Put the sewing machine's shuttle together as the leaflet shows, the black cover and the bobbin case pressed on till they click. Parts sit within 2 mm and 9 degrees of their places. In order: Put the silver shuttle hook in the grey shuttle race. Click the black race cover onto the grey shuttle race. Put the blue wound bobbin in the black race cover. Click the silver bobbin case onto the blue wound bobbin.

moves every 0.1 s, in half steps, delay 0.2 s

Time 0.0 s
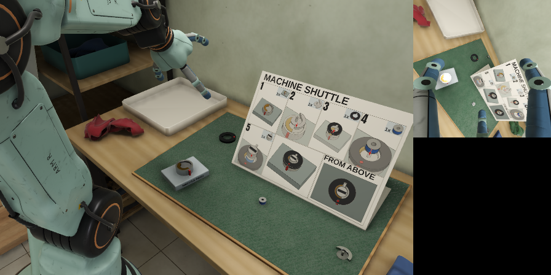C536 R485586439532573561595475481142t500418647i571541647m429541647e441524320

hold
B500502501
B500505504
B500511509
B501517513
B501521516
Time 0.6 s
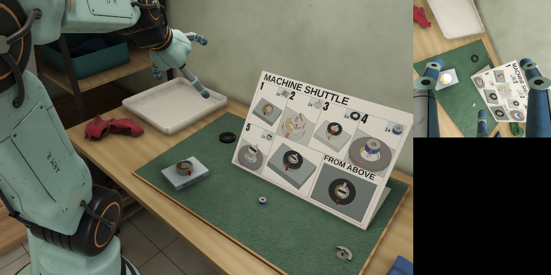C536 R484586441531573561595475482142t500418647i571541647m429541647e440524321

B500525519
B500529522
B500532525
B501534526
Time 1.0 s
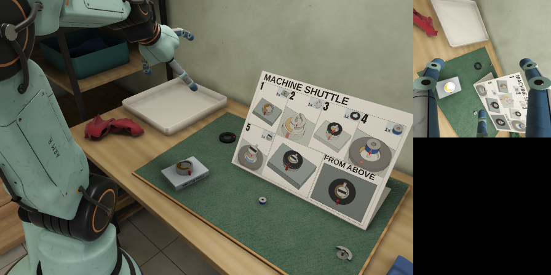C536 R474586451528573563596475487142t500418647i571541647m429541647e438524329

B501536528
B500536528
B500535527
B500534526
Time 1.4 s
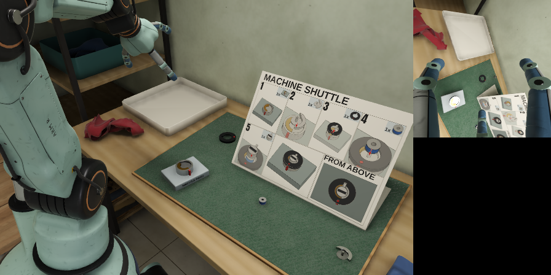C536 R459586467523573564597474495142t500418647i571541647m429541647e433524341

B501531525
B501529523
B500525520
B500520516
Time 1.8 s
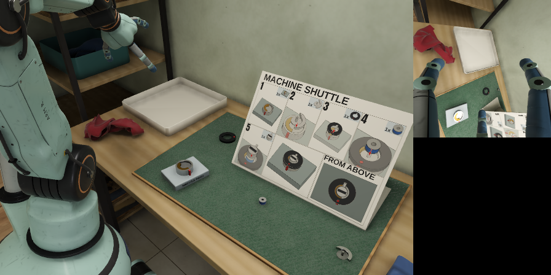C536 R441586482517573566597474503142t500418647i571541647m429541647e425524356

B500516512
B501511508
B501505504
hold
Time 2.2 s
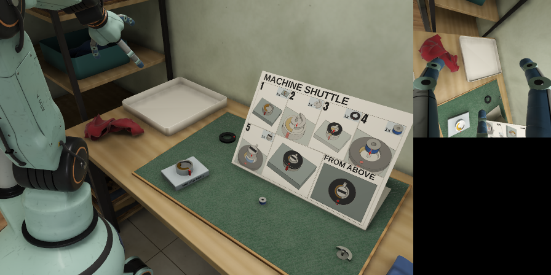C536 R433586488515573567596474507142t500418647i571541647m429541647e422524361

hold
hold
hold
hold
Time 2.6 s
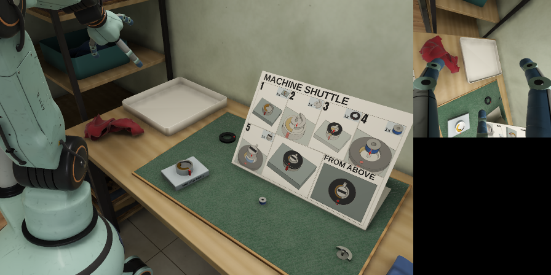C536 R432586488514573567596475507142t500418647i571541647m429541647e422524362

hold
hold
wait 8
R512504496498502499500t500507500i494497500m506497500
R527508491496504495500t500512500i490494500m510494500
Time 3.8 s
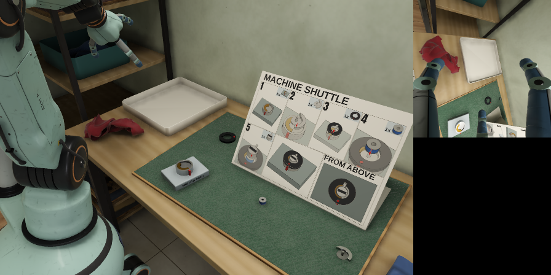C536 R432586488514573567596475507142t500418647i571541647m429541647e421524362

R550514484493508493500t500511500i490494500m510494500
R573520475488512490500t500509499i491495499m509495499
R592528463484516488500t500506500i491495500m509495500
R607534454481518486500t500505500i490495500m510495500
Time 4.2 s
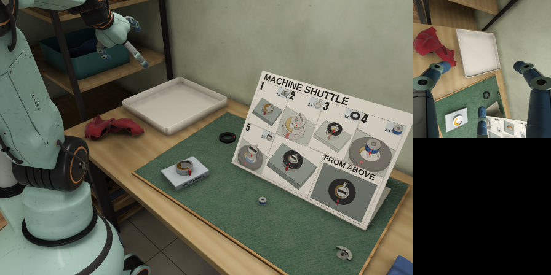C536 R440588486520575563596471504124t500430647i561535647m439535647e419524362

R610536446478520486500t500505500i490494500m510494500
R608536441477518488500t500507500i490494500m510494500
R609538436476518490500t500508500i490494500m510494500
R606538432475516491500t500508500i490494500m510494500
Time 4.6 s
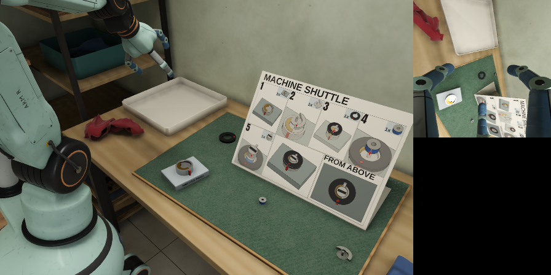C536 R463596475534581548593463497102t500437647i549529647m451529647e410522367

R600538431474514493500t500508500i490494496m510494496
R600538428472514496500t500508500i490494492m510494492
R599538425472512499500t500509500i489494487m511494487
R598540423474510500500t500510498i490494489m510494489
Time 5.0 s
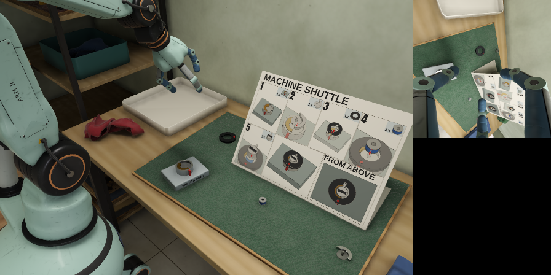C536 R485604459541586529591458495077t500446647i537521645m463522645e406520379

R597542422477510502500t500512493i490495493m510494493
R594542422478508505500t500512489i491495497m509495497
R596544419479504508500t500512488i496498499m504498499
R593544419480502509500t500511492i496498500m504498500
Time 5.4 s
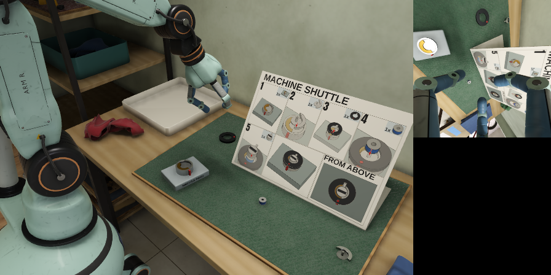C536 R506613442540591510592460496049t500460643i525515633m475514633e413520393

R591544420482502510500t500508496
R592546418484500511500t500506499i498499500
R592546418487496513500t500505500
R589548419489494514500t500496501i496497498m504498498
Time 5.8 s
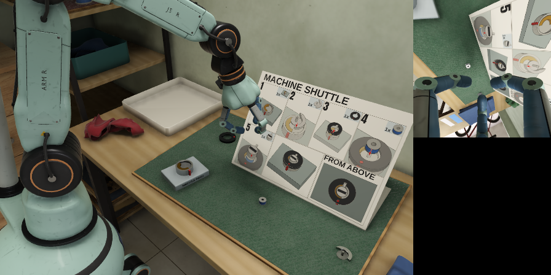C536 R526623424532595498595468500034t500472633i520512633m480512633e430523403

R587550418491494514500t500502500i500499500m500500499
R586550417494492513500m499500500
R584552411496490514500i502501501m498501501
R583554410498488515500
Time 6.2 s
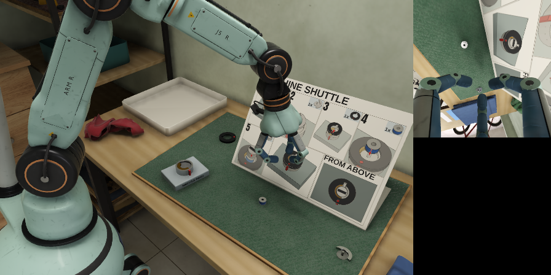C536 R545633406521598493598480507030t500473633i518510632m482511632e453531404

R578556410500488514500
R573558411503486514500t500501500
R562554416504484512500
R551550426505486510500
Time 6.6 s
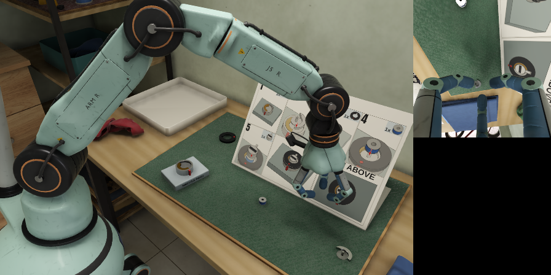C536 R562645386509599494598492516030t500476633i520511633m480512633e475545397

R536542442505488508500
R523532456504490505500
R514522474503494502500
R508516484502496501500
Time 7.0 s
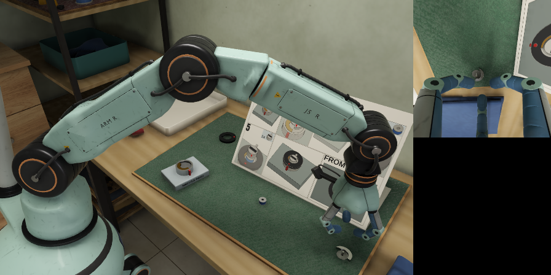C536 R572655371501600499597499526030t500477633i520511633m480512633e490562386

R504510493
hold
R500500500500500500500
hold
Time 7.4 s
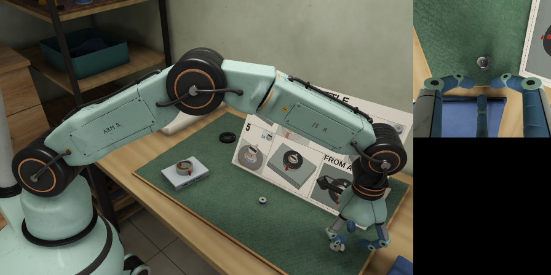C536 R573658368500600500596500528030t500477633i520511633m480512633e493567383

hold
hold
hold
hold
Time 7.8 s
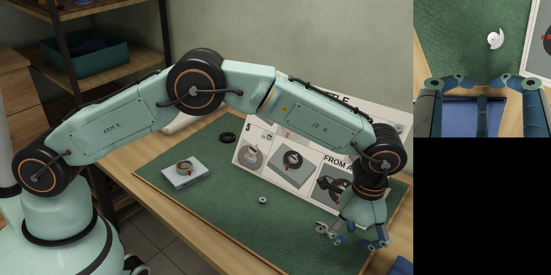C536 R573658368500600500596500528030t500477633i520511633m480512633e493567383

hold
R497488505
R493476515
R483470539500506500500
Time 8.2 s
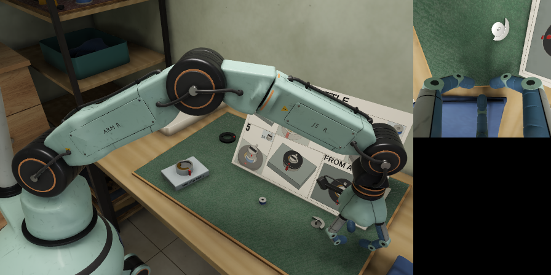C536 R573658368500600500596500528030t500477633i520511633m480512633e493567383

R471470565500514500500
R463482578500518500500
R463498578499520502500
R473516558499516502500
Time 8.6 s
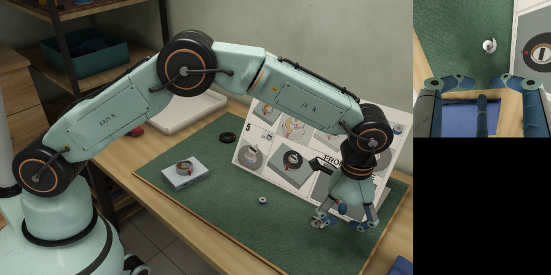C536 R568652379501600500598499522030t500477633i520511633m480512633e489561388

R484528537502510501500
R490530520
R495522508
R498512503500500500500
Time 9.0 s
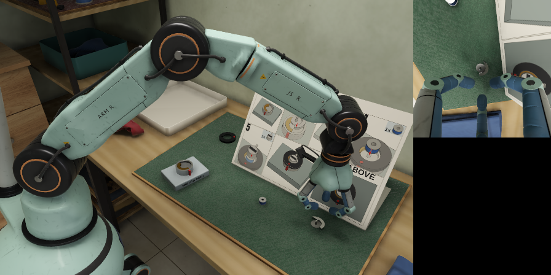C536 R563656390500600500599500512030t500477633i520511633m480512633e485556395

hold
hold
hold
hold
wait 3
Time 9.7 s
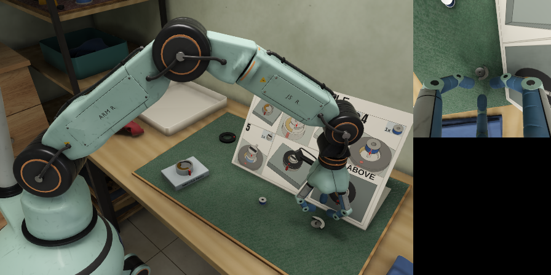C536 R563658391500600500599500511030t500477633i520511633m480512633e486557395

hold
R500506500500502500500t500501499i499499499m501499499
R497514501500504500500t500503498i496498498m504498498
R496522500500512500500t500501500i499500500m501499500
R494528498500520500500t500503499i496498498m504498498
R497536498500524500500t500503501i498499501m502499501
R498540499500524500500t500501499i498499499m502499499
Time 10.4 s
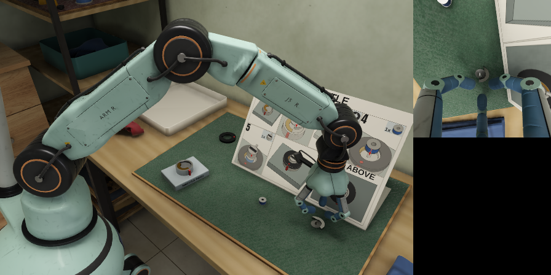C536 R562661391500600500600500507025t500479632i518510632m482510631e486558395

R498538499500516500500t500502501i499499502m501499502
R500534500t500501499i498499499m502499499
R500524500t500499501i501500501m499501501
R500514500t500502499i497498499m503498499
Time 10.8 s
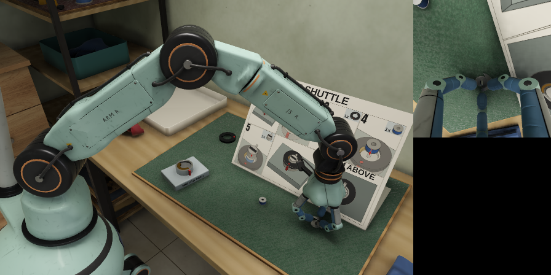C536 R562669390500600500600500491021t500481632i516509632m484509632e489561395

R497514501t500504498i494497498m506497498
Rt500507497i492496497m508496497
hold
Rt500497502i506504505m494504505
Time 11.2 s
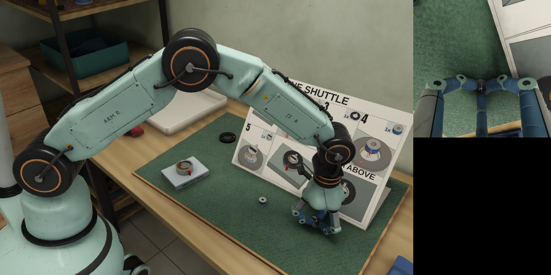C536 R562671390501600500600499490015t500483631i513507629m487507629e489562395

R498506499t500495503i510506507m490506507
R498504499i512507508m488507508
R500504500t500504501i504502507m496502507
Ri501500505m499500505
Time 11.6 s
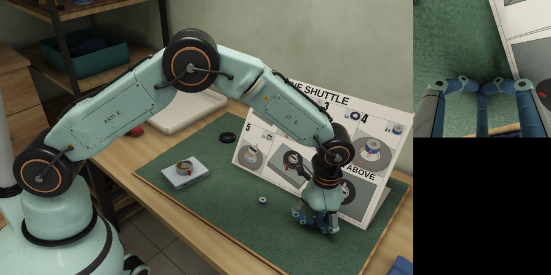C536 R562672390501600500600499490008t500484631i509506627m491506627e489562395

Rt500506500i499499503m501499503
Rt500505500i497499502m503499502
Rt500502500i497499501
Rt500499500i497499502m503499502
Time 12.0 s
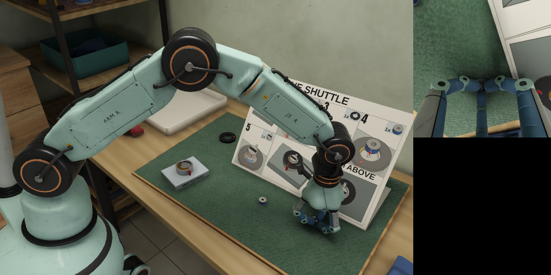C536 R562671390501600500600499490009t500488632i511506631m488506631e489562395

Ri498499502m502499502
Ri498499502m502499502
Ri502501502m503499502
Rt500502499i499500500m501500500
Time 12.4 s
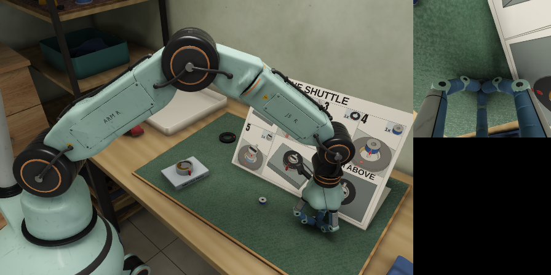C536 R562671390501600500600499490003t500487633i508504631m493503631e489562395

Rt500505497i496498497m504499497
Rt500507496i492496495m506497495
hold
R498504499
R498500499
R498492499
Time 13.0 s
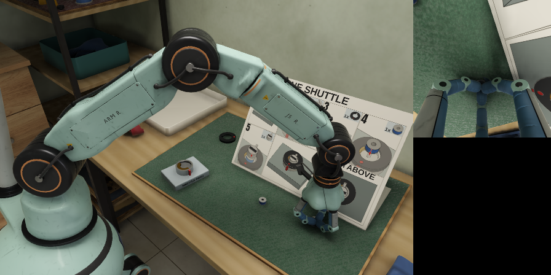C536 R562671390501600500600499490001t500489632i506504630m494503630e489562395

R498486499
R500482500
R500484500
R500490500m507496495
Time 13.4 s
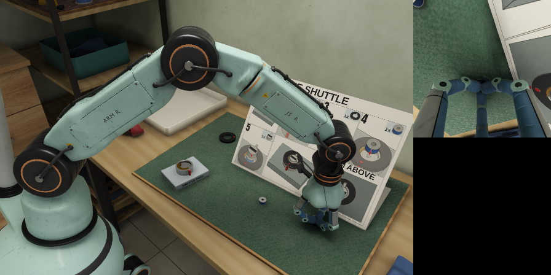C536 R562669390500600500600500491001t500490632i506504630m493503631e489561395

hold
hold
R492490505
R481482512
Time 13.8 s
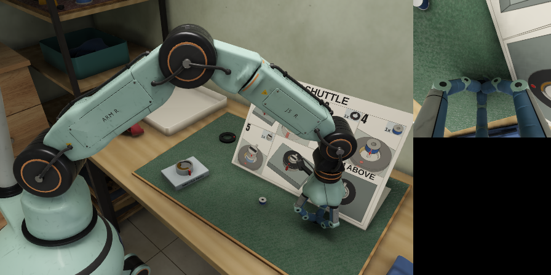C536 R562667390500600500600500491000t500489632i506503630m494503631e488560395

R458476525500498500500
R435476539500496500500
R415476553500490500500
R402480559499484502500
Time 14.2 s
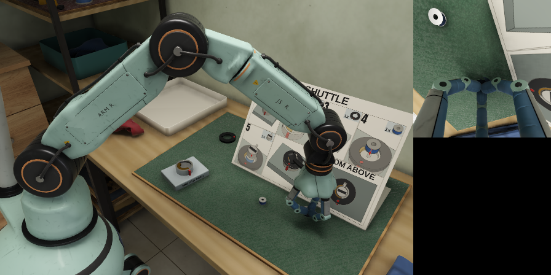C536 R555663394500600500600500492000t500489632i506503630m494503631e484555397

R395482562499480502500
R394484563501476503500
R394486563501476503500
R394488563502476501500
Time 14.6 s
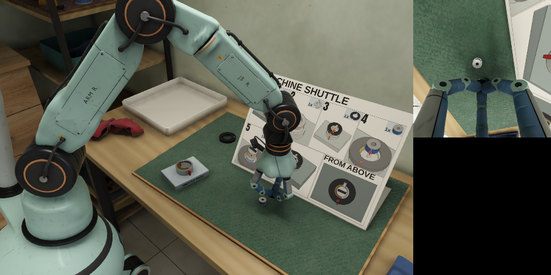C536 R533659408501600499600499505000t500489632i506503630m494503631e470542404

R393490565502474501500
R394490563501474503500
R394492563501476503500t500504498i494496495m507496494
R397494563501478503500
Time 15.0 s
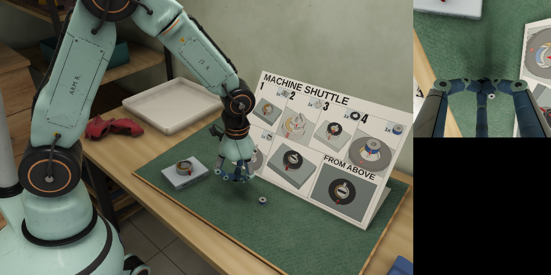C536 R510657422501600500597499523000t500489632i506503630m494503631e454532408

R404498558501482503500
R415500553501488503500
R431502542502494501500
R449504532
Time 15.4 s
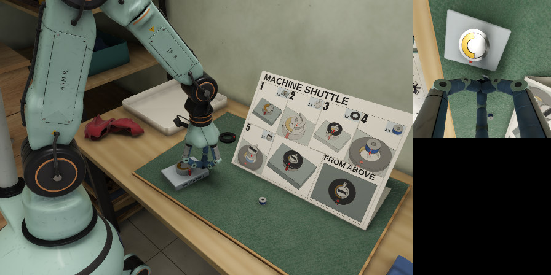C536 R486656436501600499592500538000t500489632i506503630m494503631e439526410

R467506522
R480506513
hold
R496500502
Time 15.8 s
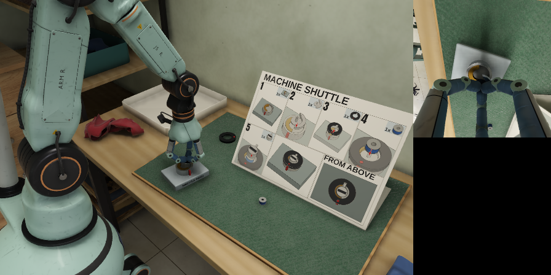C536 R478657441501600500592499539000t500489632i506503630m494503631e436526410

hold
hold
Rm507495493
hold
hold
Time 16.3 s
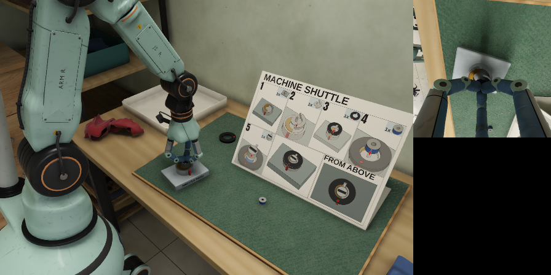C536 R477657442500600500592500539000t500489632i506503630m494503631e436526410

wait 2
R497504501500496500500
R494508501500494500500
R496510500500496500500
R496510500500496500500
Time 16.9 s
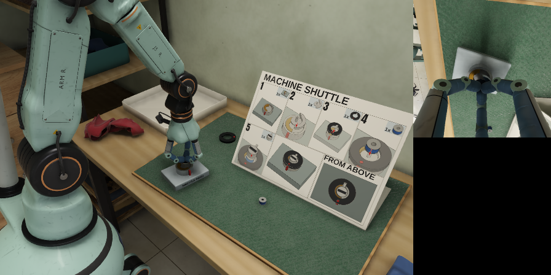C536 R477658442500600500591500541000t500489632i506503630m494503630e436526410

R496510500
R498510499
R500508500
R500506500
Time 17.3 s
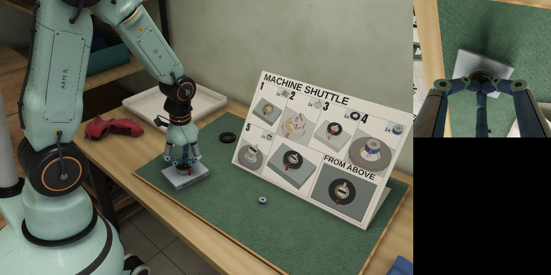C536 R476660442500600500590500543000t500489632i506503630m494503630e437526411

R500504500
R500506500
R500506500
R500506500
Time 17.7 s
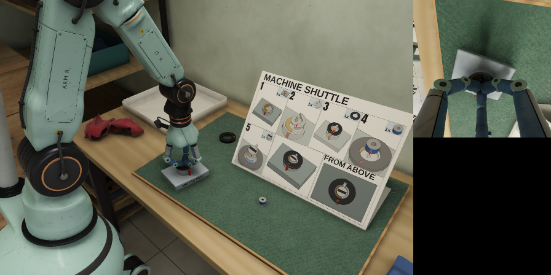C536 R476662442500600500590500543000t500489632i506503630m494503630e439527412

R500508500
R500508500
hold
hold
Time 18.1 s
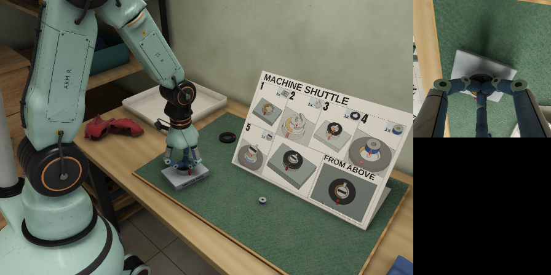C536 R476663442500600500590500543000t500489632i506503630m494503630e439528413

R500502500t500502500i497498498m504497497
R500500500t500500501i499500500m501500500
Rt500498500i502501500m498501500
Rt500496500i503502500m496502500
hold
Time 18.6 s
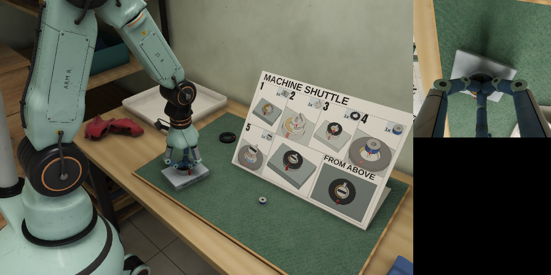C536 R476663442500600500590500543001t500489632i506504630m494503631e439527413

Ri502501500
Rt500497500
R498498499t500496501
R500486500
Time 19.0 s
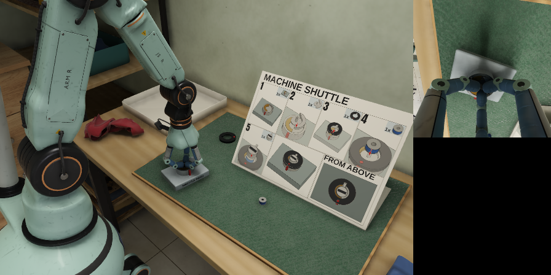C536 R476663442500600500590500543006t500487631i509505630m491504630e439528413

R504472505t500492501i506503501m494504501
R511460516t500485501i516509502m485509502
R519454526t500487501m485509502
R521466527t500492500m489507501
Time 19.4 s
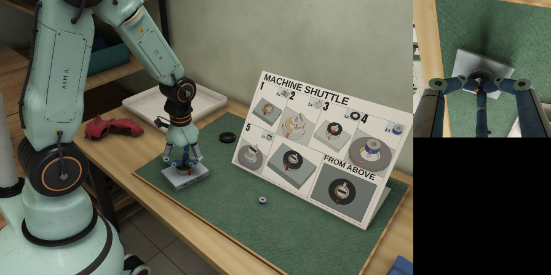C536 R476660442500600500590500543011t500483632i510506630m489505631e437526411

R515484521t500498500
R509496513
Ri501501500
R500500500
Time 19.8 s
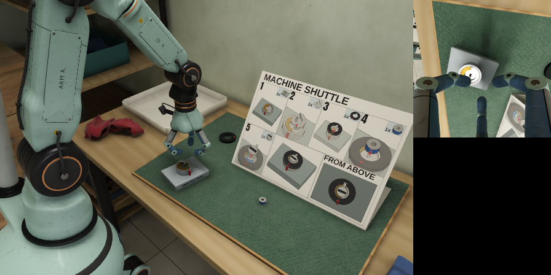C536 R480653447500600500590500543042t500470632i525514632m475514632e436526410

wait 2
Rt500494506i506503506m494503506
Rt500478514i520511514m481511514
Rt500463515i531518515m469518515
Rt500455508i536521509m465521509
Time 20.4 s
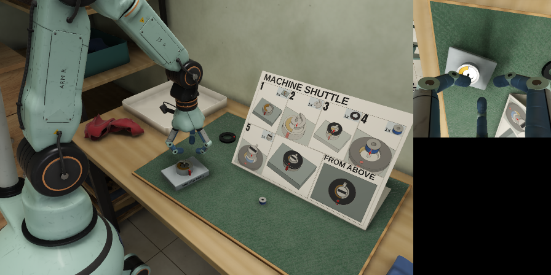C536 R481652448500600500590500543045t500469634i526515633m474515633e436526411

Rt500468501m475515502
Ri517510498m483510498
Rt500494498
Rt500498499
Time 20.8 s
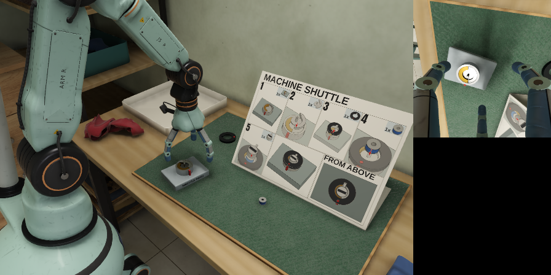C536 R481652448500600500590500543131t500424648i563537648m438536648e436526411

hold
R502498501t500506500i495497500m505497500
R505490508t500514500i490494500m511494500
R513482517501498498500i490494500m510494500
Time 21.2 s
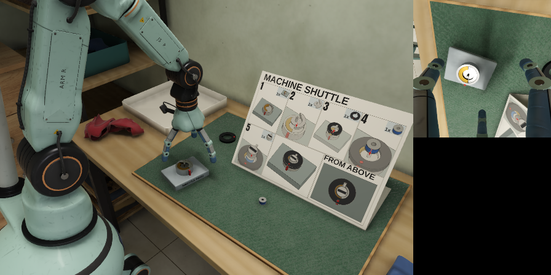C536 R481652448500600500590500543142t500418646i571541647m430541647e436526411

R524482534510490488500t500510500i491495500m510494500
R534488547520478472500t500506500i490495500m510494500
R539494555526462459500t500504500i490494500m510494500
R541498559526446455500t500504500i490494500m510494500
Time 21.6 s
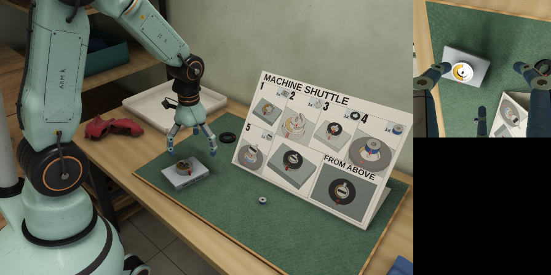C536 R484650452504600503589495546121t500432647i560534647m441534647e435526410

R551502570513430461500t500506500i491494500m510494500
R557508578492422471500t500508500i490494500m510494500
R559514580476422490500t500509500i490494500m510494500
R553516574465428506500t500509500i490494500m510495500
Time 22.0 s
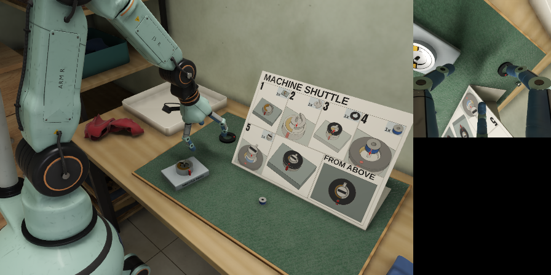C536 R494649465527593524559464572099t500438647i548528647m453527647e436526411

R545518564462440519500t500509500i496498500m505498500
R540522553463454524500t500508500i495498500m504498500
R531528541473470521500t500511500i497498500
R523530531484482514500t500503500i493496499m507496499
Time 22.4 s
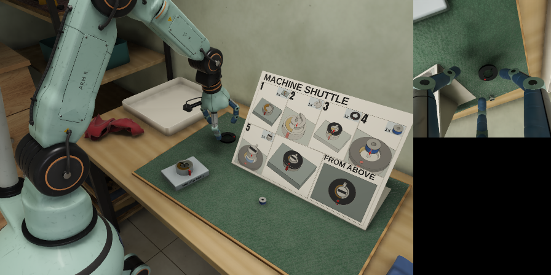C536 R505652481513598513512485598075t500449647i538522647m463521647e449536426

R515526521494492506500t500514497i479487493m521488493
R509520513499498502500t500504499i495497499m505497499
R504512505t500502500i504503501m495503501
Ri511507503
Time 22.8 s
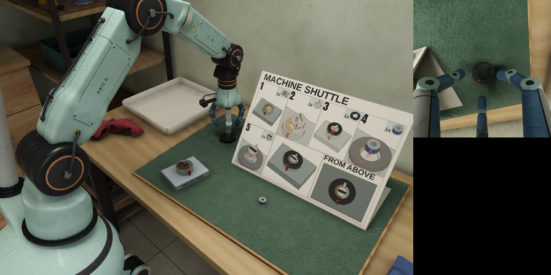C536 R510658488500600500497500600058t500458647i530517646m471517646e459549436

R500500500t500498501
hold
hold
hold
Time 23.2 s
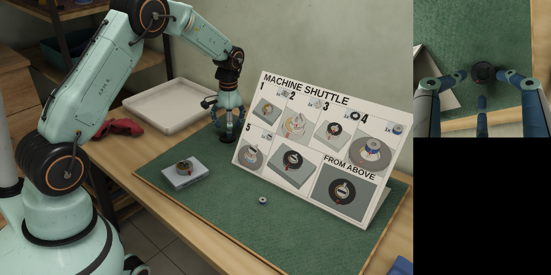C536 R511659488500600500497500600063t500460647i534520646m466520647e460550437

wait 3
R499504502
R497512501
R497522501
R496528502
R497530501
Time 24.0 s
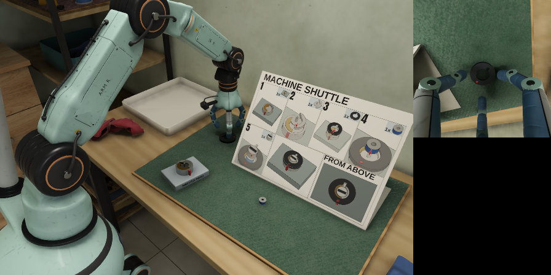C536 R511660489500600500497500600063t500460647i534520646m466520647e460550437

R498526499
R500520500
R500512500
hold
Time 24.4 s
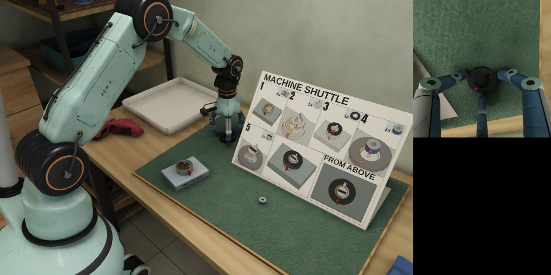C536 R510666489500600500497500600063t500460647i534520646m466520647e462553439

hold
Rt500505500i496497500m504497500
hold
Rt500505500m504497500
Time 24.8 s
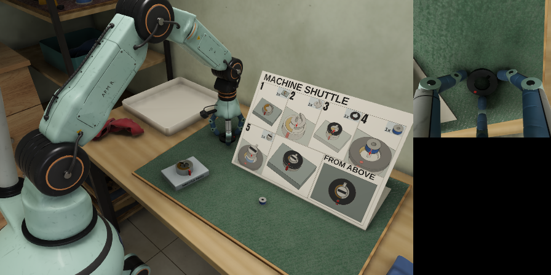C536 R510668489500600500497500600063t500460647i534520646m466520647e462554439

Rt500505500i496498500m501500500
Rt500505499i494497499m506497499
Rt500510497i488493496m513493496
Rt500513495i483490493m518489493
Ri484490494
R499500502t500507498i490494497m509494497
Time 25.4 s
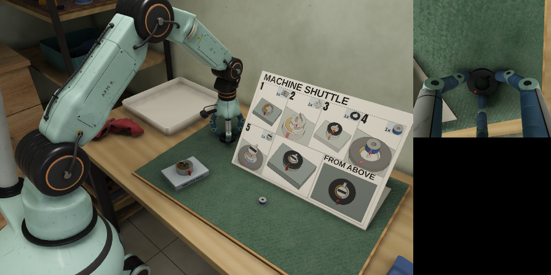C536 R510668489500600500497500600050t500467646i529517646m471517646e462553439

R500502500t500506499i492495498m508496498
R500500500t500507499i491495498m509495498
R500498500t500508498i490494497m510495497
R500496500t500509497i489494496m511494496
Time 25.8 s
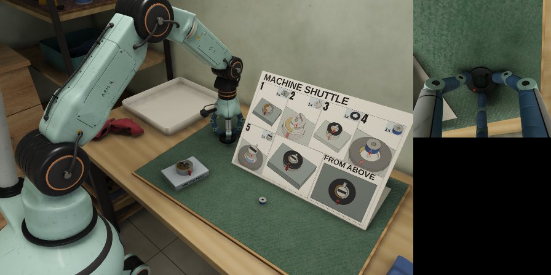C536 R510667489500600500497500600043t500470645i526515645m475515645e462553439

R500492500i488493495m512493495
R500488500t500510497i487492495m513492495
R500484500
R500482500
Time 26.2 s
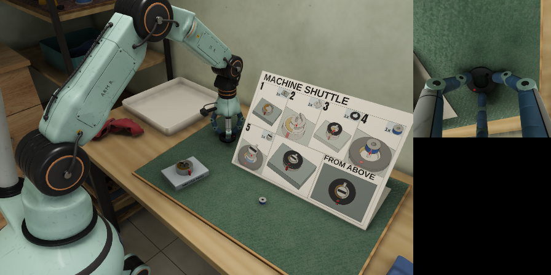C536 R510665489500600500497500600043t500470646i526515646m475515646e461552439

hold
R500496500
hold
hold
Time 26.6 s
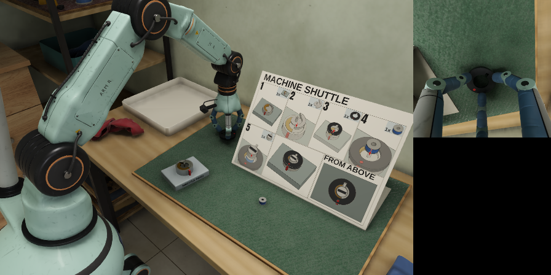C536 R510663489500600500497500600043t500470646i526515646m475514646e461551438

R498488499
R494476491
R481464474500506500500
R468456454500514500500
R454456433499532502500
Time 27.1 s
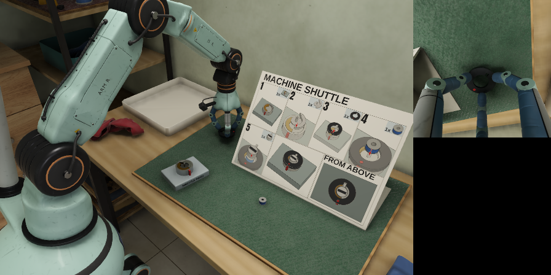C536 R508658486500600500499500600043t500470646i526515646m475514646e458547435

R442462419499550502500
R436470410499560502500
R434478406497564501500
R435488407497564501500
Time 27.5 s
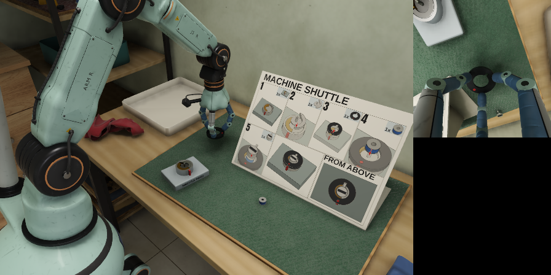C536 R498651472500600501526499597043t500470646i526515646m475514646e450537426

R439496412499558502500
R448504425499546502500
R455510436499534502500
R465514450499520502500
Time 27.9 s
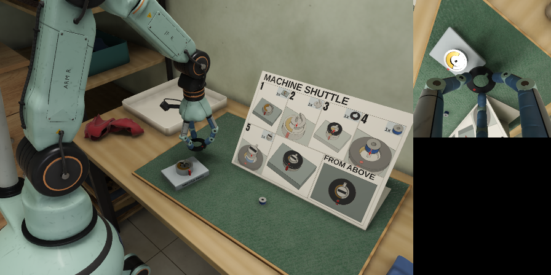C536 R484649453500600501565499576043t500470646i526515646m475514646e438527413

R474516462497510501500
R483518475
R491514487
R494508494
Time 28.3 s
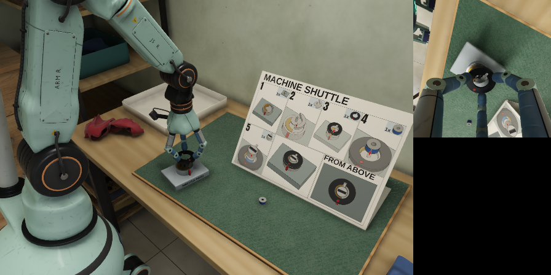C536 R477653443500600500575500566043t500470646i526515646m475514646e433524408

hold
R500500500
hold
hold
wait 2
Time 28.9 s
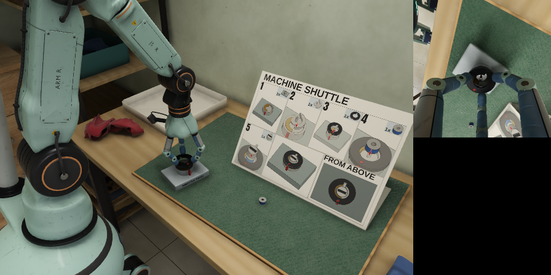C536 R476654442500600499575500566043t500470646i526515646m475514646e433525408

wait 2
R496504502495502497500
R494510506491502492500
R496512507491500492500
R498510503493500493500
R499506502
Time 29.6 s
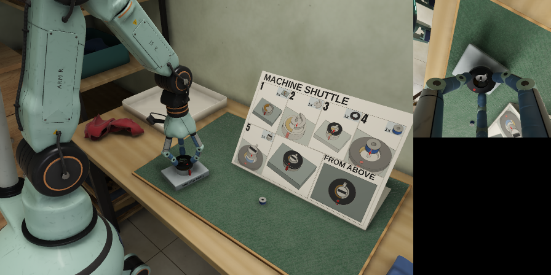C536 R475655442504600495576500565043t500470646i526515646m475514646e434525409

R498504499
R503502495
R505502492
R505502492504500505500
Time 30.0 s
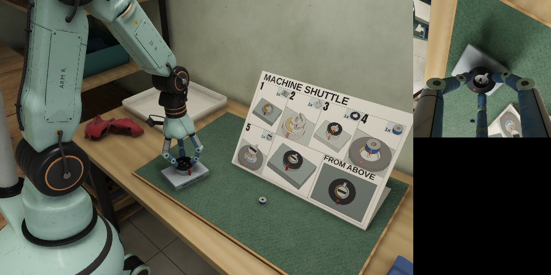C536 R476657442506600493576500565043t500470646i526515646m475514646e435525411

R504502493507500507500
R503504495508500505500
R502504497508500505500
R501506498
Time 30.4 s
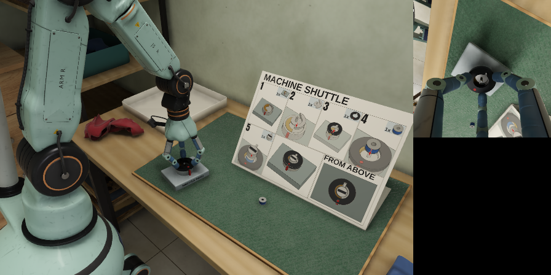C536 R476657442503600497576500565043t500470646i527514646m476515646e435525410

R500508500503500502500
R500514500
R500520500
R500526500
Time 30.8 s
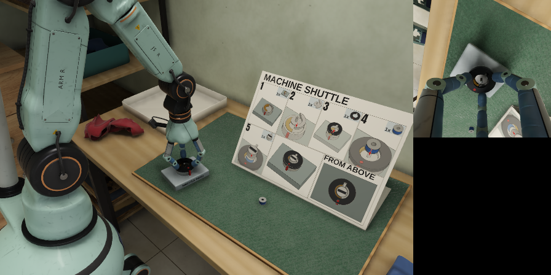C536 R476658441500600501576499565043t500470646i526514646m475515646e436526410

R500528500
R498528499
hold
R498516499
R498506499
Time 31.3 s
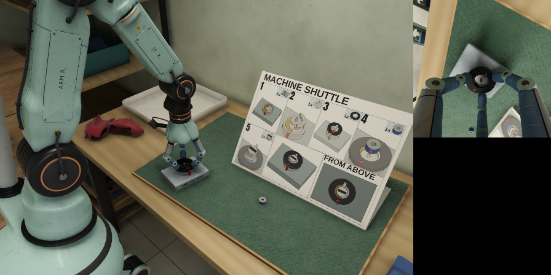C536 R476658442500600501576499565043t500469645i526514645m475515645e436526410

R500500500
R500496500
R500496500
R500496500
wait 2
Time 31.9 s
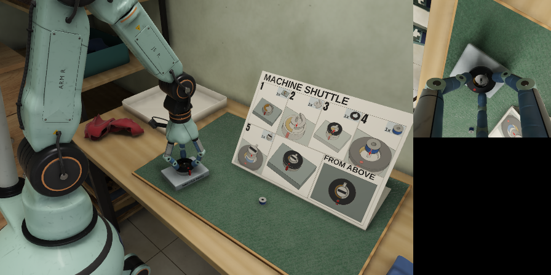C536 R476658442500600501576499565043t500470646i526514646m475515646e436526410

Rt500509497i488494495m511493495
R500498500t500503499i495498498m504497498
Rt500496500i503502500m496502500
Rt500494501i505504501m493504501
Rt500493501i506504501m492504501
Rt500496501m495503501
Ri502501500m498501500
R500498500t500497500i504502500m497502500
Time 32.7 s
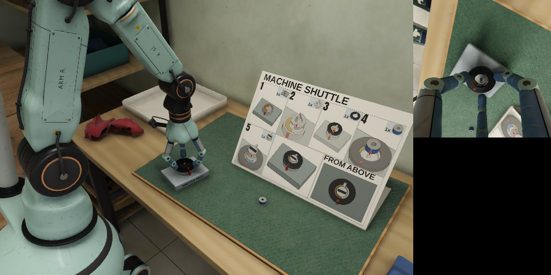C536 R476658442500600501576499565053t500465647i530517647m470517646e436525410

R501488498i503502500
R504474498t500506500i495497500m504498500
R517460492t500505500i495498500m504498500
R528454485t500505500i495497500
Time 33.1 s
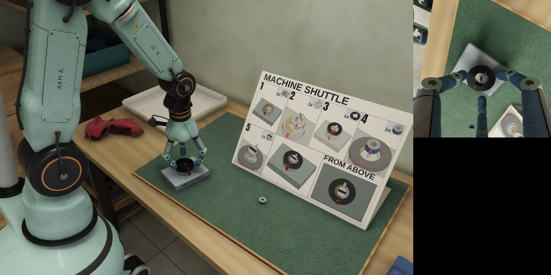C536 R476656441500600501576499565062t500461647i534519647m466520647e435525409

R530466483t500504500i496498500m504497500
R522484488t500504499i496498499m503498499
R513494494t500513496i484491494m516491495
Rt500504499i495497499m505497499
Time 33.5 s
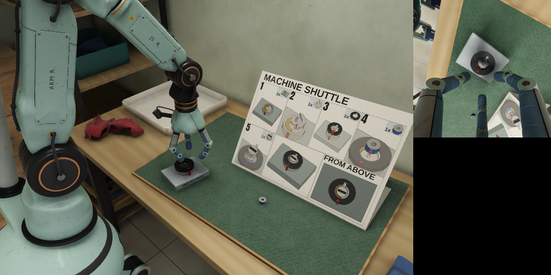C536 R481648438500600501576499565048t500468647i528516647m471517646e431523405

Rt500511497i487492495m513492495
Rt500494502i507504503m494503503
Ri508504503
Rt500485505i516509506m485509506
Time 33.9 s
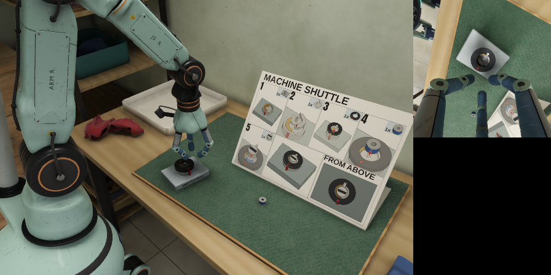C536 R482647438500600501576499565025t500478644i517510643m482510643e431523405

Rt500475506i526515506m475515506
Rt500462503i537521502m463522502
Rt500457498i538522498m461522498
Ri528516495m472516495
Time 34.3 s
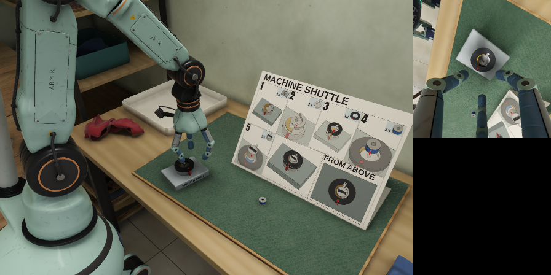C536 R482647438500600501576499565069t500457651i537521651m463521651e431523405

Rt500481496
hold
Ri502501499
Rt500500499
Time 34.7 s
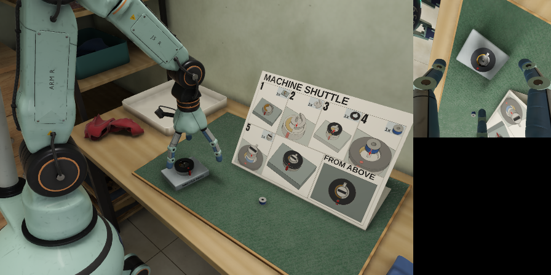C536 R482647438500600501576499565142t500419647i570540647m430540647e431523405

R503498499t500507500i495497500m505497500
R509492496t500513500i489494500m510494500
R518486490501500498500t500513500m510494500
R534488479506500487500t500510500i490495500m509495500
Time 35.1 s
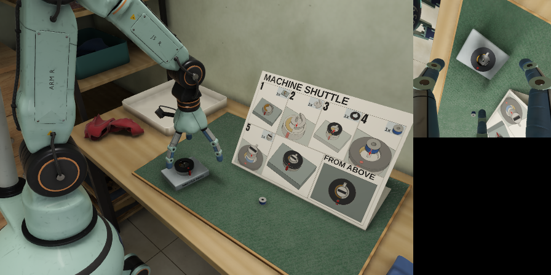C536 R483647438500600501576499565141t500421647i568539647m432539647e431523405

R552496469509498475500t500506500i490494500m510495500
R561504463513496461500t500505500i490494500m510495500
R566510459514496452500t500505500i490494500m509495500
R580514451505496458500t500506500i490494500m509494500
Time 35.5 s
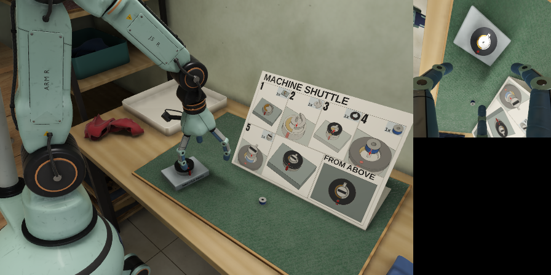C536 R492645433513599506574486565113t500434647i555532647m444532647e429523403

R596520445494498475500t500507500i490494500m509494500
R603528445488500504500t500508500i490494500m510494500
R600534447486500529500t500509499i490494495m510494497
R584536456489502540500t500509499i490494491m510494493
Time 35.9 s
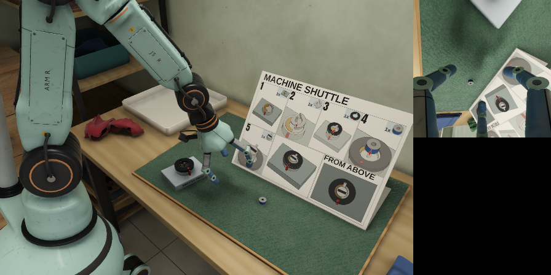C536 R514650421532594507568472567088t500442647i542524647m456525647e439525404

R566534466491502541500t500509500i489494487m510494489
R549534474494500532500t500510498i490494490m511494489
R535534482497500519500t500512493i490494494m510494492
R522528488t500512490i492496498m510495496
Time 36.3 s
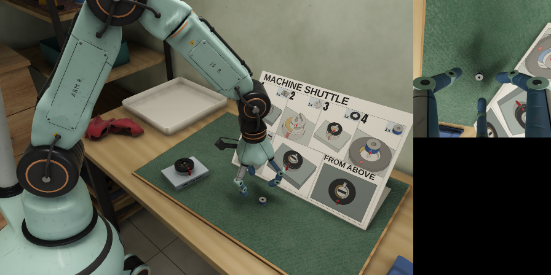C536 R528657412503600501573497568060t500454646i529516635m470517637e462537406

R510518495t500512488i495497499m502499498
R504510498t500511492m504498499
R501504498500500500500t500508496
Rt500506499
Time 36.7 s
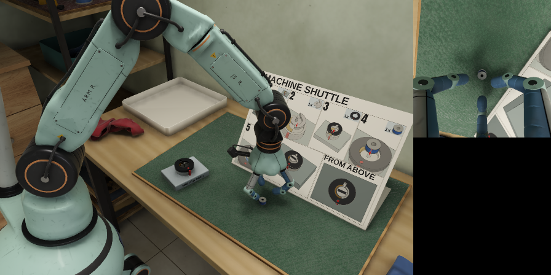C536 R531661410500600500573500568039t500469634i522512633m477513633e468541406

Rt500497503i496498499m503498499
Rt500502499i488493493m511493493
Rt500503499i500501500m500500501
Ri503502501m498501501
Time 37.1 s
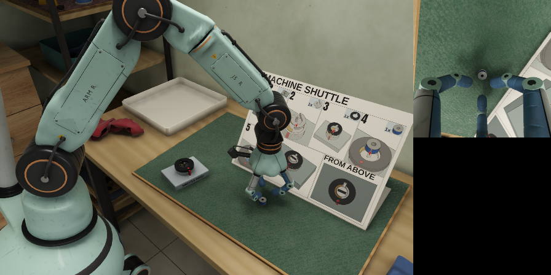C536 R531662410500600501573500568033t500472634i520511632m480512632e468541405

Rt500502500
Rm497502501
hold
hold
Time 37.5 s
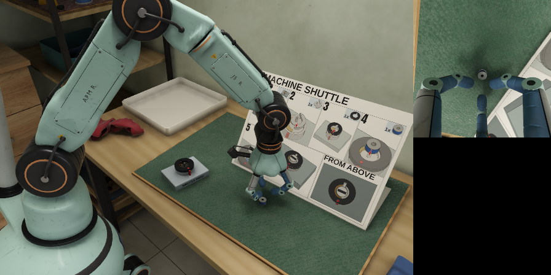C536 R531662410500600500573500568031t500476633i520512632m480511632e468541405

R499506502t500502500i499499500m501499500
R498512503t500505498i496497498m505498498
R496522502t500502499i499499499m501499499
R496528502t500504498i496498498m504498498
R496530502t500499500i499500500m500500501
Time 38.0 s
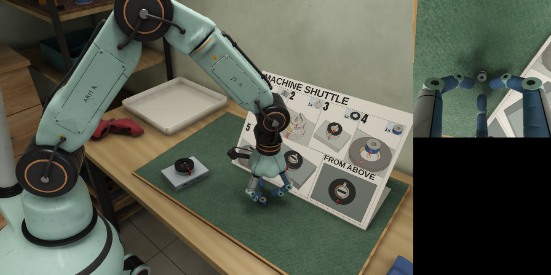C536 R531663411500600500573500568026t500479632i519511631m482511631e468541406

R499528502498500499500t500502499i496498499m504498499
R500520500t500498502i502501502m498501502
R500512500t500499501i501501502m499501501
Ri502501502
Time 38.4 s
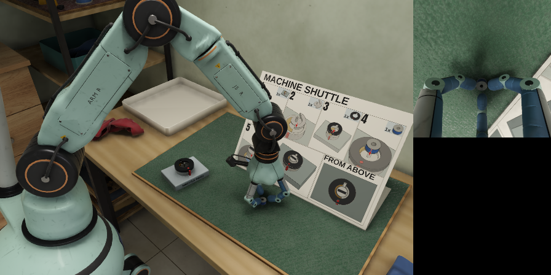C536 R530670411500600500573500568022t500480631i516510631m484510631e471544407

R500502500
Rt500505500i496498500m504498500
hold
Rt500505500i496497500
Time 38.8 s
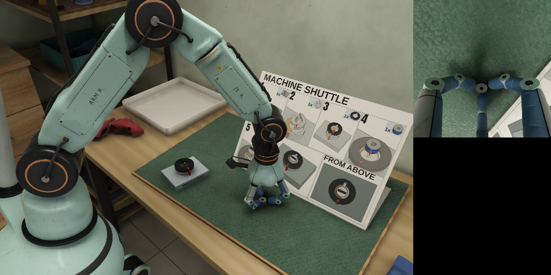C536 R530671411500600500573500568025t500480632i518510633m483510632e472545407

Rt500504500i496497500m504497500
Rt500499500i500499500m500499500
Rt500501499i496498498m503498498
Rt500503497i493496495m506496495
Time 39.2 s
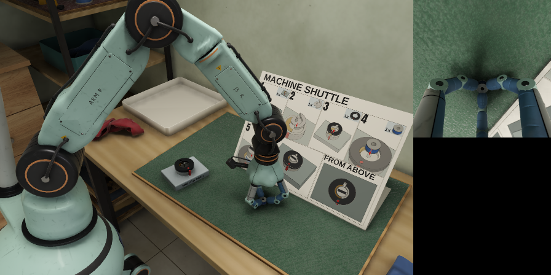C536 R530671411500600500573500568016t500484633i514508633m486509633e472545407

Rt500506496i491495493m508495494
Ri492496494
R500498500t500506497i492496495m508496496
hold
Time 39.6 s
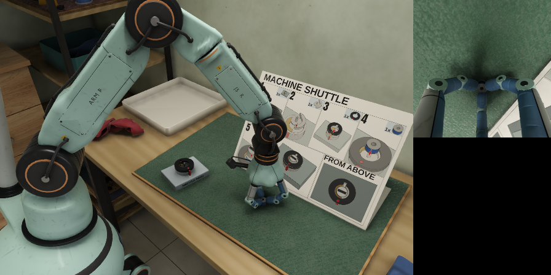C536 R530671411500600500573500568015t500484632i513507632m487507631e472545407

R500496500
R500494500t500505497i493497496m506496496
R500488500t500504498i495498497m505496497
R500484500
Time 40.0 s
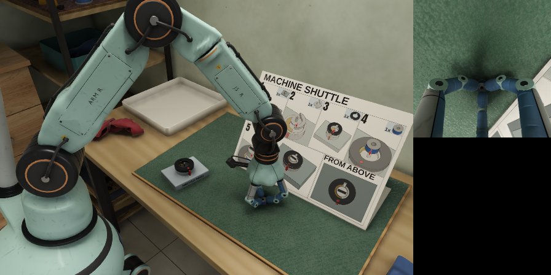C536 R530670411500600500573500568014t500484632i513507632m487508632e472544407

R500484500
R500486500
R500490500
hold
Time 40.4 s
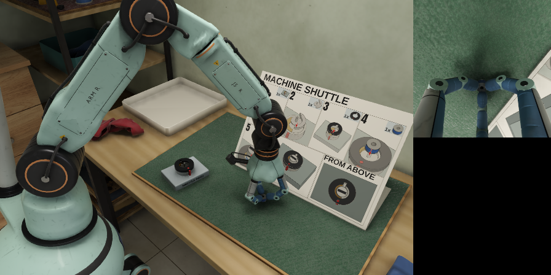C536 R530667411500600500573500568014t500484632i513507632m487508632e470543406

hold
hold
R492490505
R481478512
R453470525
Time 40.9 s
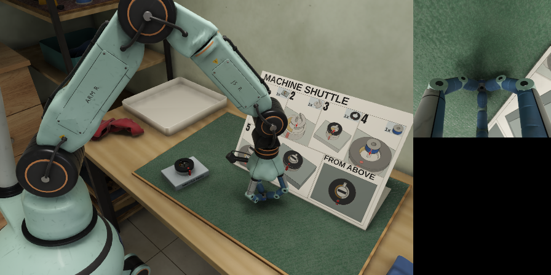C536 R530666411500600500573500568014t500484632i513507632m487508632e470542406

R425470540
R400472553
R390478558i494498497m505495496
R385482562t500505497i494497496m506495495
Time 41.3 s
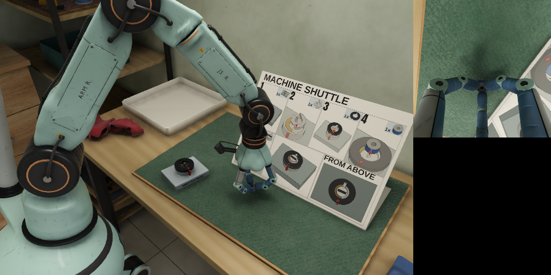C536 R521660417501600500573500568014t500484632i513507632m487508632e461536408

R386486561501498503500i493497495m507494494
R390490558t500506496i492496495
R400494553
R421500543
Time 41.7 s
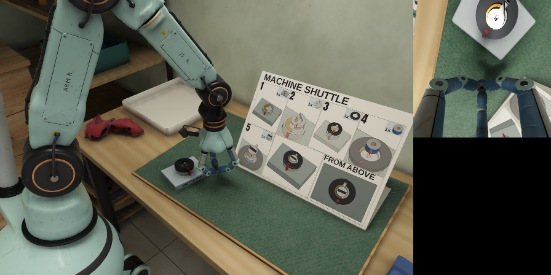C536 R496657430501600499573500568014t500484632i513507632m487508632e444528409

R442504532
R463508521
R477508514
Rt500505497i494497497m506495495
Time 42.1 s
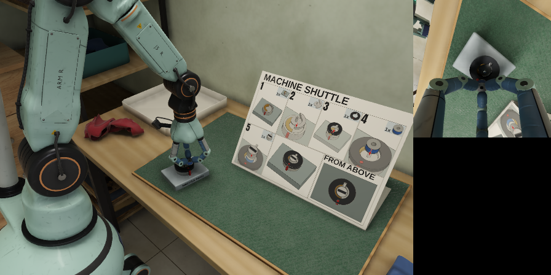C536 R479656439501600499573500569014t500484632i513507632m487508632e435525409

R496500502502500501500t500504497i495498497m505495496
R500500500
hold
Ri495498497
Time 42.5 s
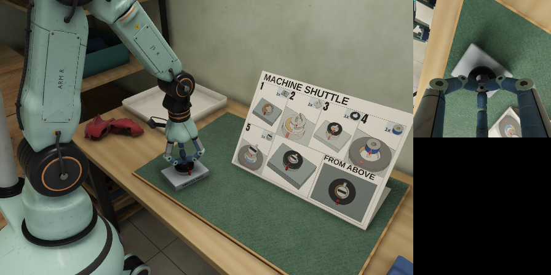C536 R476657441500600500573500569014t500484632i513507632m487507632e435525410

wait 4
R499502502
hold
R500502500
R500502500
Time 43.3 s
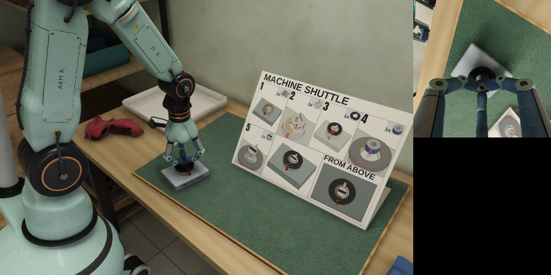C536 R475657441500600500573500569014t500484632i513507632m487507632e435525410

R500504500
R500506500
R500506500
R500506500
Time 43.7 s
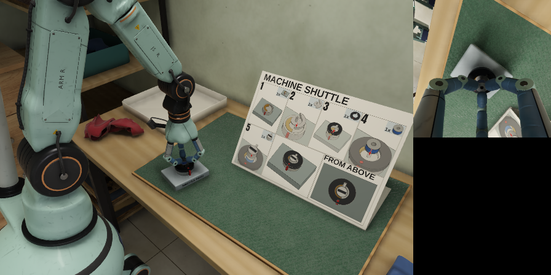C536 R475658441500600500573500569014t500484632i513507632m487507632e436526410

R498506499
R498508499
R500508500
R500508500
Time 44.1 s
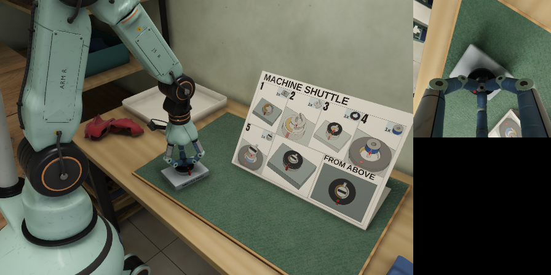C536 R475660441500600500573500569014t500484632i513507632m487507632e437526411

R500508500
R500508500
hold
R500504500
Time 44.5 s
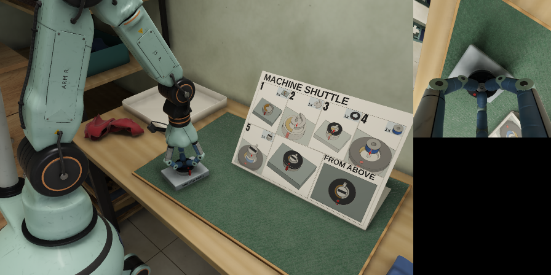C536 R475661441500600500573500569014t500484632i513507632m487507632e438527412

Rt500505497i494497497m506494495
Rt500506497i493497496m507494494
Rt500505498i495497497m506495496
R500502500t500502499i498499499m502498499
R500500500t500499500i501501500m499501500
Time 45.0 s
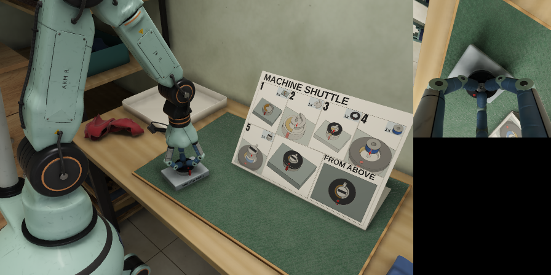C536 R475661441500600500573500569014t500484632i513507632m487507632e438527412

Rt500497500i503502500m497502500
hold
hold
R500498500
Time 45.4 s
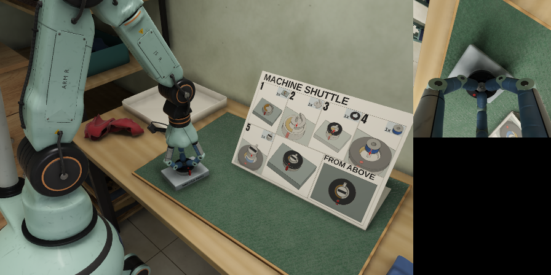C536 R475661441500600500573500569016t500483632i514508632m486508632e438527412

R500486500t500499500
R502470504501500498500t500494500i505503500m495503500
R509456515503498495500t500493500i507504500m494504500
R520450532508494491500t500494501m494504501
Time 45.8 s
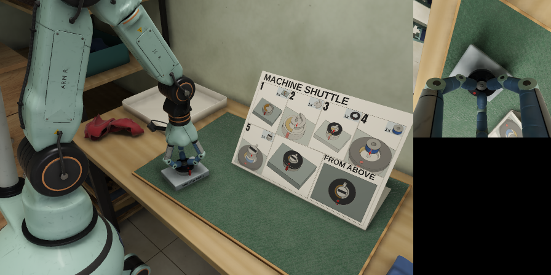C536 R475659441500600500573500569020t500481632i516509632m484509632e437526411

R538460557517488480500i504503501
R551478580524480470500
R563492592525472464500
R572500600522464464500
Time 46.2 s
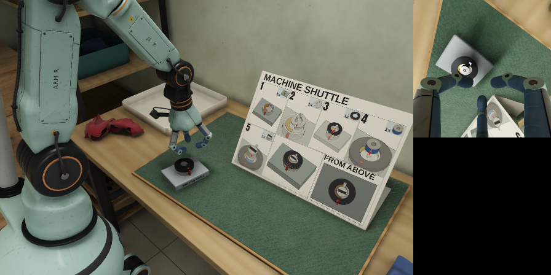C536 R482650451512599510567485573035t500474633i522513632m478513633e432524407

R579506600512462474500
R585508601499460483500
R588512600489460491500
R589514599484462499500
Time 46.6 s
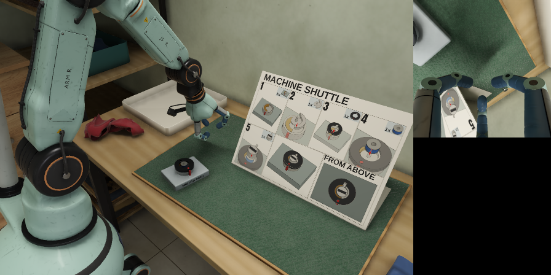C536 R499650473527593526541465584036t500474633i523513633m478513633e438527414

R590518590475464510500
R586518580468466520500
R581520567470474521500
R574522556477482518500
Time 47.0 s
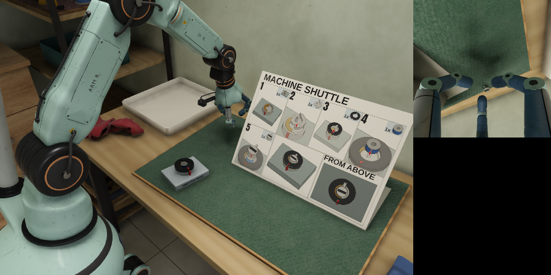C536 R520653494513598514513485598036t500474633i523513633m478513633e459547434

R565524543483488515500
R556528531492492509500
R547526520498496503500
R532520509500500500500
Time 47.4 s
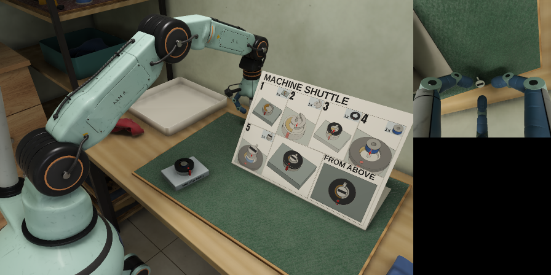C536 R533657503501600501504499600036t500474633i523513633m478513633e471568444

R518514502
hold
hold
hold
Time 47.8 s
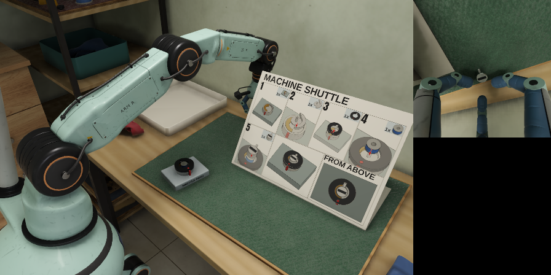C536 R539661505500600500503500600036t500474633i523513633m478513633e476581447

hold
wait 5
R502506501500498500500t500502499i498499499m502499499
R501514503500496500500t500504498i495497497m505497497
R501522503500490500500t500502499i498499499m502499499
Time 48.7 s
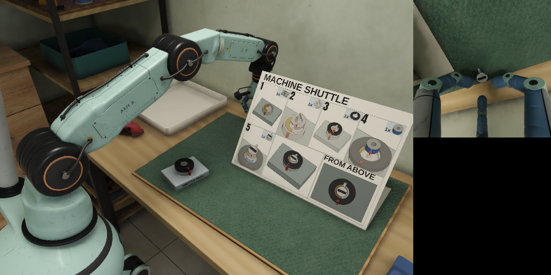C536 R539661505500600501503499600036t500474633i523513633m478513633e476581447

R502528501500486500500t500503499i496498498m504497498
R502530501500488500500t500505498i494496497m506496497
R500528500500492500500t500506497i493496496m507496496
R500522500t500499501i501500501m499500501
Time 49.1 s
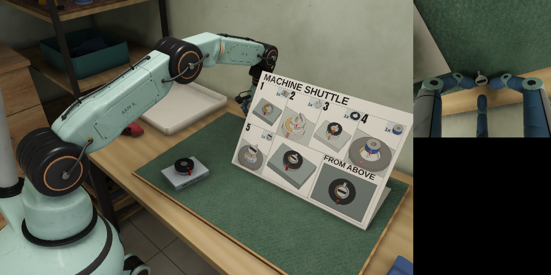C536 R539665505500600500497500600029t500477631i519511631m481511631e477584448

R500514500t500496503i505503504m495503504
Rt500494505
Rt500494505i507504505
Rt500501504i500500504m504498501
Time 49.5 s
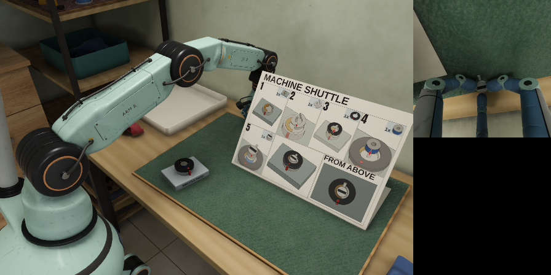C536 R539669505500600501493499600020t500482629i515508628m483509630e477586448

Ri501501501m504498500
Rm505498500
Rt500500504m505497500
Rt500500503
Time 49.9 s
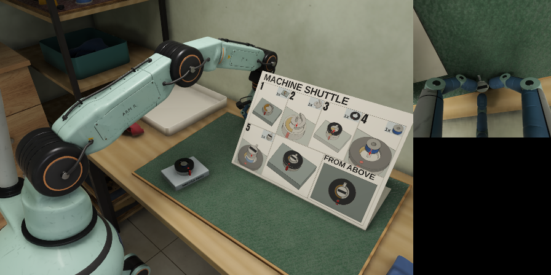C536 R539669505500600500493500600021t500484629i518511633m484509633e477585448

Rt500495503m504497500
Rt500497502i497498498m502499498
Rt500498501i495497497m504498496
hold
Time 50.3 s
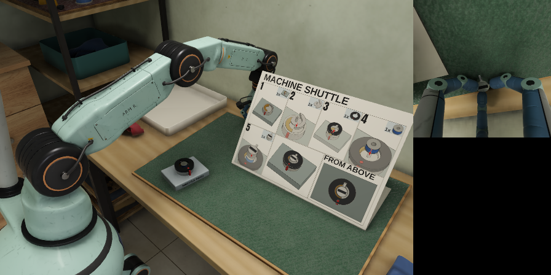C536 R539669505500600500493500600020t500484629i520512633m487508633e477585448

Rt500500502
R499504502m504498498
R499502502
R499498502i498498499
R500490500t500501502i496498499m505497498
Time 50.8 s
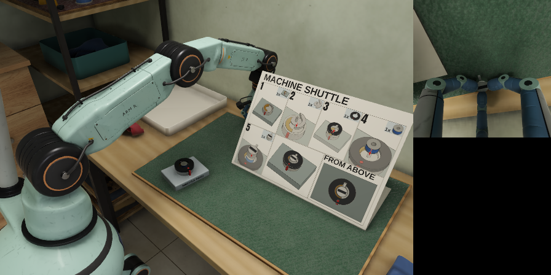C536 R539669505500600500493500600017t500483629i516509631m487507632e477586448

R500484500t500502500i495498498m505497497
R500482500t500504499i494498498m506497497
R500488500t500505498i493497497m507496496
R500494500t500505497i492497496m508496495
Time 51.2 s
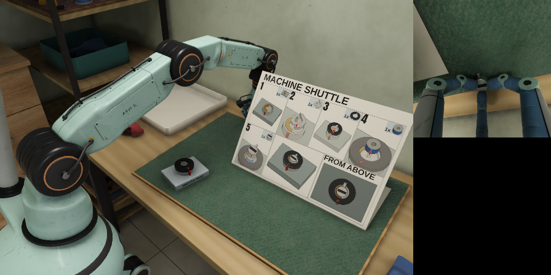C536 R539667505500600500493500600016t500483631i516508631m488506632e477584448

Rt500506497i491496495m508495494
hold
hold
R487494501m508494494
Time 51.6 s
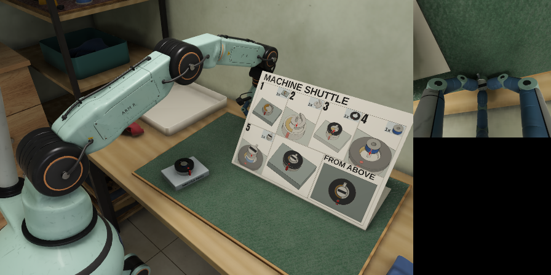C536 R539666505500600500493500600016t500484631i516508632m489507632e477584448

R472486499498502499500
R449478487498508499500
R429474467499520502500
R414474446499542502500
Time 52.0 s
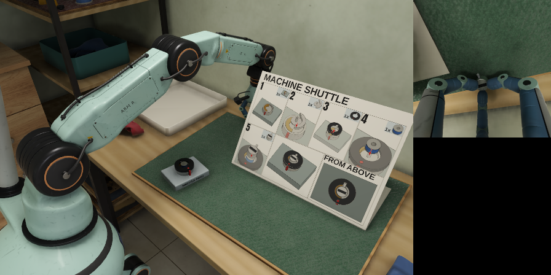C536 R537664505500600500494500600015t500484632i516508632m489507632e475580448

R411478432500564500500
R413482424500578500500
R418484420499586502500
R424486419498588503500t500506496i490497495m507494495
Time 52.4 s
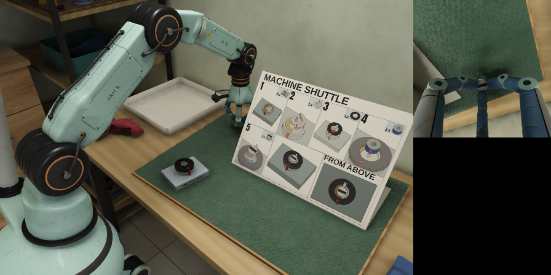C536 R519660495501600500524500597015t500484632i516508632m489507632e464557441

R426486415498588503500
R430486413499590502500
R432488412499588502500
R435490412499584502500
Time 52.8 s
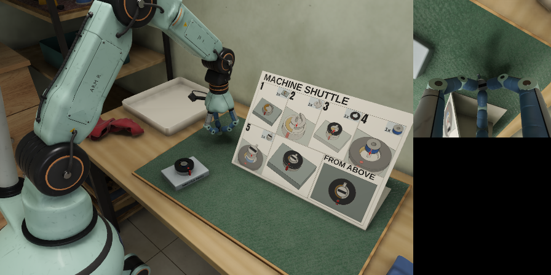C536 R501657477500600500578500562015t500484631i516509632m489507633e453540429

R439490412499578502500
R445492418499562502500
R451494424499544502500
R461498438499524502500
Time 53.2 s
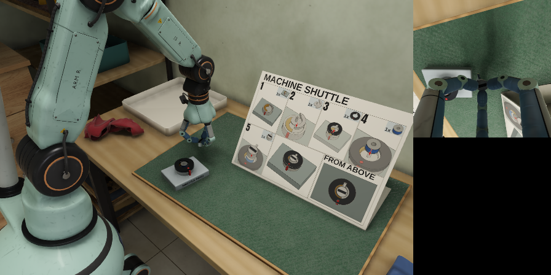C536 R487654458501600501600499504015t500484631i516509632m489507633e442530417

R470502450499512502500
R477504465t500505496i492498495m506494495
R488504478497502501500t500504497i494498496m504495496
R495502490
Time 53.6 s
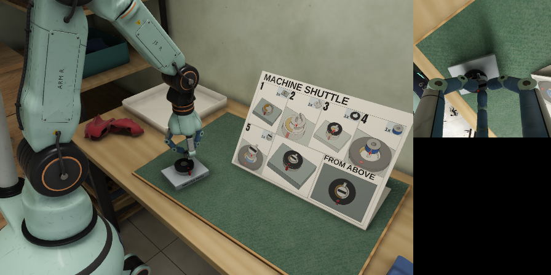C536 R477654444500600501598500481015t500484631i516509632m489507633e434525409

R498500496
hold
R500500500
hold
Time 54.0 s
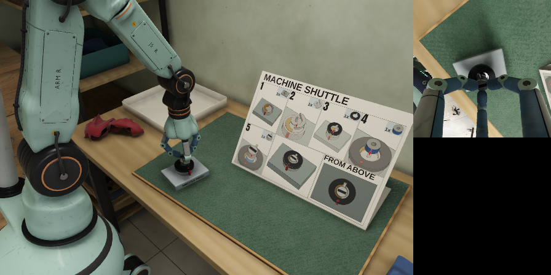C536 R476655441500600500598500480016t500484631i516509632m488507633e433524408

hold
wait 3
R499506494513502499500
R497512489524504496500
R499510487525504494500
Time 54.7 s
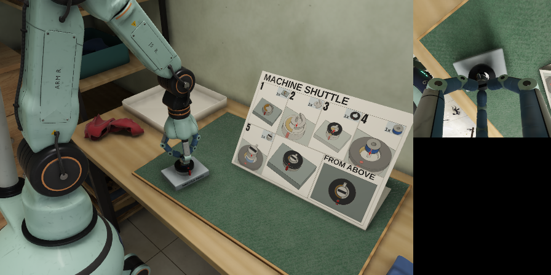C536 R476655441500600500598500480016t500484631i516509632m488506633e433524408

R501510491522502495500
R502508494514500497500
R501506498
R500502504
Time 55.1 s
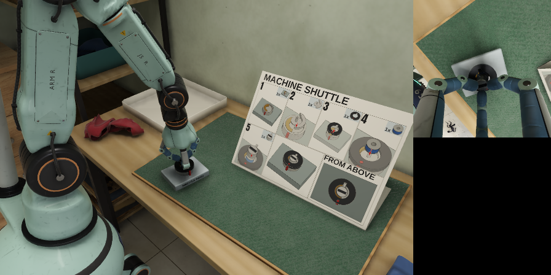C536 R475657439503598517598501478016t500484631i516509632m488506633e432524405

R502500508
R502502508489500503500
R500502507479500503500i494497496m505497496
R500502507479500503500
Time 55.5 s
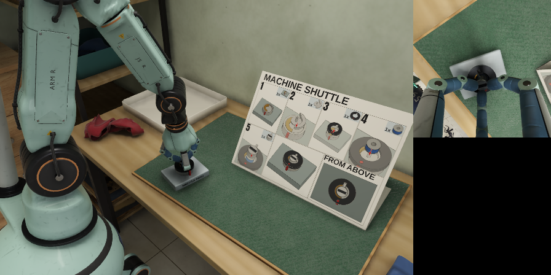C536 R476658440503598520598501478016t500484631i516509632m488506633e432524406

R500504504481500504500
R499504502485500502500m506496497
R502504501492500502500m505497497
R500502500497500501500
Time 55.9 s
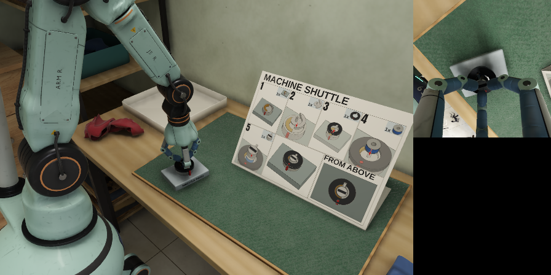C536 R475658441500600504598500478016t500484631i516509632m488507633e435525409

hold
hold
R500502500500508500500
R501506498500516500500
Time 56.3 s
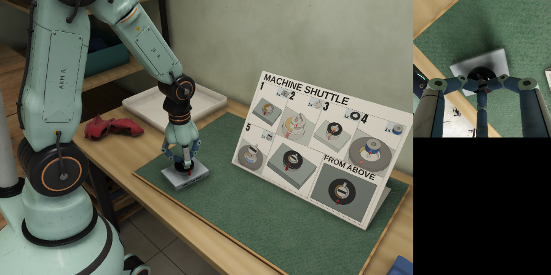C536 R476659441500600500598500478015t500484631i516509632m488507633e436526410

R501506498500514500500
R500504500500504500500
R499504502500490500500
R500504500500480500500
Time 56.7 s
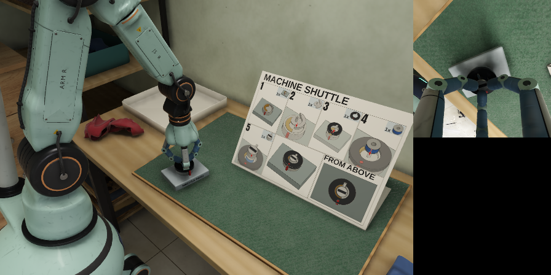C536 R476660440500600500595500470015t500484631i516509632m488507633e437526411

R500502500500476500500i493496495m506496496
R500502500500480500500t500504498i492495495m507495495
R500502500500494500500t500503498i494497496m505496497
R500504500500508500500
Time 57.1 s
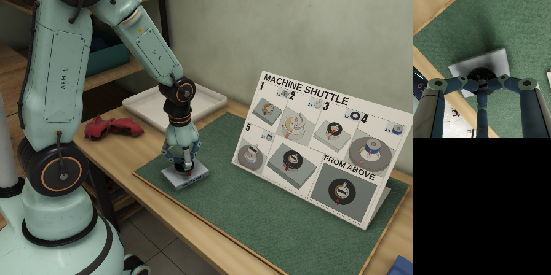C536 R476660441500600500598500482015t500484630i516509632m488507633e437526411

R498510499500512500500t500504498i493496496m506496496
R498514499500508500500i492496495
R500518500t500505497i491496494m507495495
R500520500
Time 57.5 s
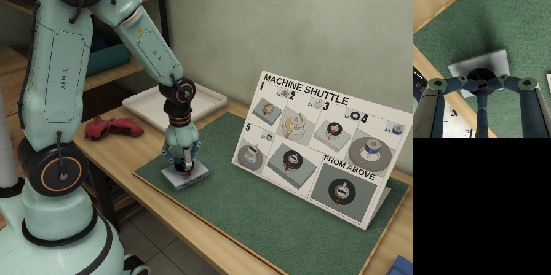C536 R476661441500600500598500480016t500484630i516509632m489507633e437526411

Rt500504500i491496496m509494495
R500516500
R500508500
R499502502
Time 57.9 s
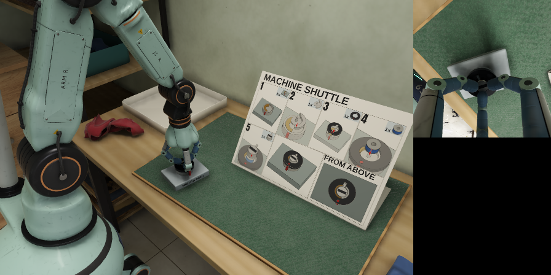C536 R476661440500600501598500479016t500484629i517509631m489507631e438527412

R499498502
R500494500
R500494500t500504498i491495494m509494493
hold
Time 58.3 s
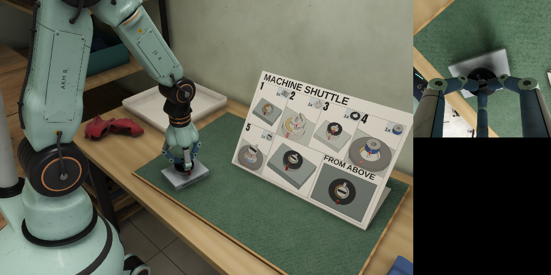C536 R476660440500600500598500479015t500484631i516509633m489507633e437526411

hold
R500498500t500502499i495498497m505497496
Rt500500501i500501500m500500501
R500500500t500498500i502501500m498501500
Rt500495500i504502500m496502500
Rt500496500i503502500m494503500
Ri501501500m494503500
Rt500499501
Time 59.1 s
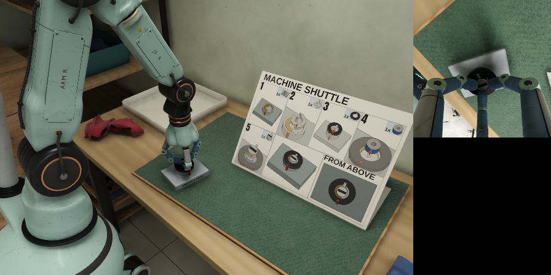C536 R476660441500600500598500479022t500481631i519510633m486509633e437526411

R500498500t500499501m498501499
R500486500
R501470498t500494500i504502499m495503499
R505448489503500495500t500488501i510506501m489506501
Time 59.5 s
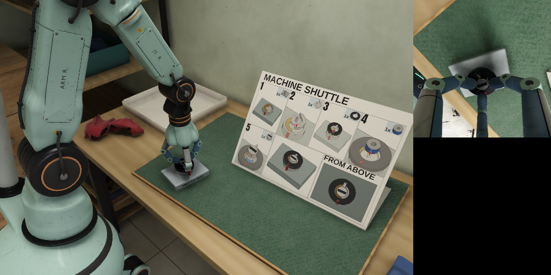C536 R476660440500600500598500479026t500479632i519511633m482510633e437526411

R510434480506500490500
R513438475509500486500
R515452472509500486500
R520458461507500481500
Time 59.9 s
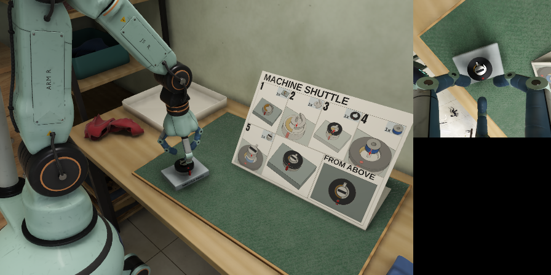C536 R478646437507600505598494479047t500468633i528516634m473516634e424521401

R525456452508500476500
R529458447505498477500
R528468449500498481500
R522480462499500487500
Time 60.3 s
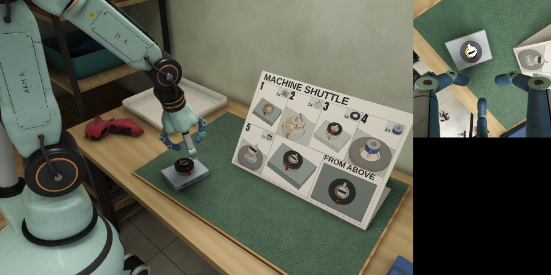C536 R482638429520597510596482479049t500467633i528516634m472516634e413520394

R516490475
R509496486
R503498495498500499500
hold
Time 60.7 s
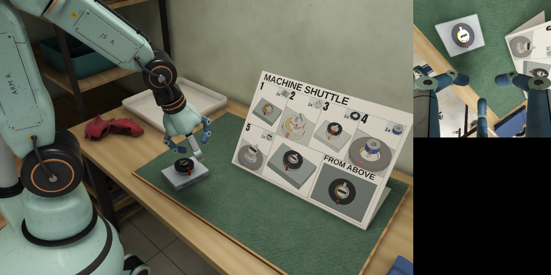C536 R487634421527596511595475479049t500467633i528516634m472516634e406520393

hold
hold
hold
hold
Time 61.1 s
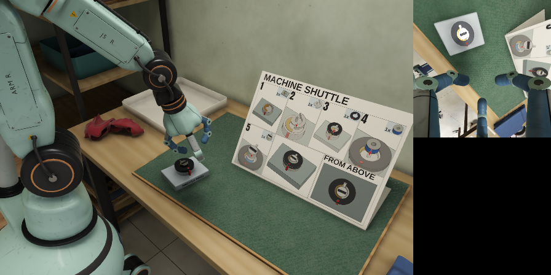C536 R487634421528596510595475479049t500467633i528516634m472516634e406520393

hold
hold
hold
hold
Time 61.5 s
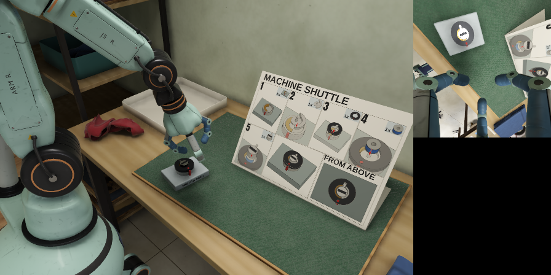C536 R487634421528596510595475479049t500467633i528516634m472516634e406520393

hold
hold
hold
hold
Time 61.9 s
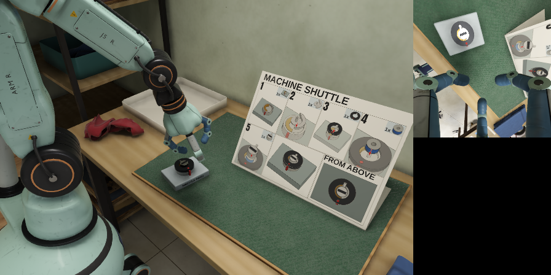C536 R487634421528596510595475479049t500467633i528516634m472516634e406520393

done
